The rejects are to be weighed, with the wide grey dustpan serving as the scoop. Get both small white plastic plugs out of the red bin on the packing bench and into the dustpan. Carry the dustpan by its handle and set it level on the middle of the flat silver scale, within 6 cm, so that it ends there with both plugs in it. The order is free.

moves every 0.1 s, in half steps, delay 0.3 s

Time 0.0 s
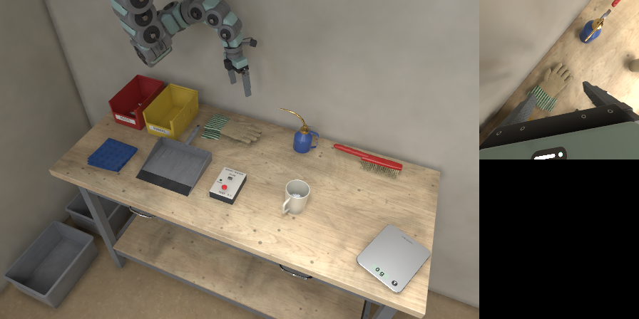C547 R503737571516599496551488415110e441671594

hold
B501502498
B503508493
B507516487
B511525481
B515532474
B518539468
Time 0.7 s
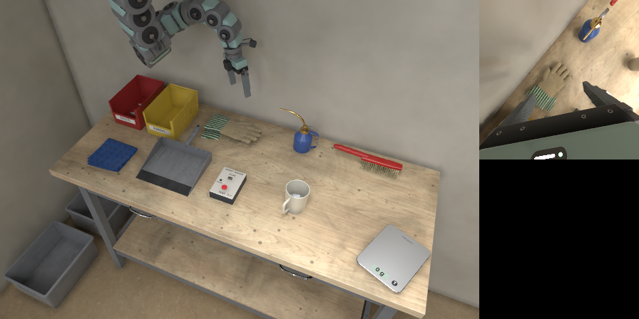C547 R502737568516599496549489414110e440671592

B521545463
B523550459
B525555455
B527558452
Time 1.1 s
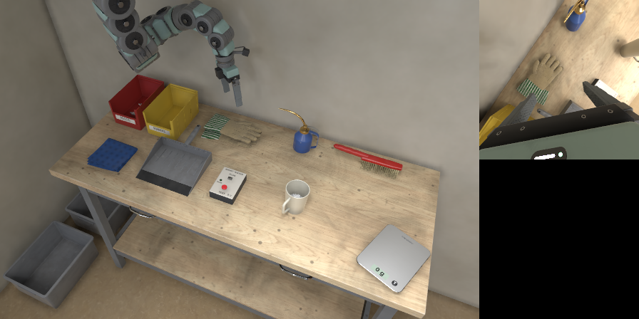C547 R494737553515599495542489410110e436671584

B529561450
B530562448
B531563448
B530562448
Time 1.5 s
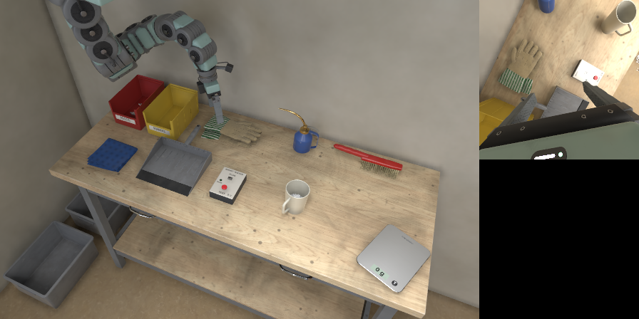C547 R478737529514599493529489405110e425671567

B529561450
B528558452
B526554455
B524550458
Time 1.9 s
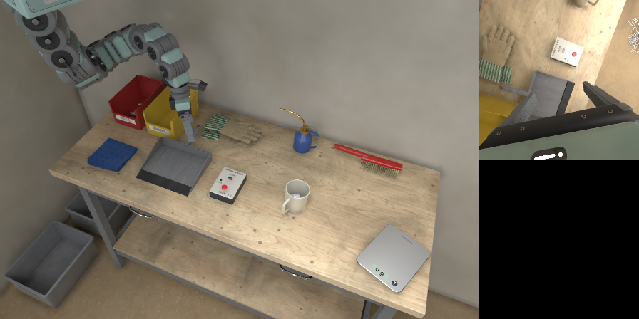C547 R456737504513599491514489402110e410671551

B521545463
B518539468
B514532473
B511525479
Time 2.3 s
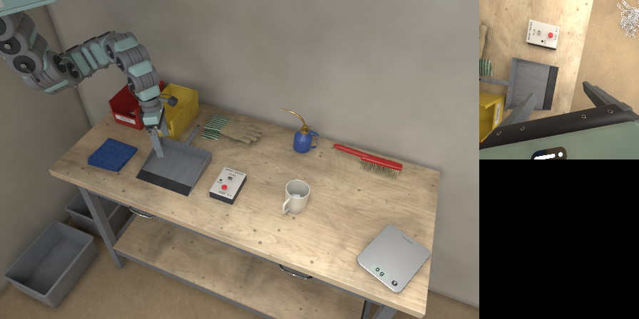C547 R432737485511599489499489401110e391671536

B507517486
B504509493
hold
hold
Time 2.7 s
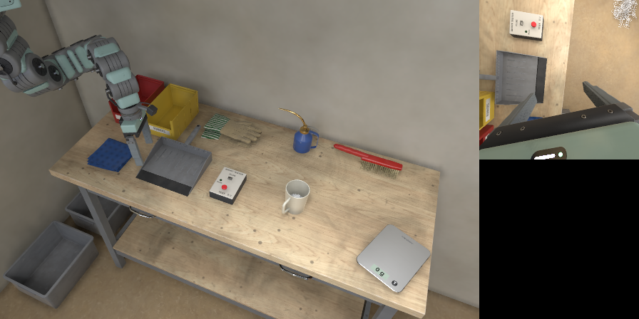C547 R420737477511599488493489401110e383671531

hold
hold
hold
R516512499500500500460e506520492
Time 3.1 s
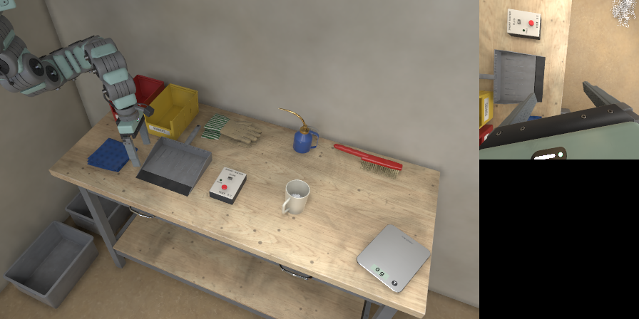C547 R420737477511599488493489401110e382671531

R532524502500498500460e509540484
R533524516500488498460e500544492
R530518537500476494500e484534507
R527516553500468492500e471522519
R523516561500464492460e465520522
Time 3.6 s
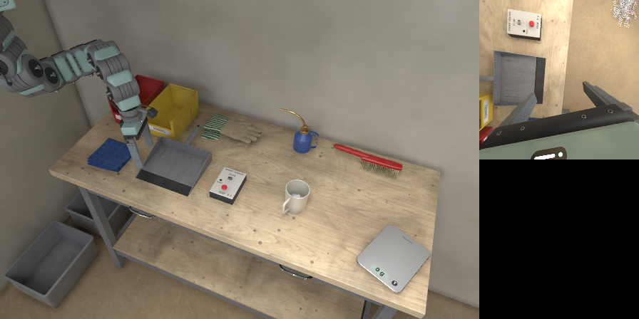C547 R423740477510599488493488401110e383676529

R521516565500462492460e463524520
R521516565500460492460e465524518
R521514567502460492460
R519514567502462492468
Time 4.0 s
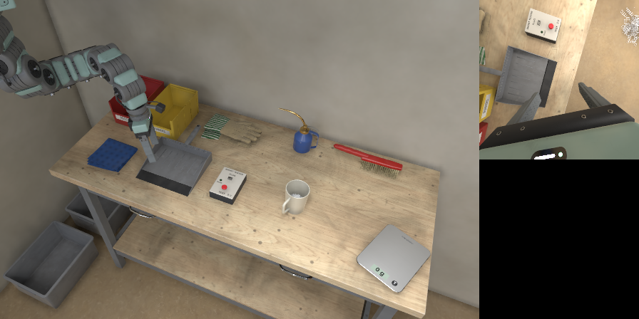C547 R428743487517598490513488402086e378681532

R515514567502462490500e465512516
R511514570500460492500e463520514
R507514570500460492500e468524510
R505514572500460494500e471516511
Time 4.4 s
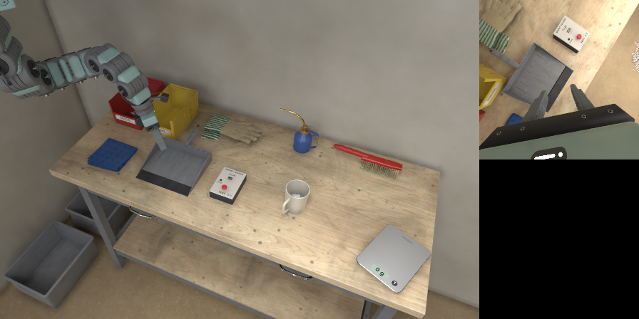C547 R433747503524597497543486411045e370686537

R499514572500462494500e473512513
R500510574500462494500
R496510574500460496500
R494510574498460496500
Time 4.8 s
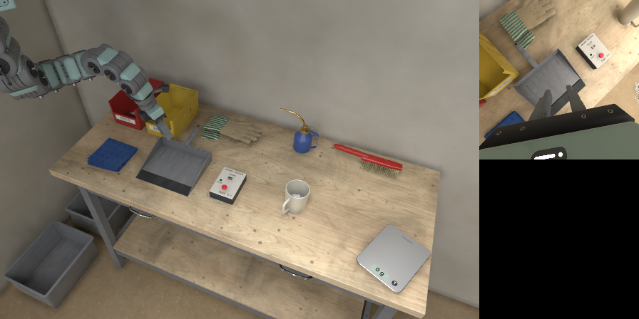C547 R434750516529596503564484425036e365689539

R490510575498460494500
R488510575500460494500
R483510573500460496500
R480510573500462496500
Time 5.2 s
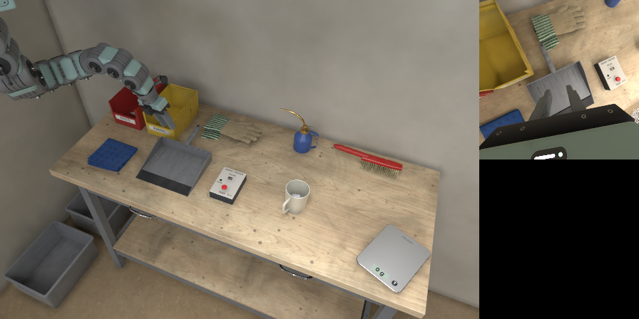C547 R433753533530595511584480449036e359691542

R475510571498462498500
R471510569496460500500
R469508570496460500500e485498515
R463508568496462500500
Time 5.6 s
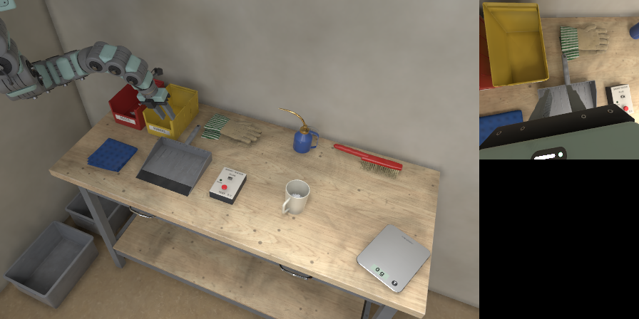C547 R429755549528594519594477475036e354693545

R461506568496460500500
R459506564496460500500
R457506562496460502500
R455506560496462502500
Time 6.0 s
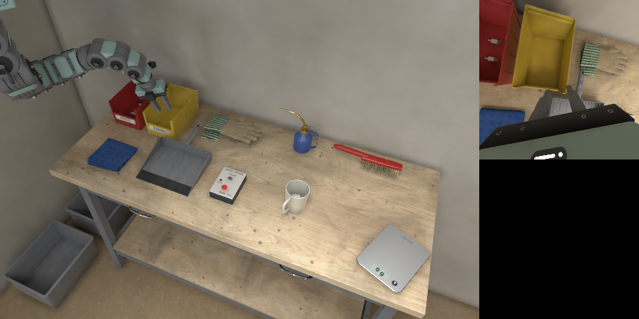C547 R423756562523595522597476500036e352693547

R453506558496462500500
R447506557494460502500
R446506551492460504500e487488523
R446504547490462506500e489482527
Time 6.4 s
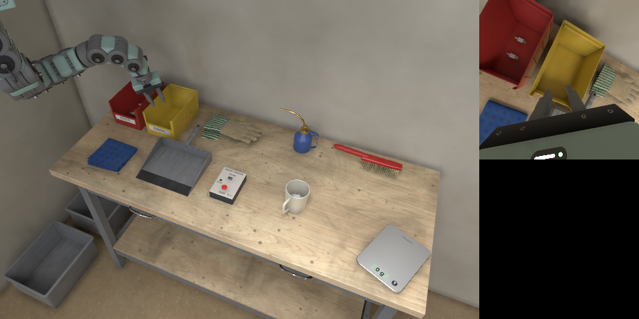C547 R414758575516596524593477529036e349694550

R444504543490464506500e493486524
R444502541490462506500
R444502539490462506500
R444502537490462506500
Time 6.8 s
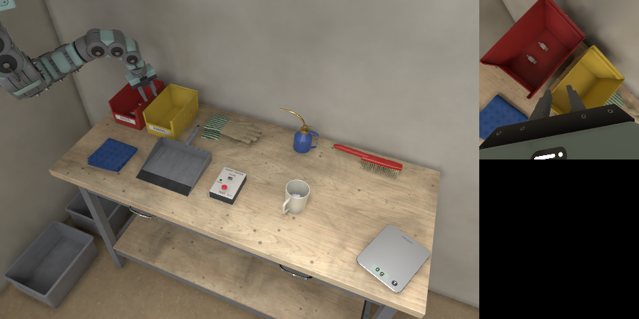C547 R401759587506598521580483558036e345692556

R442506535490462506500
R440510533488462507500
R443518531490464506500
R449532530492468506500
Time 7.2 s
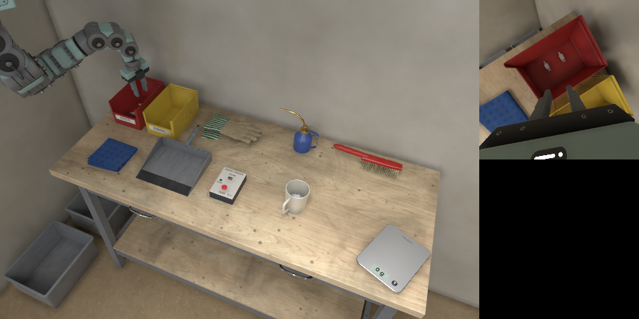C547 R389760595497599513561491579036e343691560

R461554524496482504500
R473570519498494502500
R484572509
R496562506
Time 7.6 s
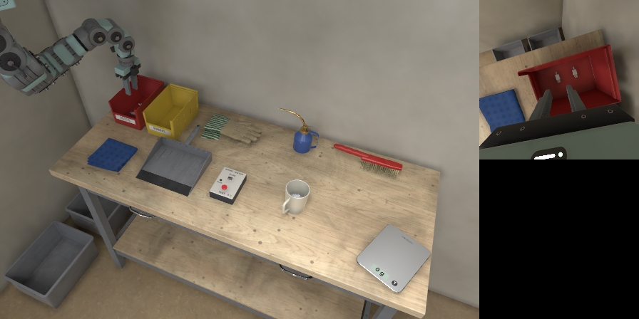C547 R378765601491600504540500592036e343693563

R500548500
R504532500
R502516502
R502504502502500500500
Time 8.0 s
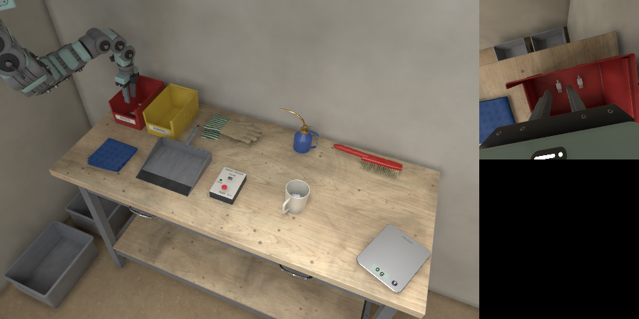C547 R375780603490599503539501592036e345699561

R500500500
hold
R500502500
R502514498
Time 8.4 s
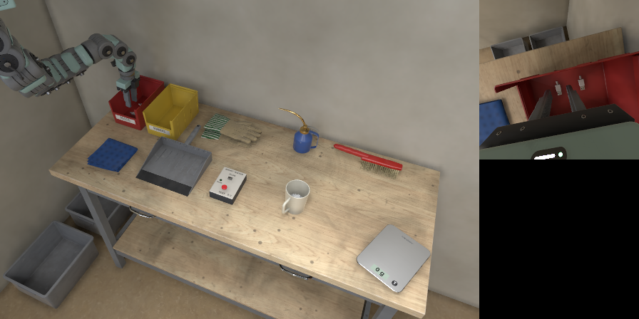C547 R375783603490599504539500592036e345701561

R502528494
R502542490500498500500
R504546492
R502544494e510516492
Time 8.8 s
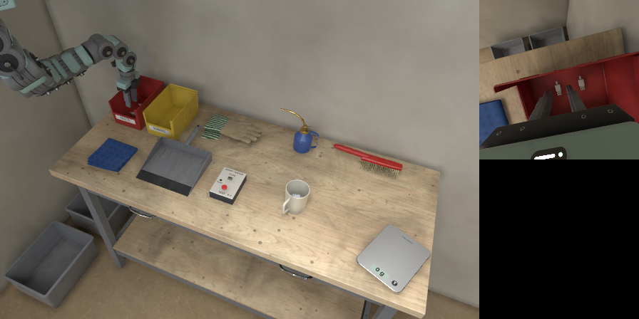C547 R375784603490599504539500592036e346701560

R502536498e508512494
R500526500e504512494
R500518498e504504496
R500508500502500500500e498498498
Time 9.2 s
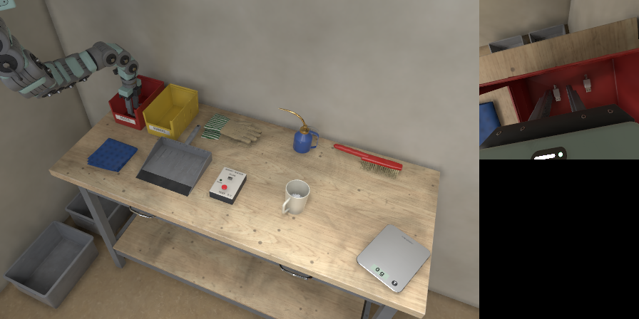C547 R376794601490599503538501592036e349706558

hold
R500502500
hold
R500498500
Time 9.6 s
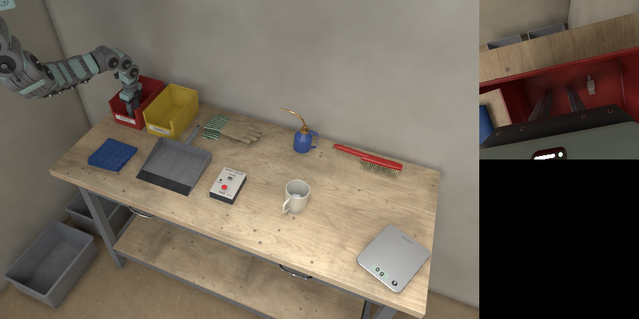C547 R375797601490599504538500593036e349707558

R500480500
R500462502
R500452502
R500450500
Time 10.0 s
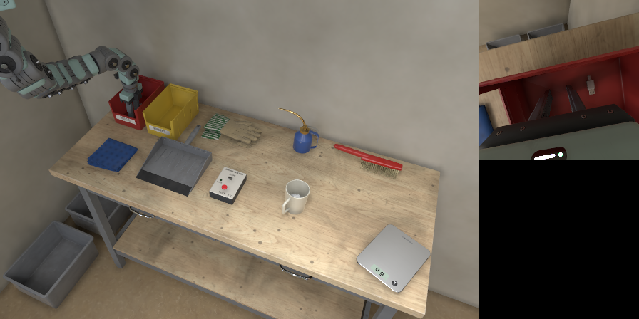C547 R376797601490599504538500592036e349706558

R498456502
R496470500
R498484500
hold
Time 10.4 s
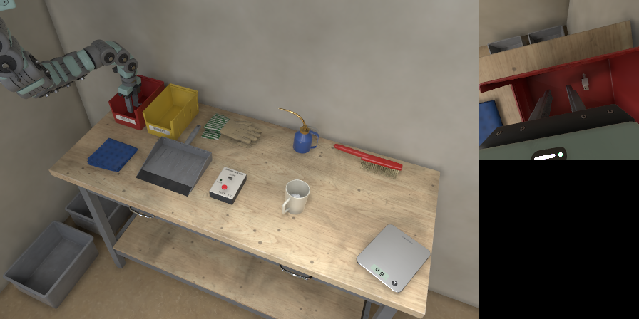C547 R376788602491599505538499592036e346703559

hold
hold
R500482500
R500462500
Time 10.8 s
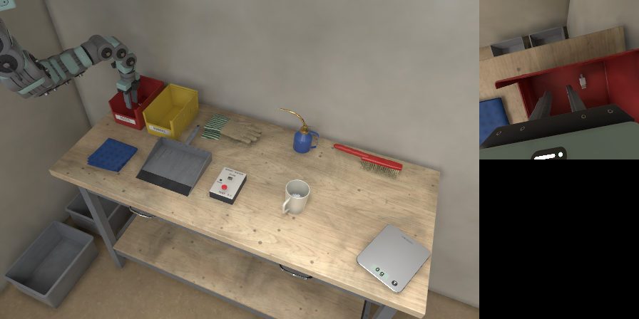C547 R376783602490599504538500592036e345701560

R498450500
R498450498
R500456502
R500468500
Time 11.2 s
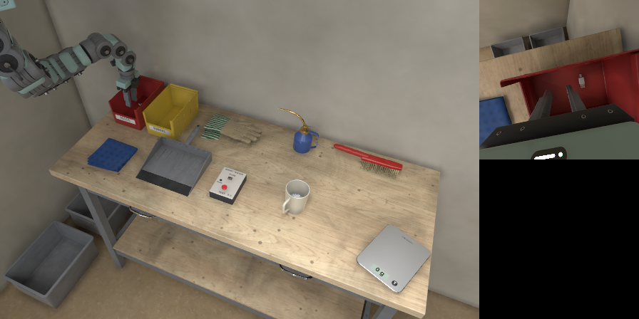C547 R376778602490599505538499592036e343698561

R500484500
hold
hold
hold
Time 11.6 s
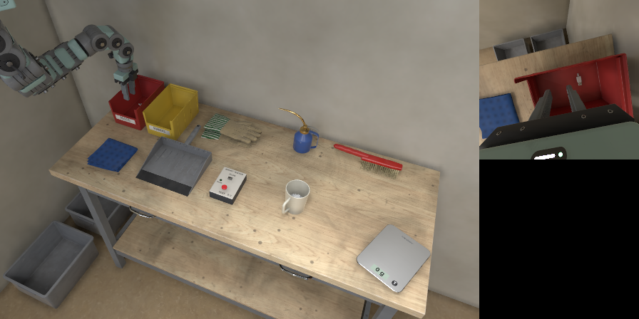C547 R375771602490599505538499592036e342695562

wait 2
R502498500
hold
R502500502
hold
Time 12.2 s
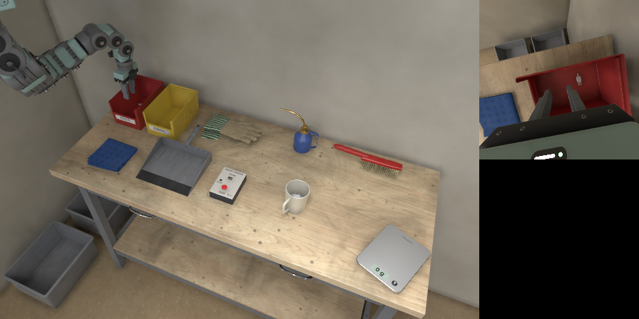C547 R376770602490599504538500592036e342695562

hold
hold
R505506512
R511514527
R518520541
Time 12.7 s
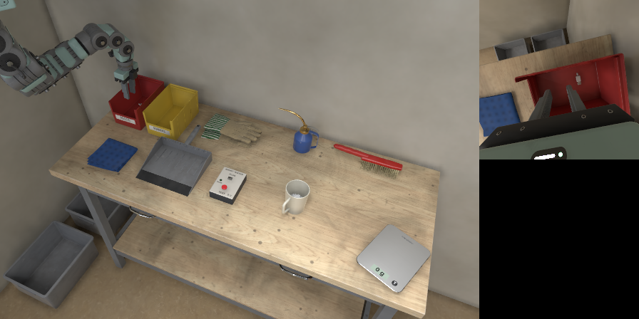C547 R376770602490599504538500592036e342695562

R520526547
R520532547
R520534545
R512536533e562496507
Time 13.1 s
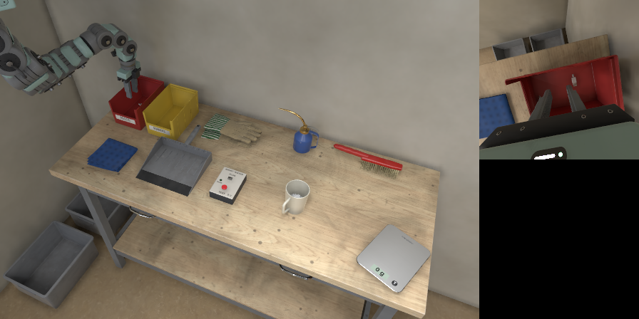C547 R378773608490599503538500593036e351695565

R509536526e552496501
R505532512
R502524506
R498514502
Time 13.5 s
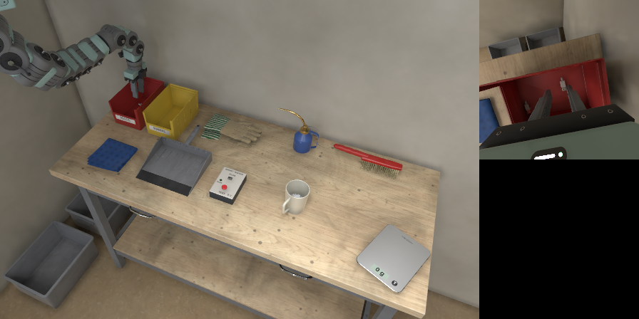C547 R382781616490600503538501592036e366694567

hold
hold
R500500502500502500500
hold
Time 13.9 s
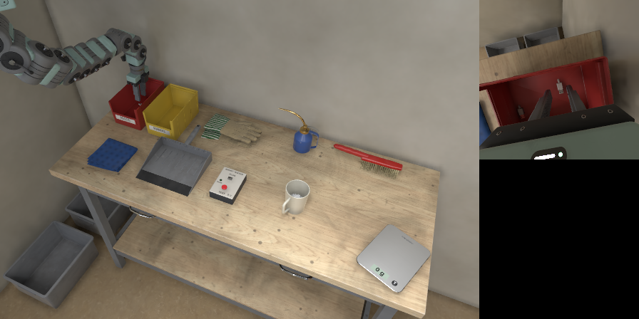C547 R382785618490599504538500592036e368695567

R500500500
R500504498
R500518500500498500500
R500536500
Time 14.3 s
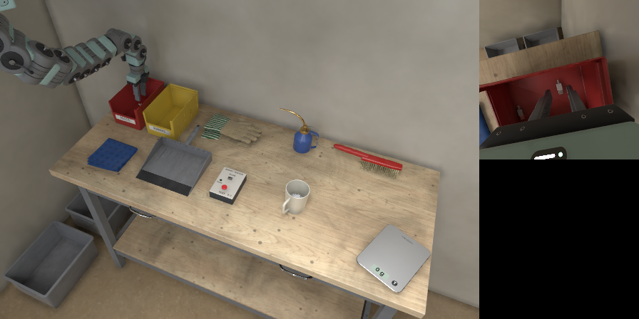C547 R382785618490599504539500592036e368695567

R502546498
R498548496
R498536498
R500524502502498500500
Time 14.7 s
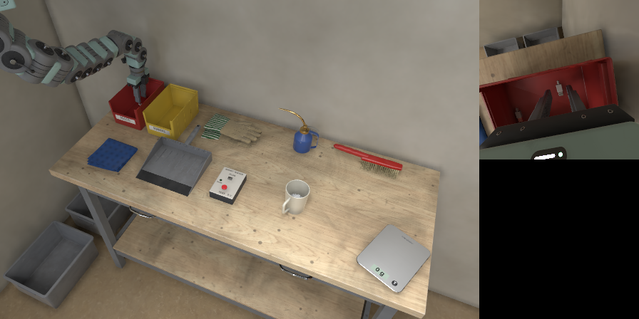C547 R383790618490599503538500592036e372696568

R500514500
Re504498500
hold
hold
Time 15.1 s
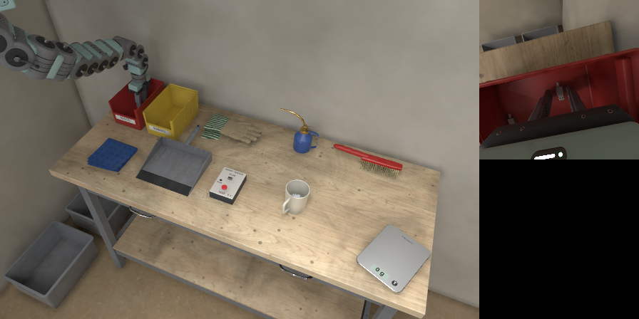C547 R382797617490599504538500593036e374696569

hold
hold
hold
hold
hold
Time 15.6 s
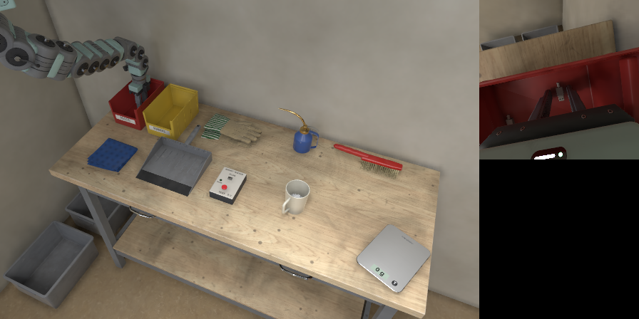C547 R382798617490599504537500593036e374696569

R498500500500500500473
hold
hold
hold
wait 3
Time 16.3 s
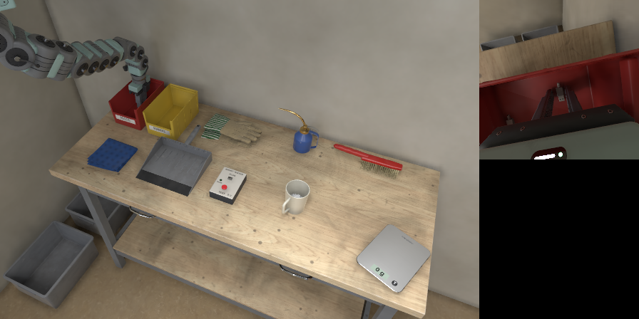C547 R382798617490599504537500593024e374696569

hold
R500490500
R500474500
R500454500e483488489
R500436500e478480491
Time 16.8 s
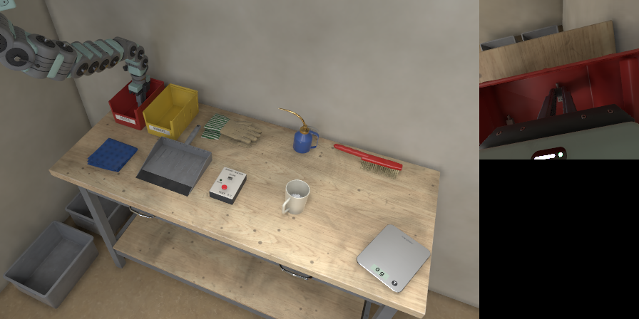C547 R382797617490599504537500593015e374696569

R502418500e474470495
R500404498e464460498
R506398492498500498500
R511400481
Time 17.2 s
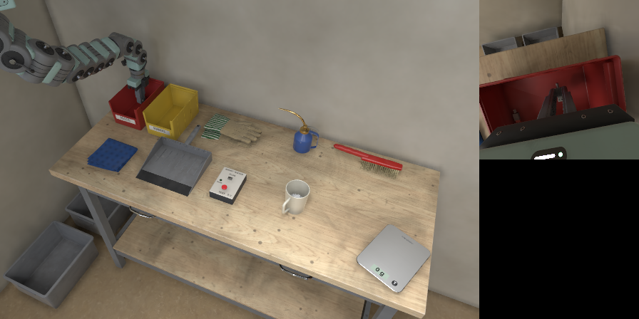C547 R382789618490599505537499593015e370694566

R525420469500498492500
R536454454503498482500
R543482438505498476500
R548496426505498470500
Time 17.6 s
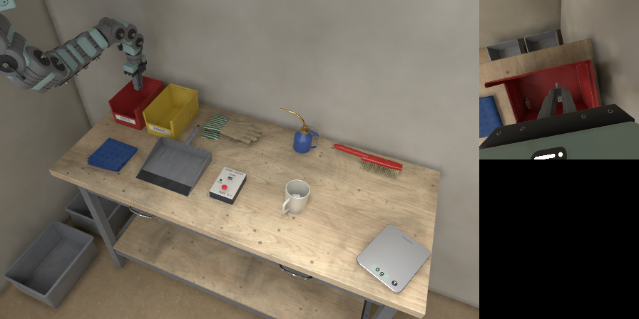C547 R384765615492599506538497593015e357685566

R552502423504496468500e419530474
R556504421506496466500e432554461
R562502417508498464500e445568447
R566498417508498462500e453564436
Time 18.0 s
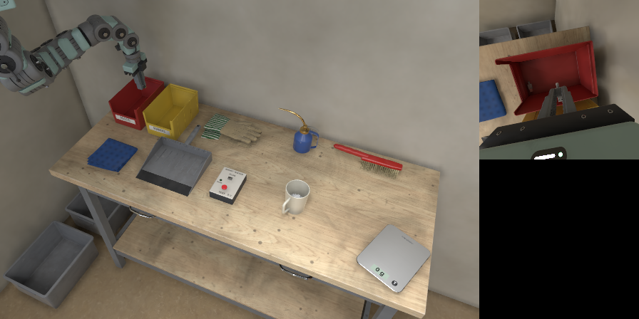C547 R393761603507599512535486593015e340687562

R566496417506496464500
R564498413501496472500
R562500407491498482500
R561500405485500489500
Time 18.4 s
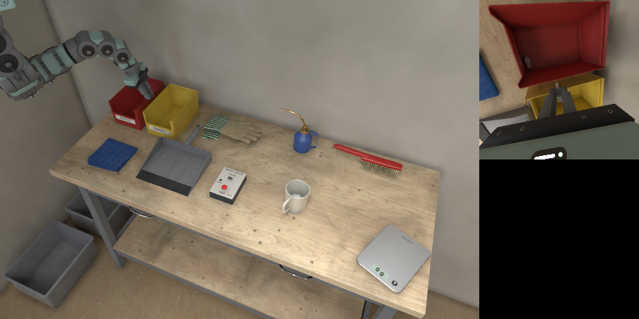C547 R406762585530593520527472592015e332699550

R562500407484500493500
R559506405484498495500e545520474
R557510405484498497500
R555518405484500497500
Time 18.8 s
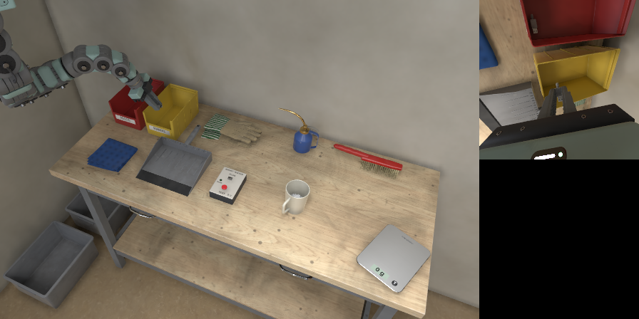C547 R418762566541590515523474594015e337705542

R556528407484500495500
R554538411484500495500
R550546415486500495500
R548554420486498495500
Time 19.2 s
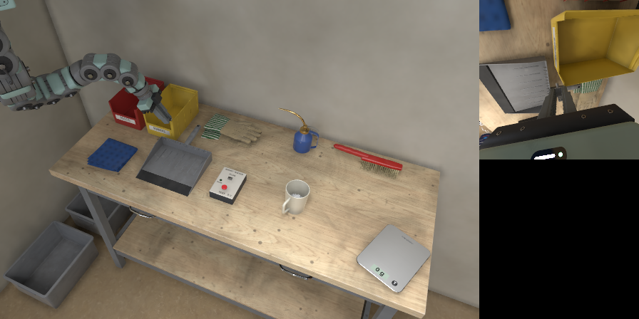C547 R431765546543590505521484596015e347710535

R544560426486498495500e524534465
R537564438488498495500
R526564455492500494500
R515560471494500496500
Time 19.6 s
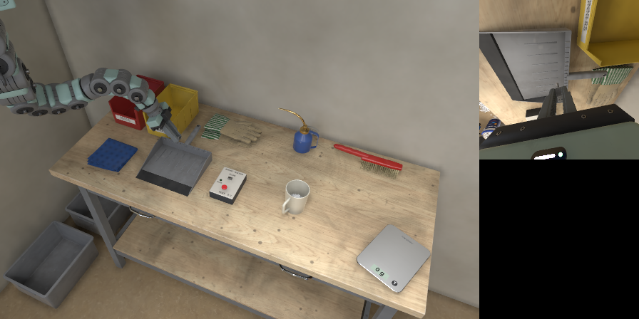C547 R442775529546589495520495598015e354718527

R508552490
R500542498
R500530500
R498520502
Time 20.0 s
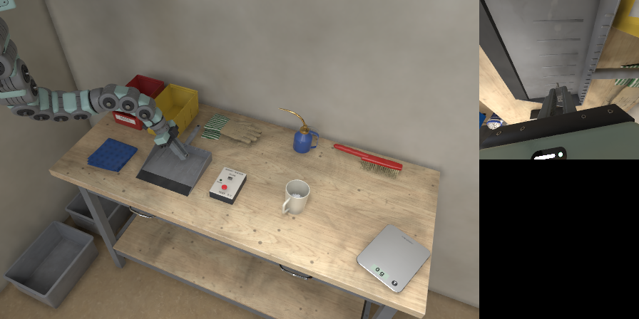C547 R447787520548587490520500598015e356722523

hold
hold
hold
R500500502500500500521
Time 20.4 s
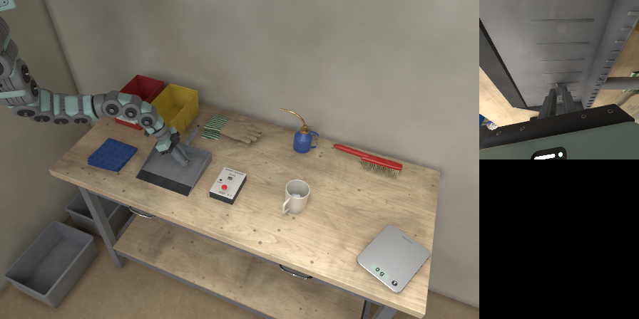C547 R447794520548587490520500598015e356725521

hold
hold
hold
hold
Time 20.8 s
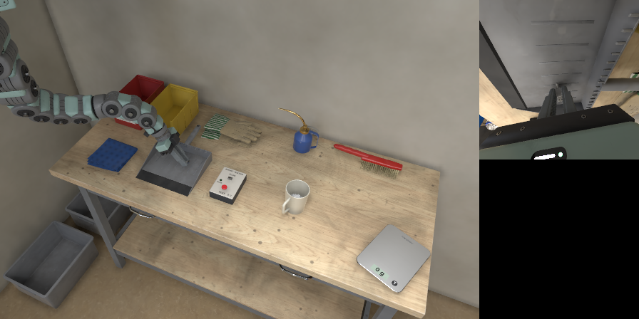C547 R447794520548587490520500598015e356725521

hold
hold
R500488500502500500500
R498470502504500502500
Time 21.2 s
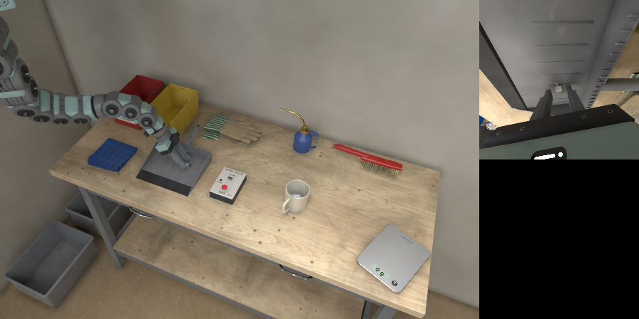C547 R447794520548587490520500598036e356725521

R492452508508502502500e495478512
R489436517510502502500
R481424527510502502500
R470422539512502501500
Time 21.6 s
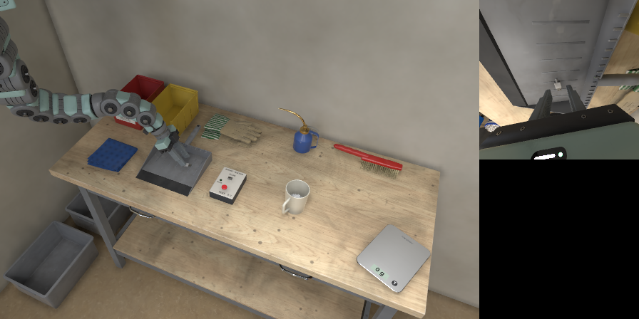C547 R446790520548588492520498598036e356724521

R460422552514504503500
R453426560514504503500
R449434569514504503500
R443440571514504503500e456462538
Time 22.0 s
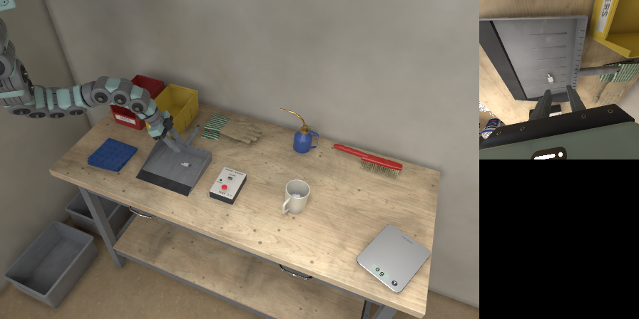C547 R441775527547588499521489597036e352718525

R440452575514504503500e450464536
R436468581514502503500e443470531
R434484583508504506500
R430494581500506510500
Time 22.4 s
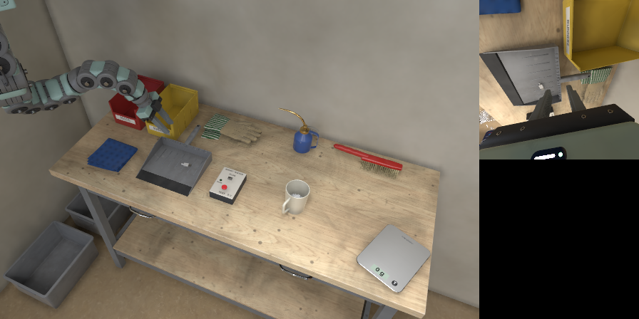C547 R429761540545589508524480595036e344710532

R428498580493506514500e466474552
R426502576487506519500e475458569
R424504578485508523500e484450575
R426500578485508523500e491446572
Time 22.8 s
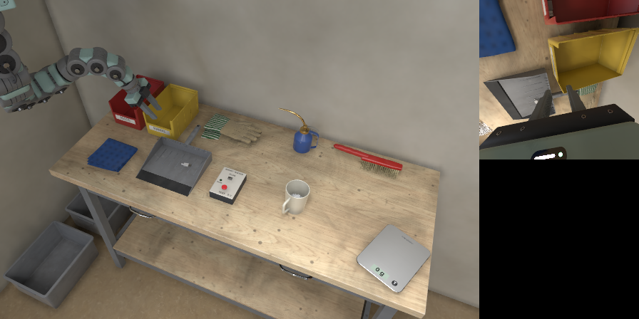C547 R413758559540591508529479593036e331703541

R426504576483506523500e501458564
R426508578483506523500e513472555
R433530565487506519500e518492539
R448554553491504514500
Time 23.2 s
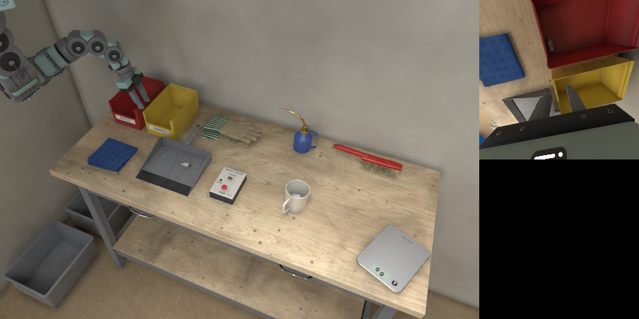C547 R397759575526597495536495593036e328694556

R463576532496502510500
R481580517500502506500
R490576504
R498564500
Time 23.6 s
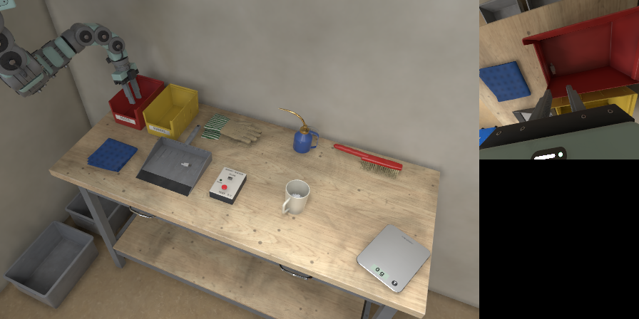C547 R386768587517598485539507592036e332695562

R498552498
R500538498
R498524500
hold
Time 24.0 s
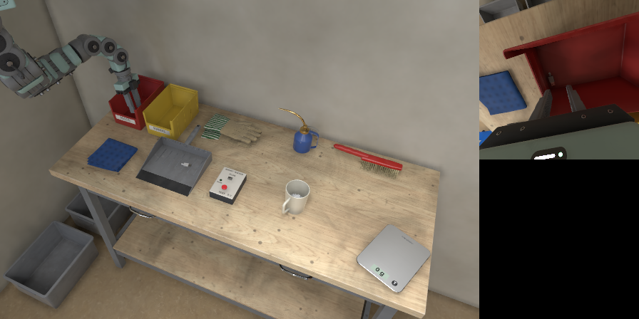C547 R385782587515598485540508591036e335702560

hold
hold
R502518496
R506536492
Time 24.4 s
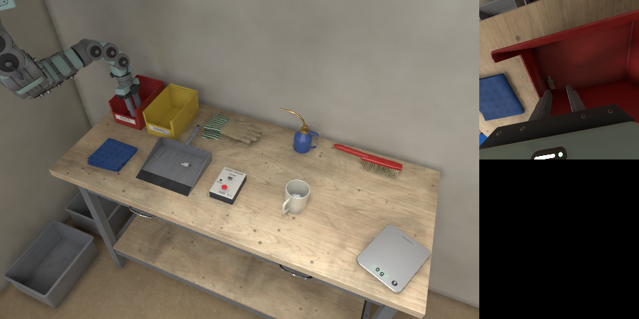C547 R385785587515598486540507591036e335703559

R505544488
R508542492502500500500
R504532496
R504522496
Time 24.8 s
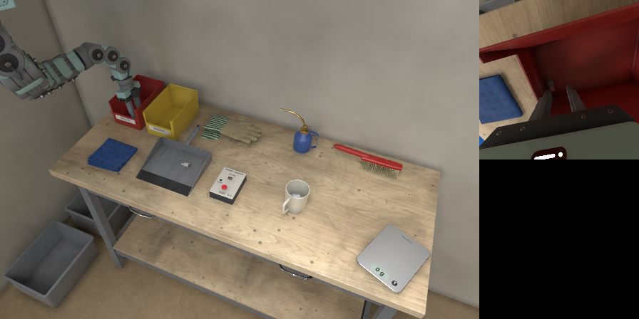C547 R385791586515598485540508591036e337707557

hold
hold
R500502498
hold
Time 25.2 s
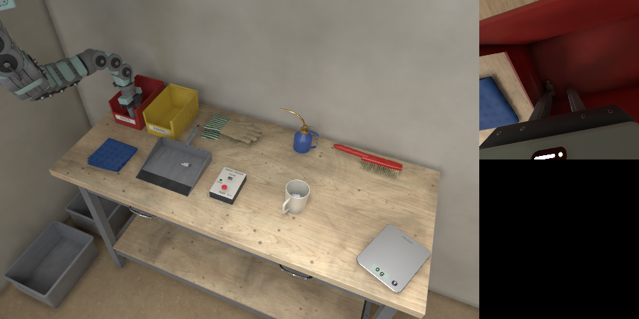C547 R386796585515598486540507592036e339709556

R500502500
R502502502
R502502506
R505502512
R507502514
R507502516
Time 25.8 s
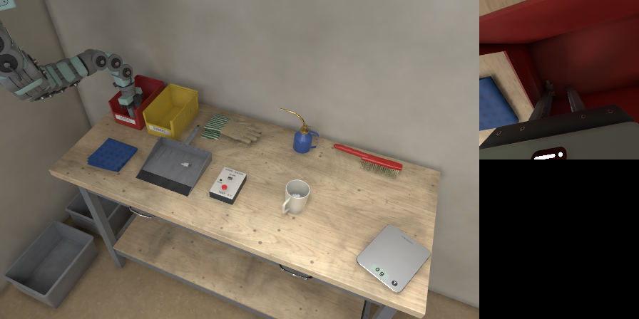C547 R386796585515598486540507592036e339709556

R507504516
R505504516
R505502512
R502502508
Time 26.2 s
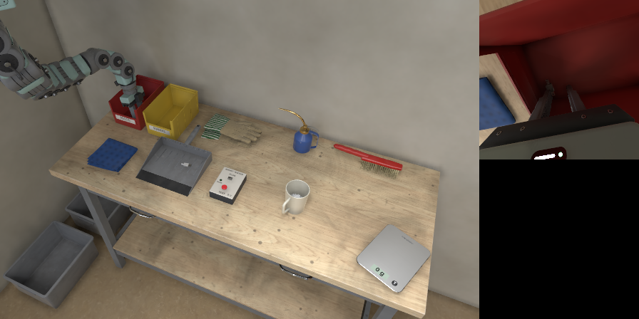C547 R387796588515598486540507592036e342709558

R502502504
hold
hold
R502496502
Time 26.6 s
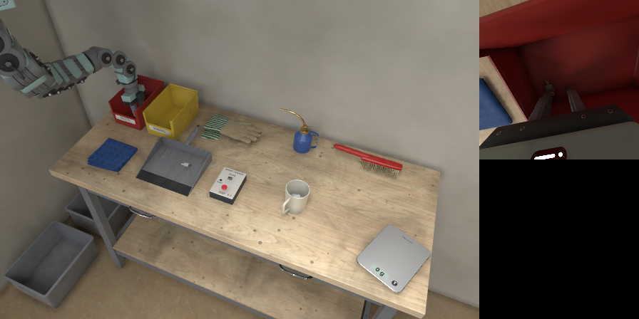C547 R388796590515598486540507592036e344708559

R498490500
R488488493508500498500
R475494481514502493500
R477504477
R487510487
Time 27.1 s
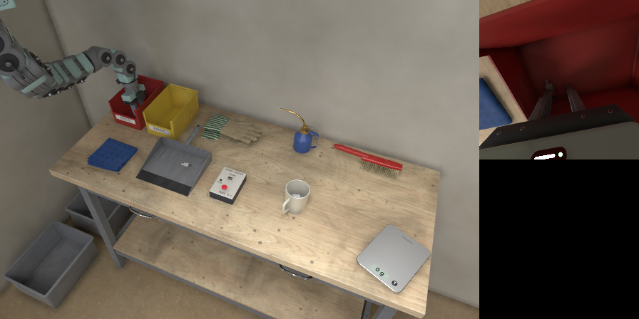C547 R388795590515598487540506592036e341708558

R500514498
R498520498
R502514498502500500500
hold
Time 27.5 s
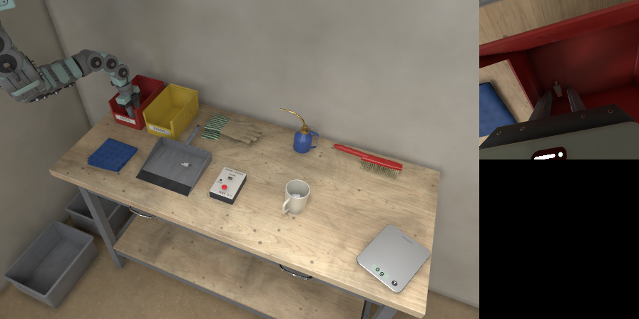C547 R384795587517598492541500591036e334710554

R498502498500500500500
hold
hold
R498502500500500500473
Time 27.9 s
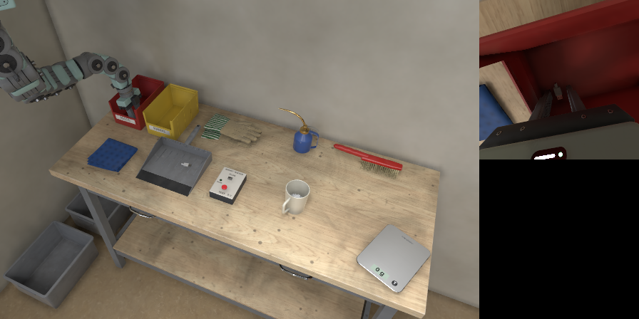C547 R384797587517598493540499591036e335711553

hold
hold
hold
hold
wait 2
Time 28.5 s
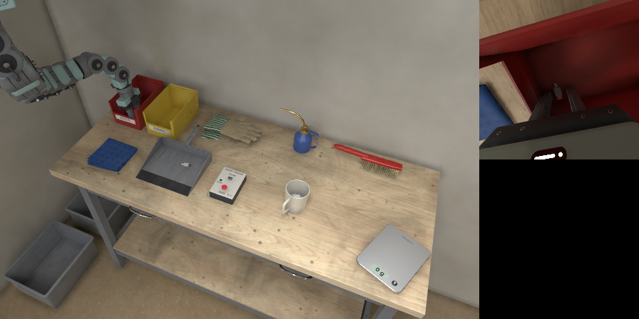C547 R384798587518598492540500591030e334711554

hold
R502498500
R502482500
R502462500
R500442500
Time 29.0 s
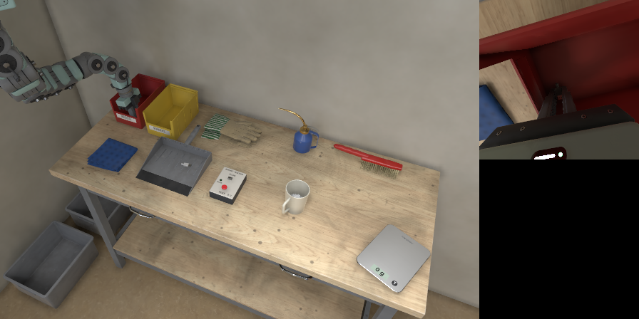C547 R384797587517598493540500591015e334711554

R498428502e481462517
R498410502e481452521
R500400500e483450523
R509398488498498500500e489452519
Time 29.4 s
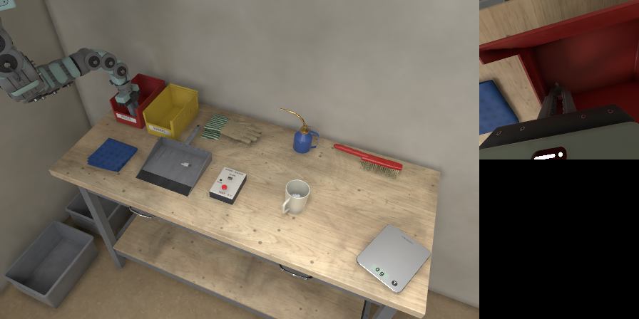C547 R384788587518598494540498591015e331706555

R521408473496494498500e493458512
R538438450496482494500e494472496
R551470435498472490500e495490480
R558494423497466488500e498506468
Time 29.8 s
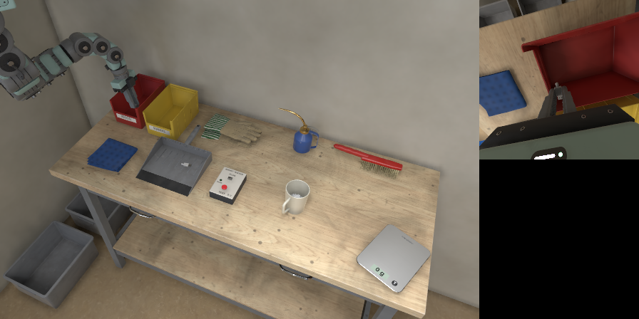C547 R386768585518598495539498592015e327696558

R560502421499464488500
R560504419499464488500
R562506423499464486500
R560512423499466486500
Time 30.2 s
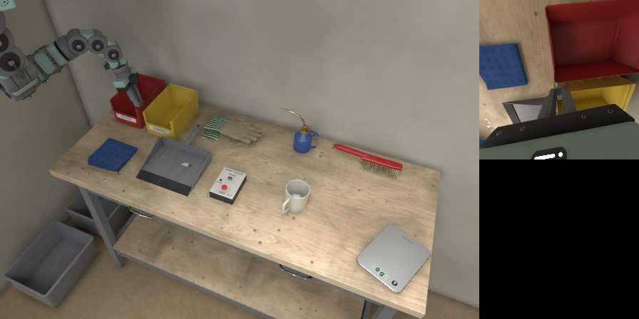C547 R396762571524597499520497598015e327696551

R558518423499466488500e524532449
R557526427499466488500e528534449
R553536429499464488500e529542443
R551544433499464488500e529546441
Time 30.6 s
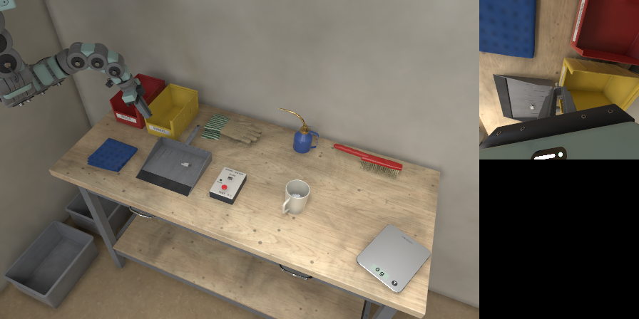C547 R409764555532594507494495600015e332703541

R549552436501466488500
R545556442501466488500
R541558446501466488500
R532560456502474490500
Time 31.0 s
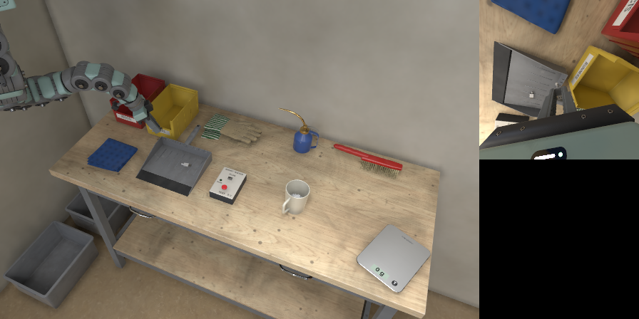C547 R420772540537592515468497595015e339712529

R523560469502482494500
R511558483500490496500
R506550492
R502538498500500500500
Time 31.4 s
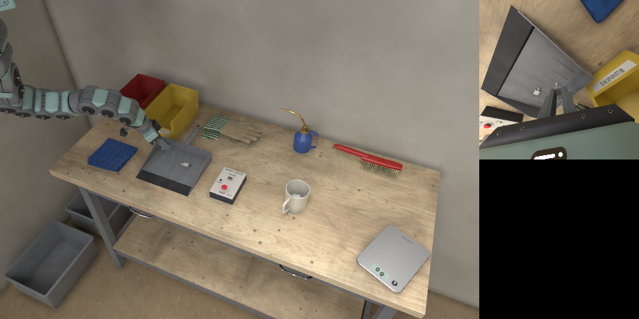C547 R428785530539589524449499586015e345722517

R502526500
R500514502
hold
R500500500
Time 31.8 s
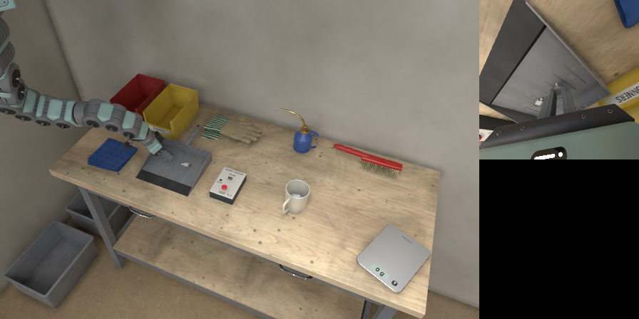C547 R429795528539589525446500584015e346726514

hold
hold
hold
R500500500500500500533
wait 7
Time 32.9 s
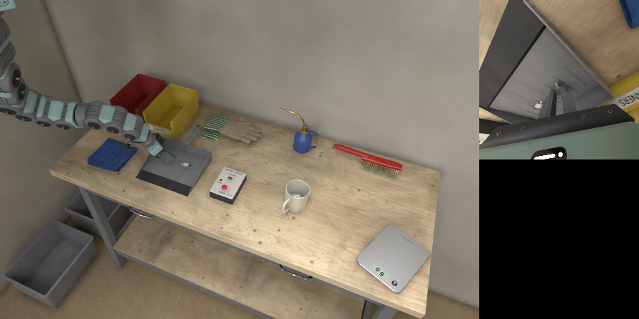C547 R429796528539589525446500584015e346726514

hold
hold
hold
hold
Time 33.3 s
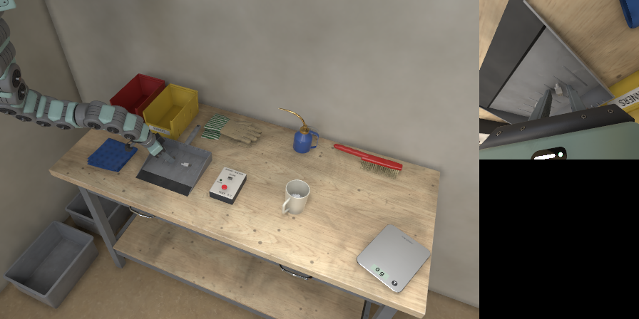C547 R429796528539589525446500584041e346726514

R500492500500496500500
R500480502502490498500
R500464502502484498500
R500452504504480498500
R511444512504474496500
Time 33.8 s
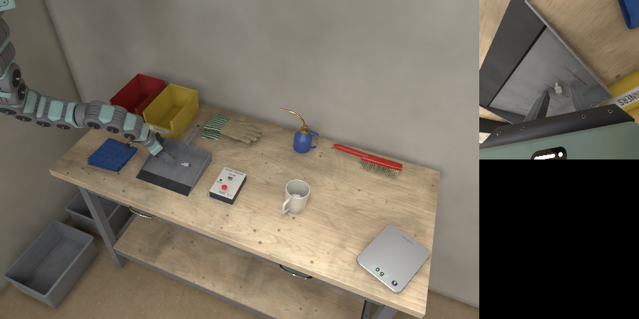C547 R429794529539588527443500582048e346726513

R523442523504468496500
R538454536506464498500
R548476544506464498500
R554490547506466496500
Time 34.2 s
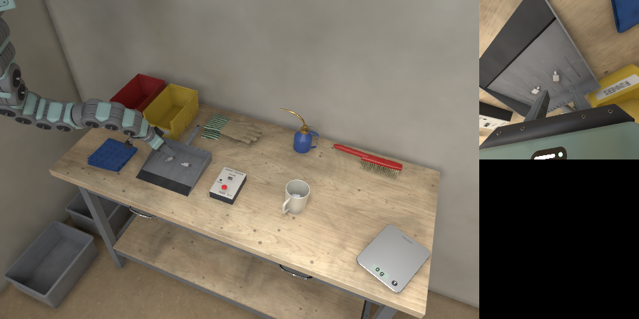C547 R431783531536586535430500571048e350724509

R548500546504470498500
R542500536504474498500
R534502530504478498500
R527502525504482498500
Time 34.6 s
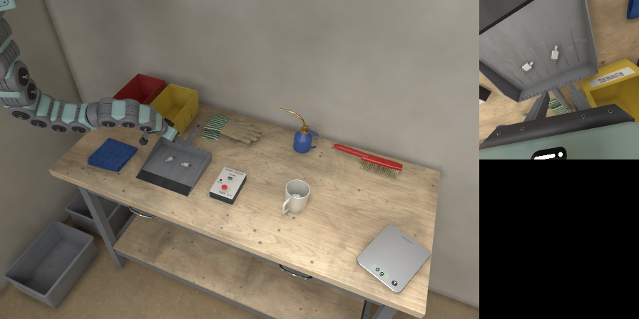C547 R441780541528585546415500552048e366723506

R521502519502488498500
R515500511502492498500
hold
hold
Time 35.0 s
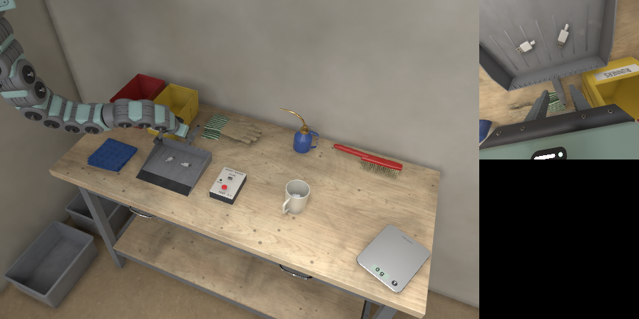C547 R447781546522583551409500540048e376722505

hold
hold
R502512508
R507526518
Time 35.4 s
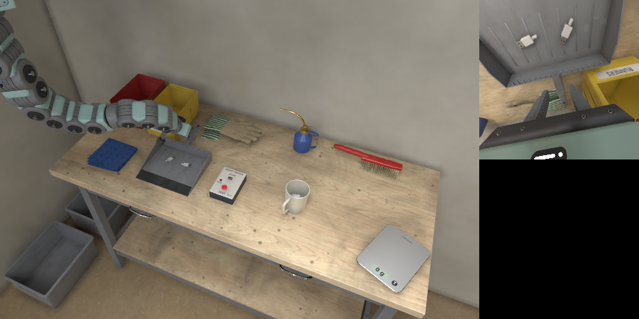C547 R448781547522583552408500539048e377722505

R509536524
R509540526e509504518
R507540524
R507534522
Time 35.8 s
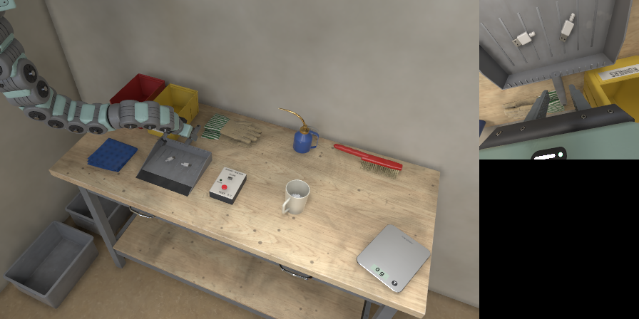C547 R450785550522583552408500539048e379723506

R505526516
R505516512
hold
hold
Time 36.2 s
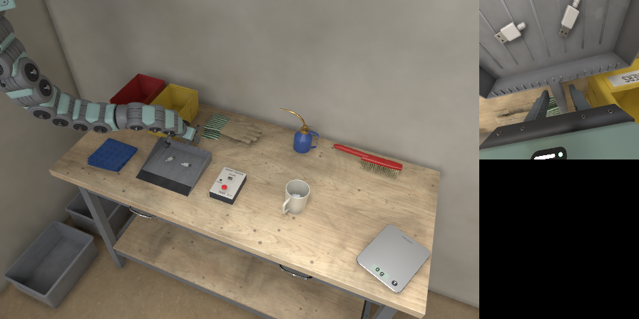C547 R451793554521583552408500539048e381723508

hold
R500500502500502500460
R500500500500502500460
R500500500500500500460
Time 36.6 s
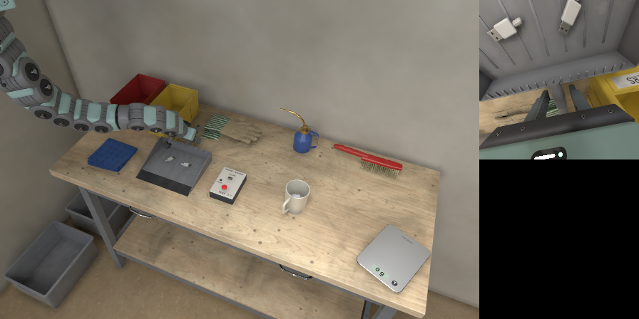C547 R451794555522583552408500539048e381724508

hold
R500500500500500500460
R500500500500500500463
hold
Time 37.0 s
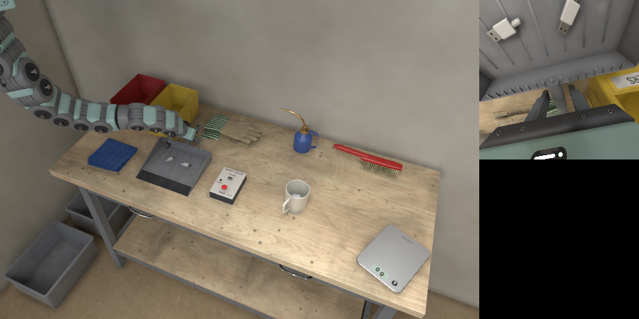C547 R451794555522583552408500539037e381724508

hold
hold
hold
R500492500
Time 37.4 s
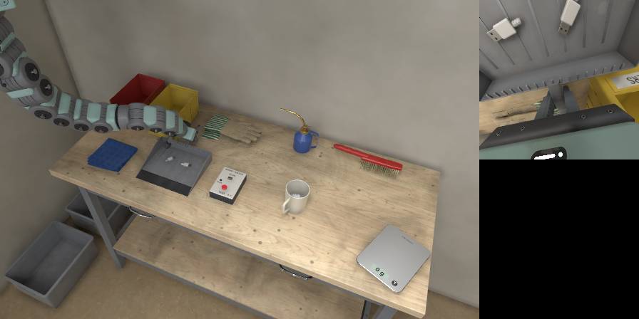C547 R451794555522583551408500539022e381724508

R500476500
R500458500498500500500
R502440500
R502422500496500502500
R500408500
R504400502e515460519
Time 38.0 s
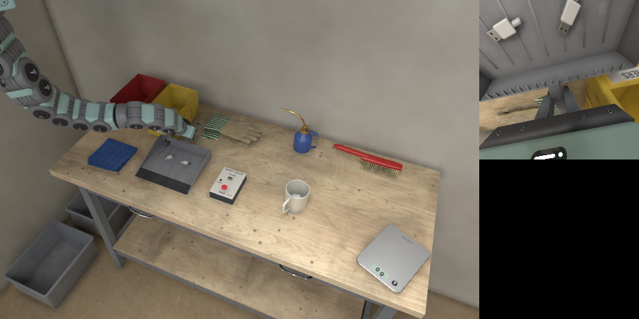C547 R451788555523583551408500540022e380722509

R508398502
R510418502498506502500
R512452499498520502500
R512480499500530502500
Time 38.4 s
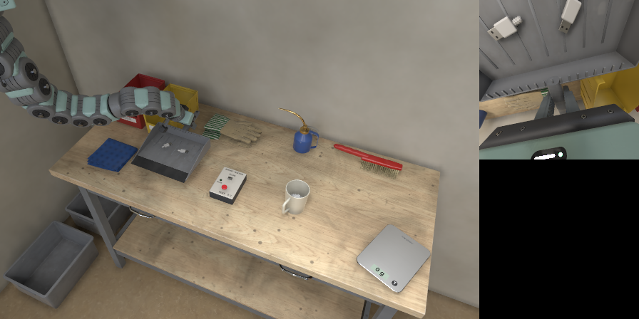C547 R451768555522584550409500540022e381714513

R512488497498534500500
R512488497498534500500
R508488498498534500500
R510490496498536500500
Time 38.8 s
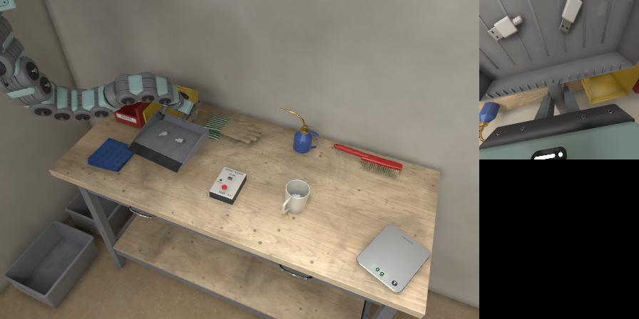C547 R453759555528584547414499552022e380712516

R512490497498536500500
R514488495498534500500
R510488496498534502500
R510490496498534502500e486484539
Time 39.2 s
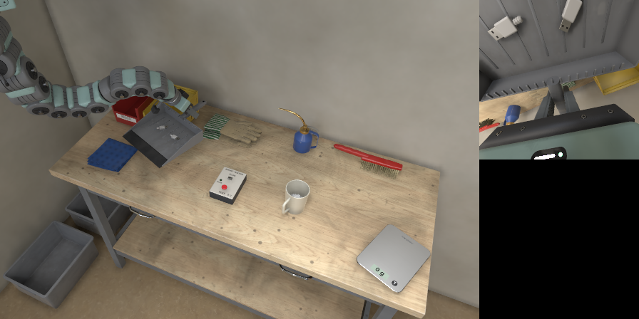C547 R456757554541584537433500574022e373711523

R512488497498534500500
R512488497498536500500
R510490496498536502500
R508490496500534502500
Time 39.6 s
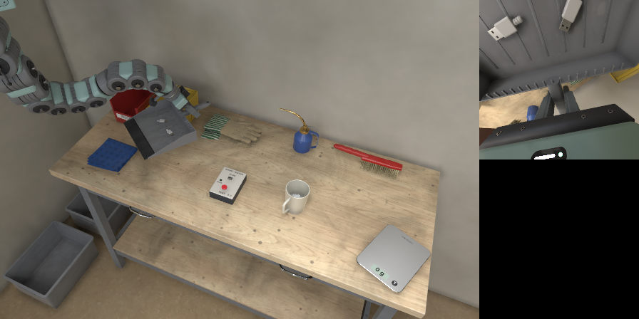C547 R458755553547584527451500587022e371709528

R510490496500534502500
R510490498498532502500
R510488498498530502500
R508490496500526502500
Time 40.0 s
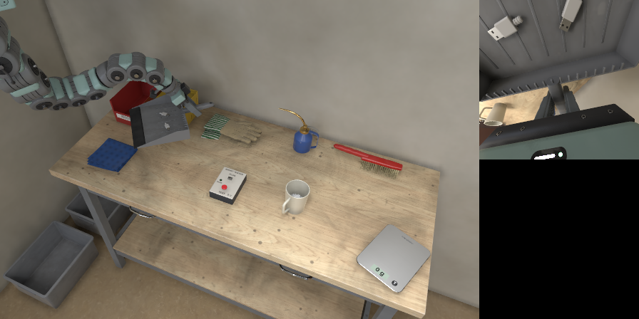C547 R461753552554583513478500598022e369706537

R506492496500522502500
R504494496498518504500
R502494498500514504500
R502496500500510502500
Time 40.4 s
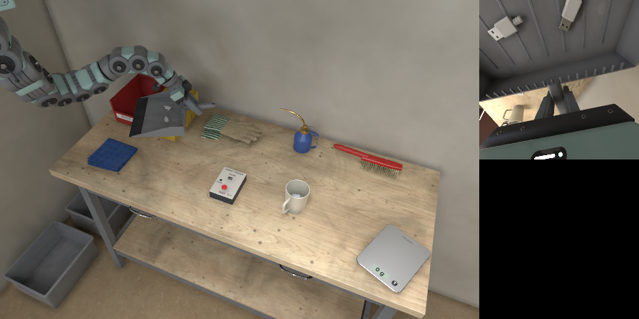C547 R462751552555584502497500600022e370705540

hold
hold
hold
hold
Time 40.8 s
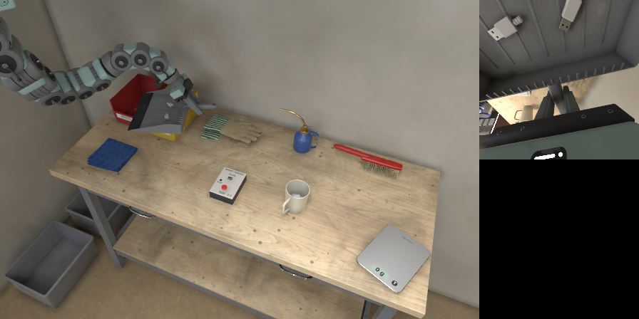C547 R463750551555584495509500600022e371704543

B500497497
B498491488
B496482475
R502498500500500504500 B494472462
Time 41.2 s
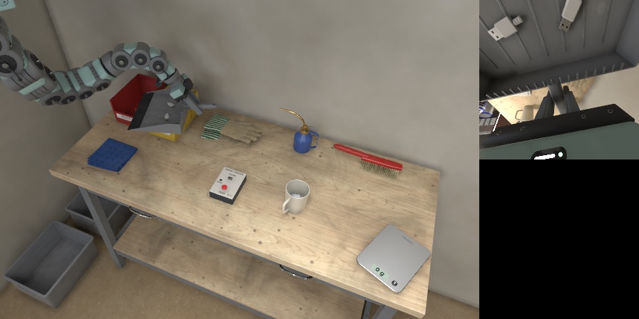C547 R463750551554584495509500600022e371703543

B492463450
B489456441
B487451433
B486448428
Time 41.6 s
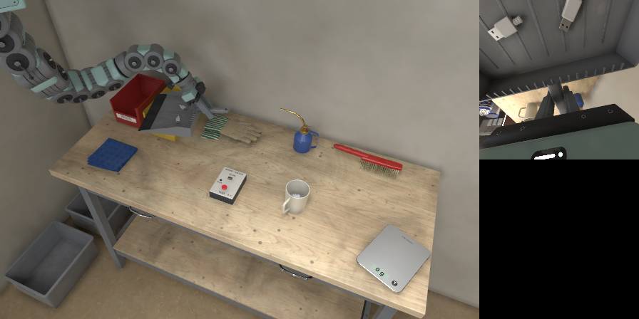C547 R483750541553584489519500598022e391703543

B486447425
B486446425
B487448428
B488451433
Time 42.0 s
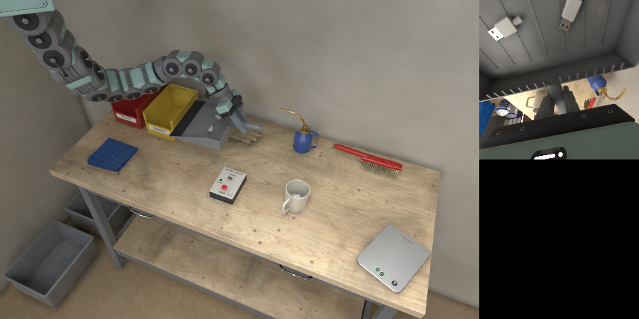C547 R518750516550584478540500592022e429703537

B489456440
B490463448
B493471459
B496480472
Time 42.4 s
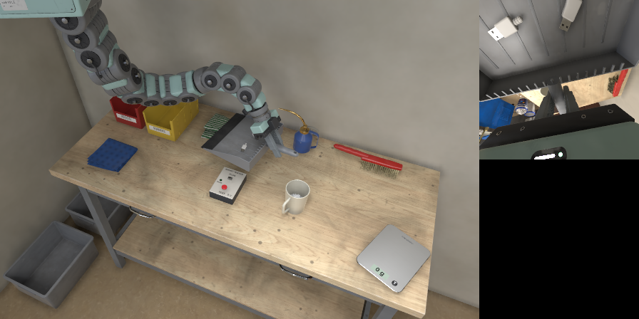C547 R543750488545584470556500583022e456703527

B498489485
B500495494
B503494495
B507486489
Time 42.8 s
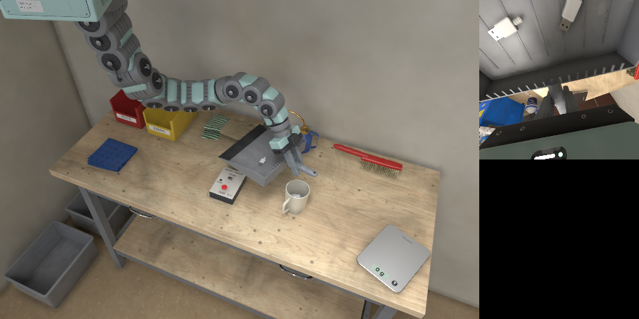C547 R556750469541584465565500576022e477703515

B510477482
B513469475
B516462470
B518455465
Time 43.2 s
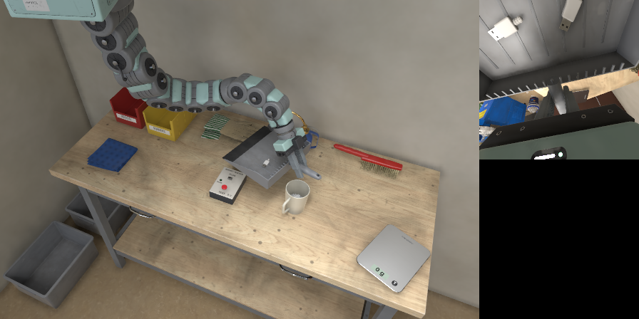C547 R561750467540584463567500574022e484703516

B520450461
B522445457
B523441453
B524438451
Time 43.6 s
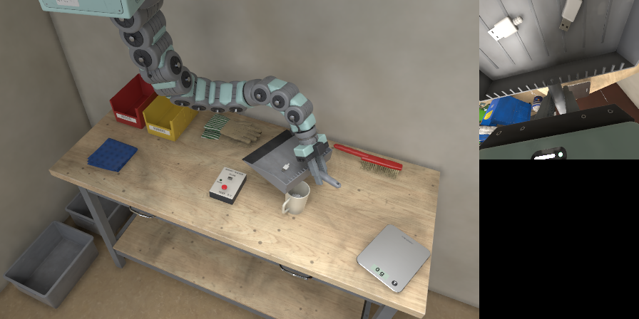C547 R580750457536584459575500566022e507703514

B525436449
B526435449
B525435449
B525436449
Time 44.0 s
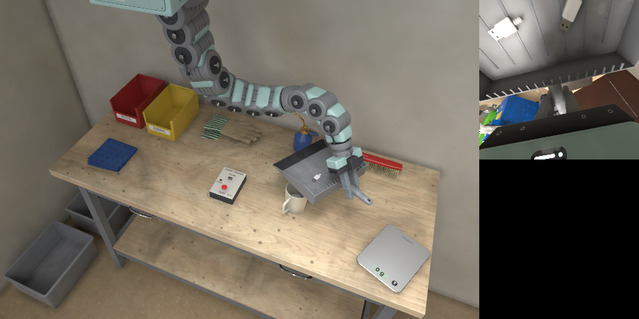C547 R603750440529584455584500555022e540703507

B524438450
B523441453
B522445456
B521449460
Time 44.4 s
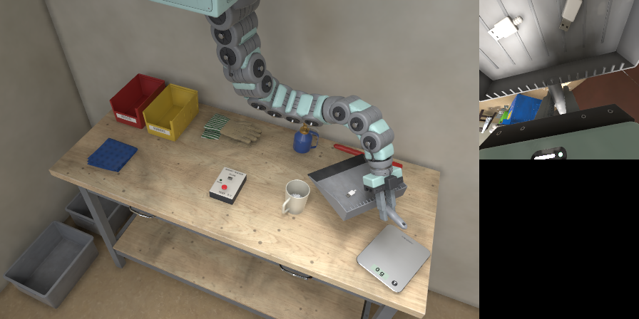C547 R625750418522584451591500541022e573703494

B518455465
B516461469
B513468474
B510476480
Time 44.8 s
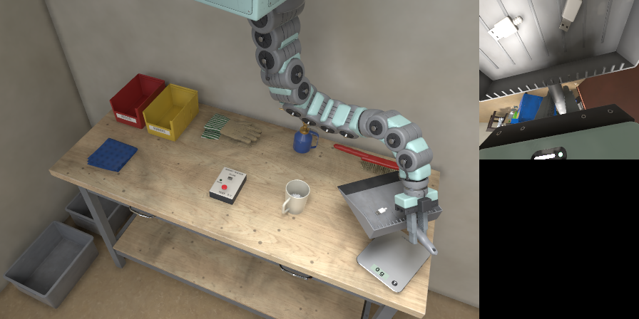C547 R641750399516584448596500530022e598703480

B507484487
B504492493
hold
hold
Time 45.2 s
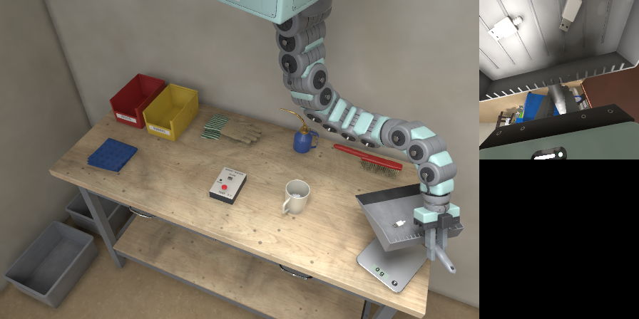C547 R647750388512584447597500523022e610703472

hold
hold
R498516498
R496538498
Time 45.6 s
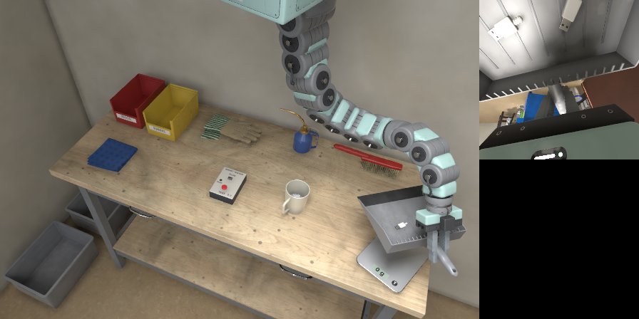C547 R647750388512584447597500523022e610703472

R494558496
R494570496
R492586496
R492594498502498498500
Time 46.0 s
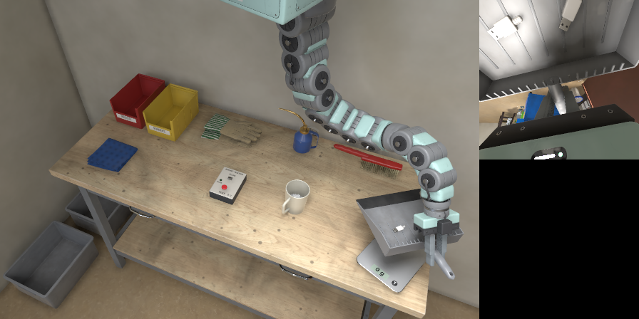C547 R646757387512584447597501523022e608707472

R492590498
R492580500
R496564500
R498552502
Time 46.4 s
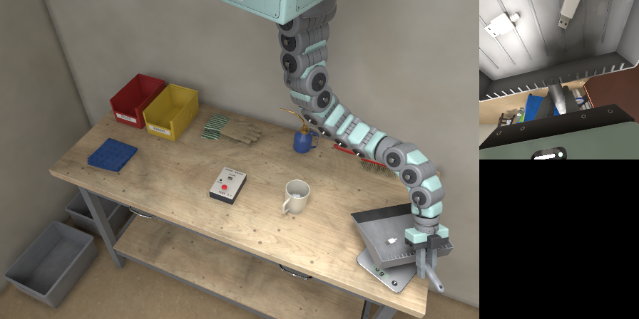C547 R645774386512583446597501523022e604713471

R498536502502500500500e496508498
R498526504e500504500
Re500500498
R500502500
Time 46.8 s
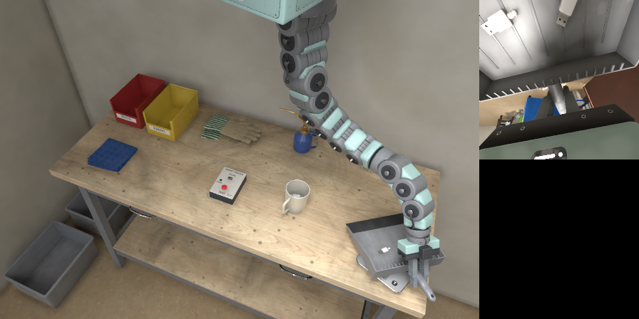C547 R644787385513583446597500523022e601719468

hold
hold
R500500500500500500522
hold
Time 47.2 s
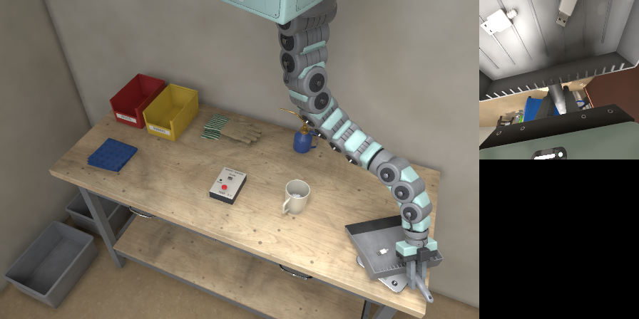C547 R644789386513584446597500523022e601719468

hold
hold
hold
hold
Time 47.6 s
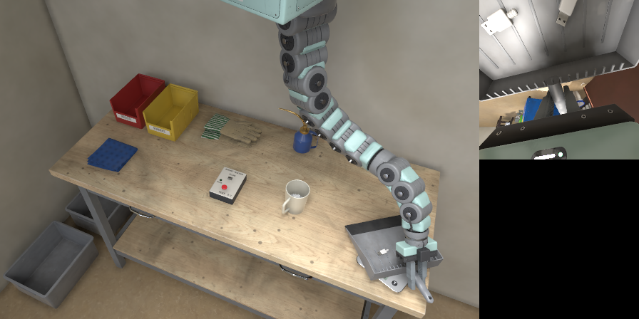C547 R644789386513584446597500523032e601719468

R500498502
R498488510
R497472518
R493456528
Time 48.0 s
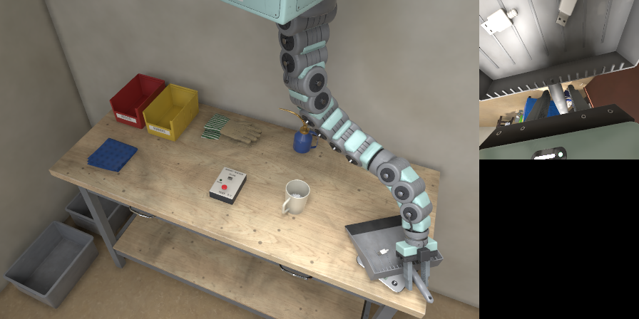C547 R644789386513584446597500523044e601719468

R494446536
R494434536e508476550
R492432536
R493436530
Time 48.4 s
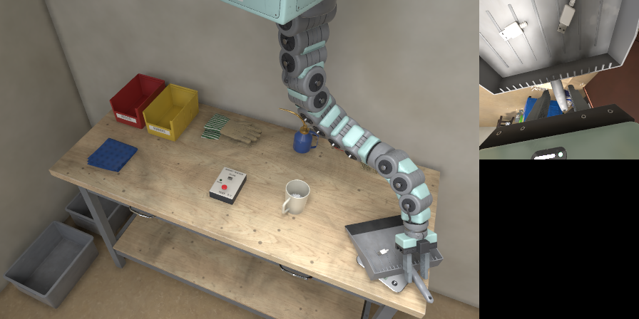C547 R643780391513584447597499523044e600717476

R495442520
R499452512
R498464510
R500482506
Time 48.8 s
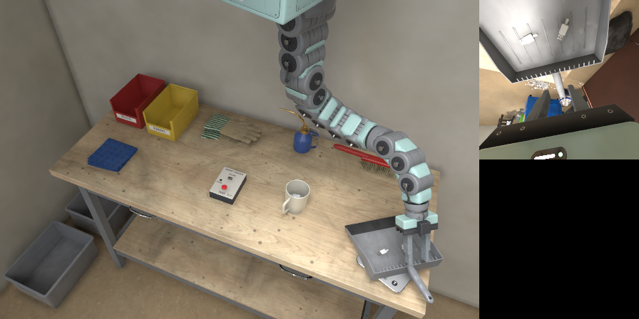C547 R641769398513584447597499523044e601714482

hold
hold
hold
hold
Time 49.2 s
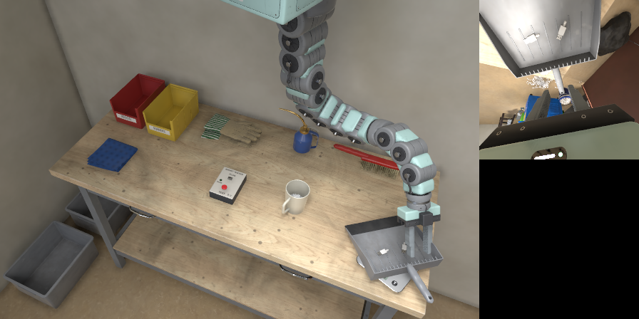C547 R641762399513584447597500523044e602711485

hold
hold
hold
hold
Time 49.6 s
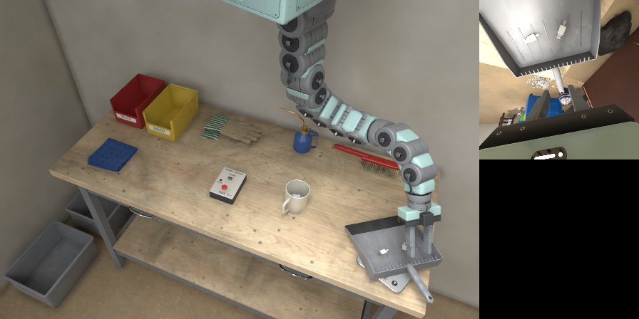C547 R641762399513584446597500523044e603711485

hold
hold
hold
hold
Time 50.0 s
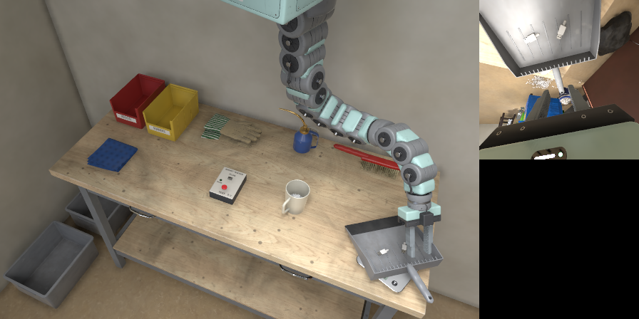C547 R641762399513584446597500523044e603711485

done
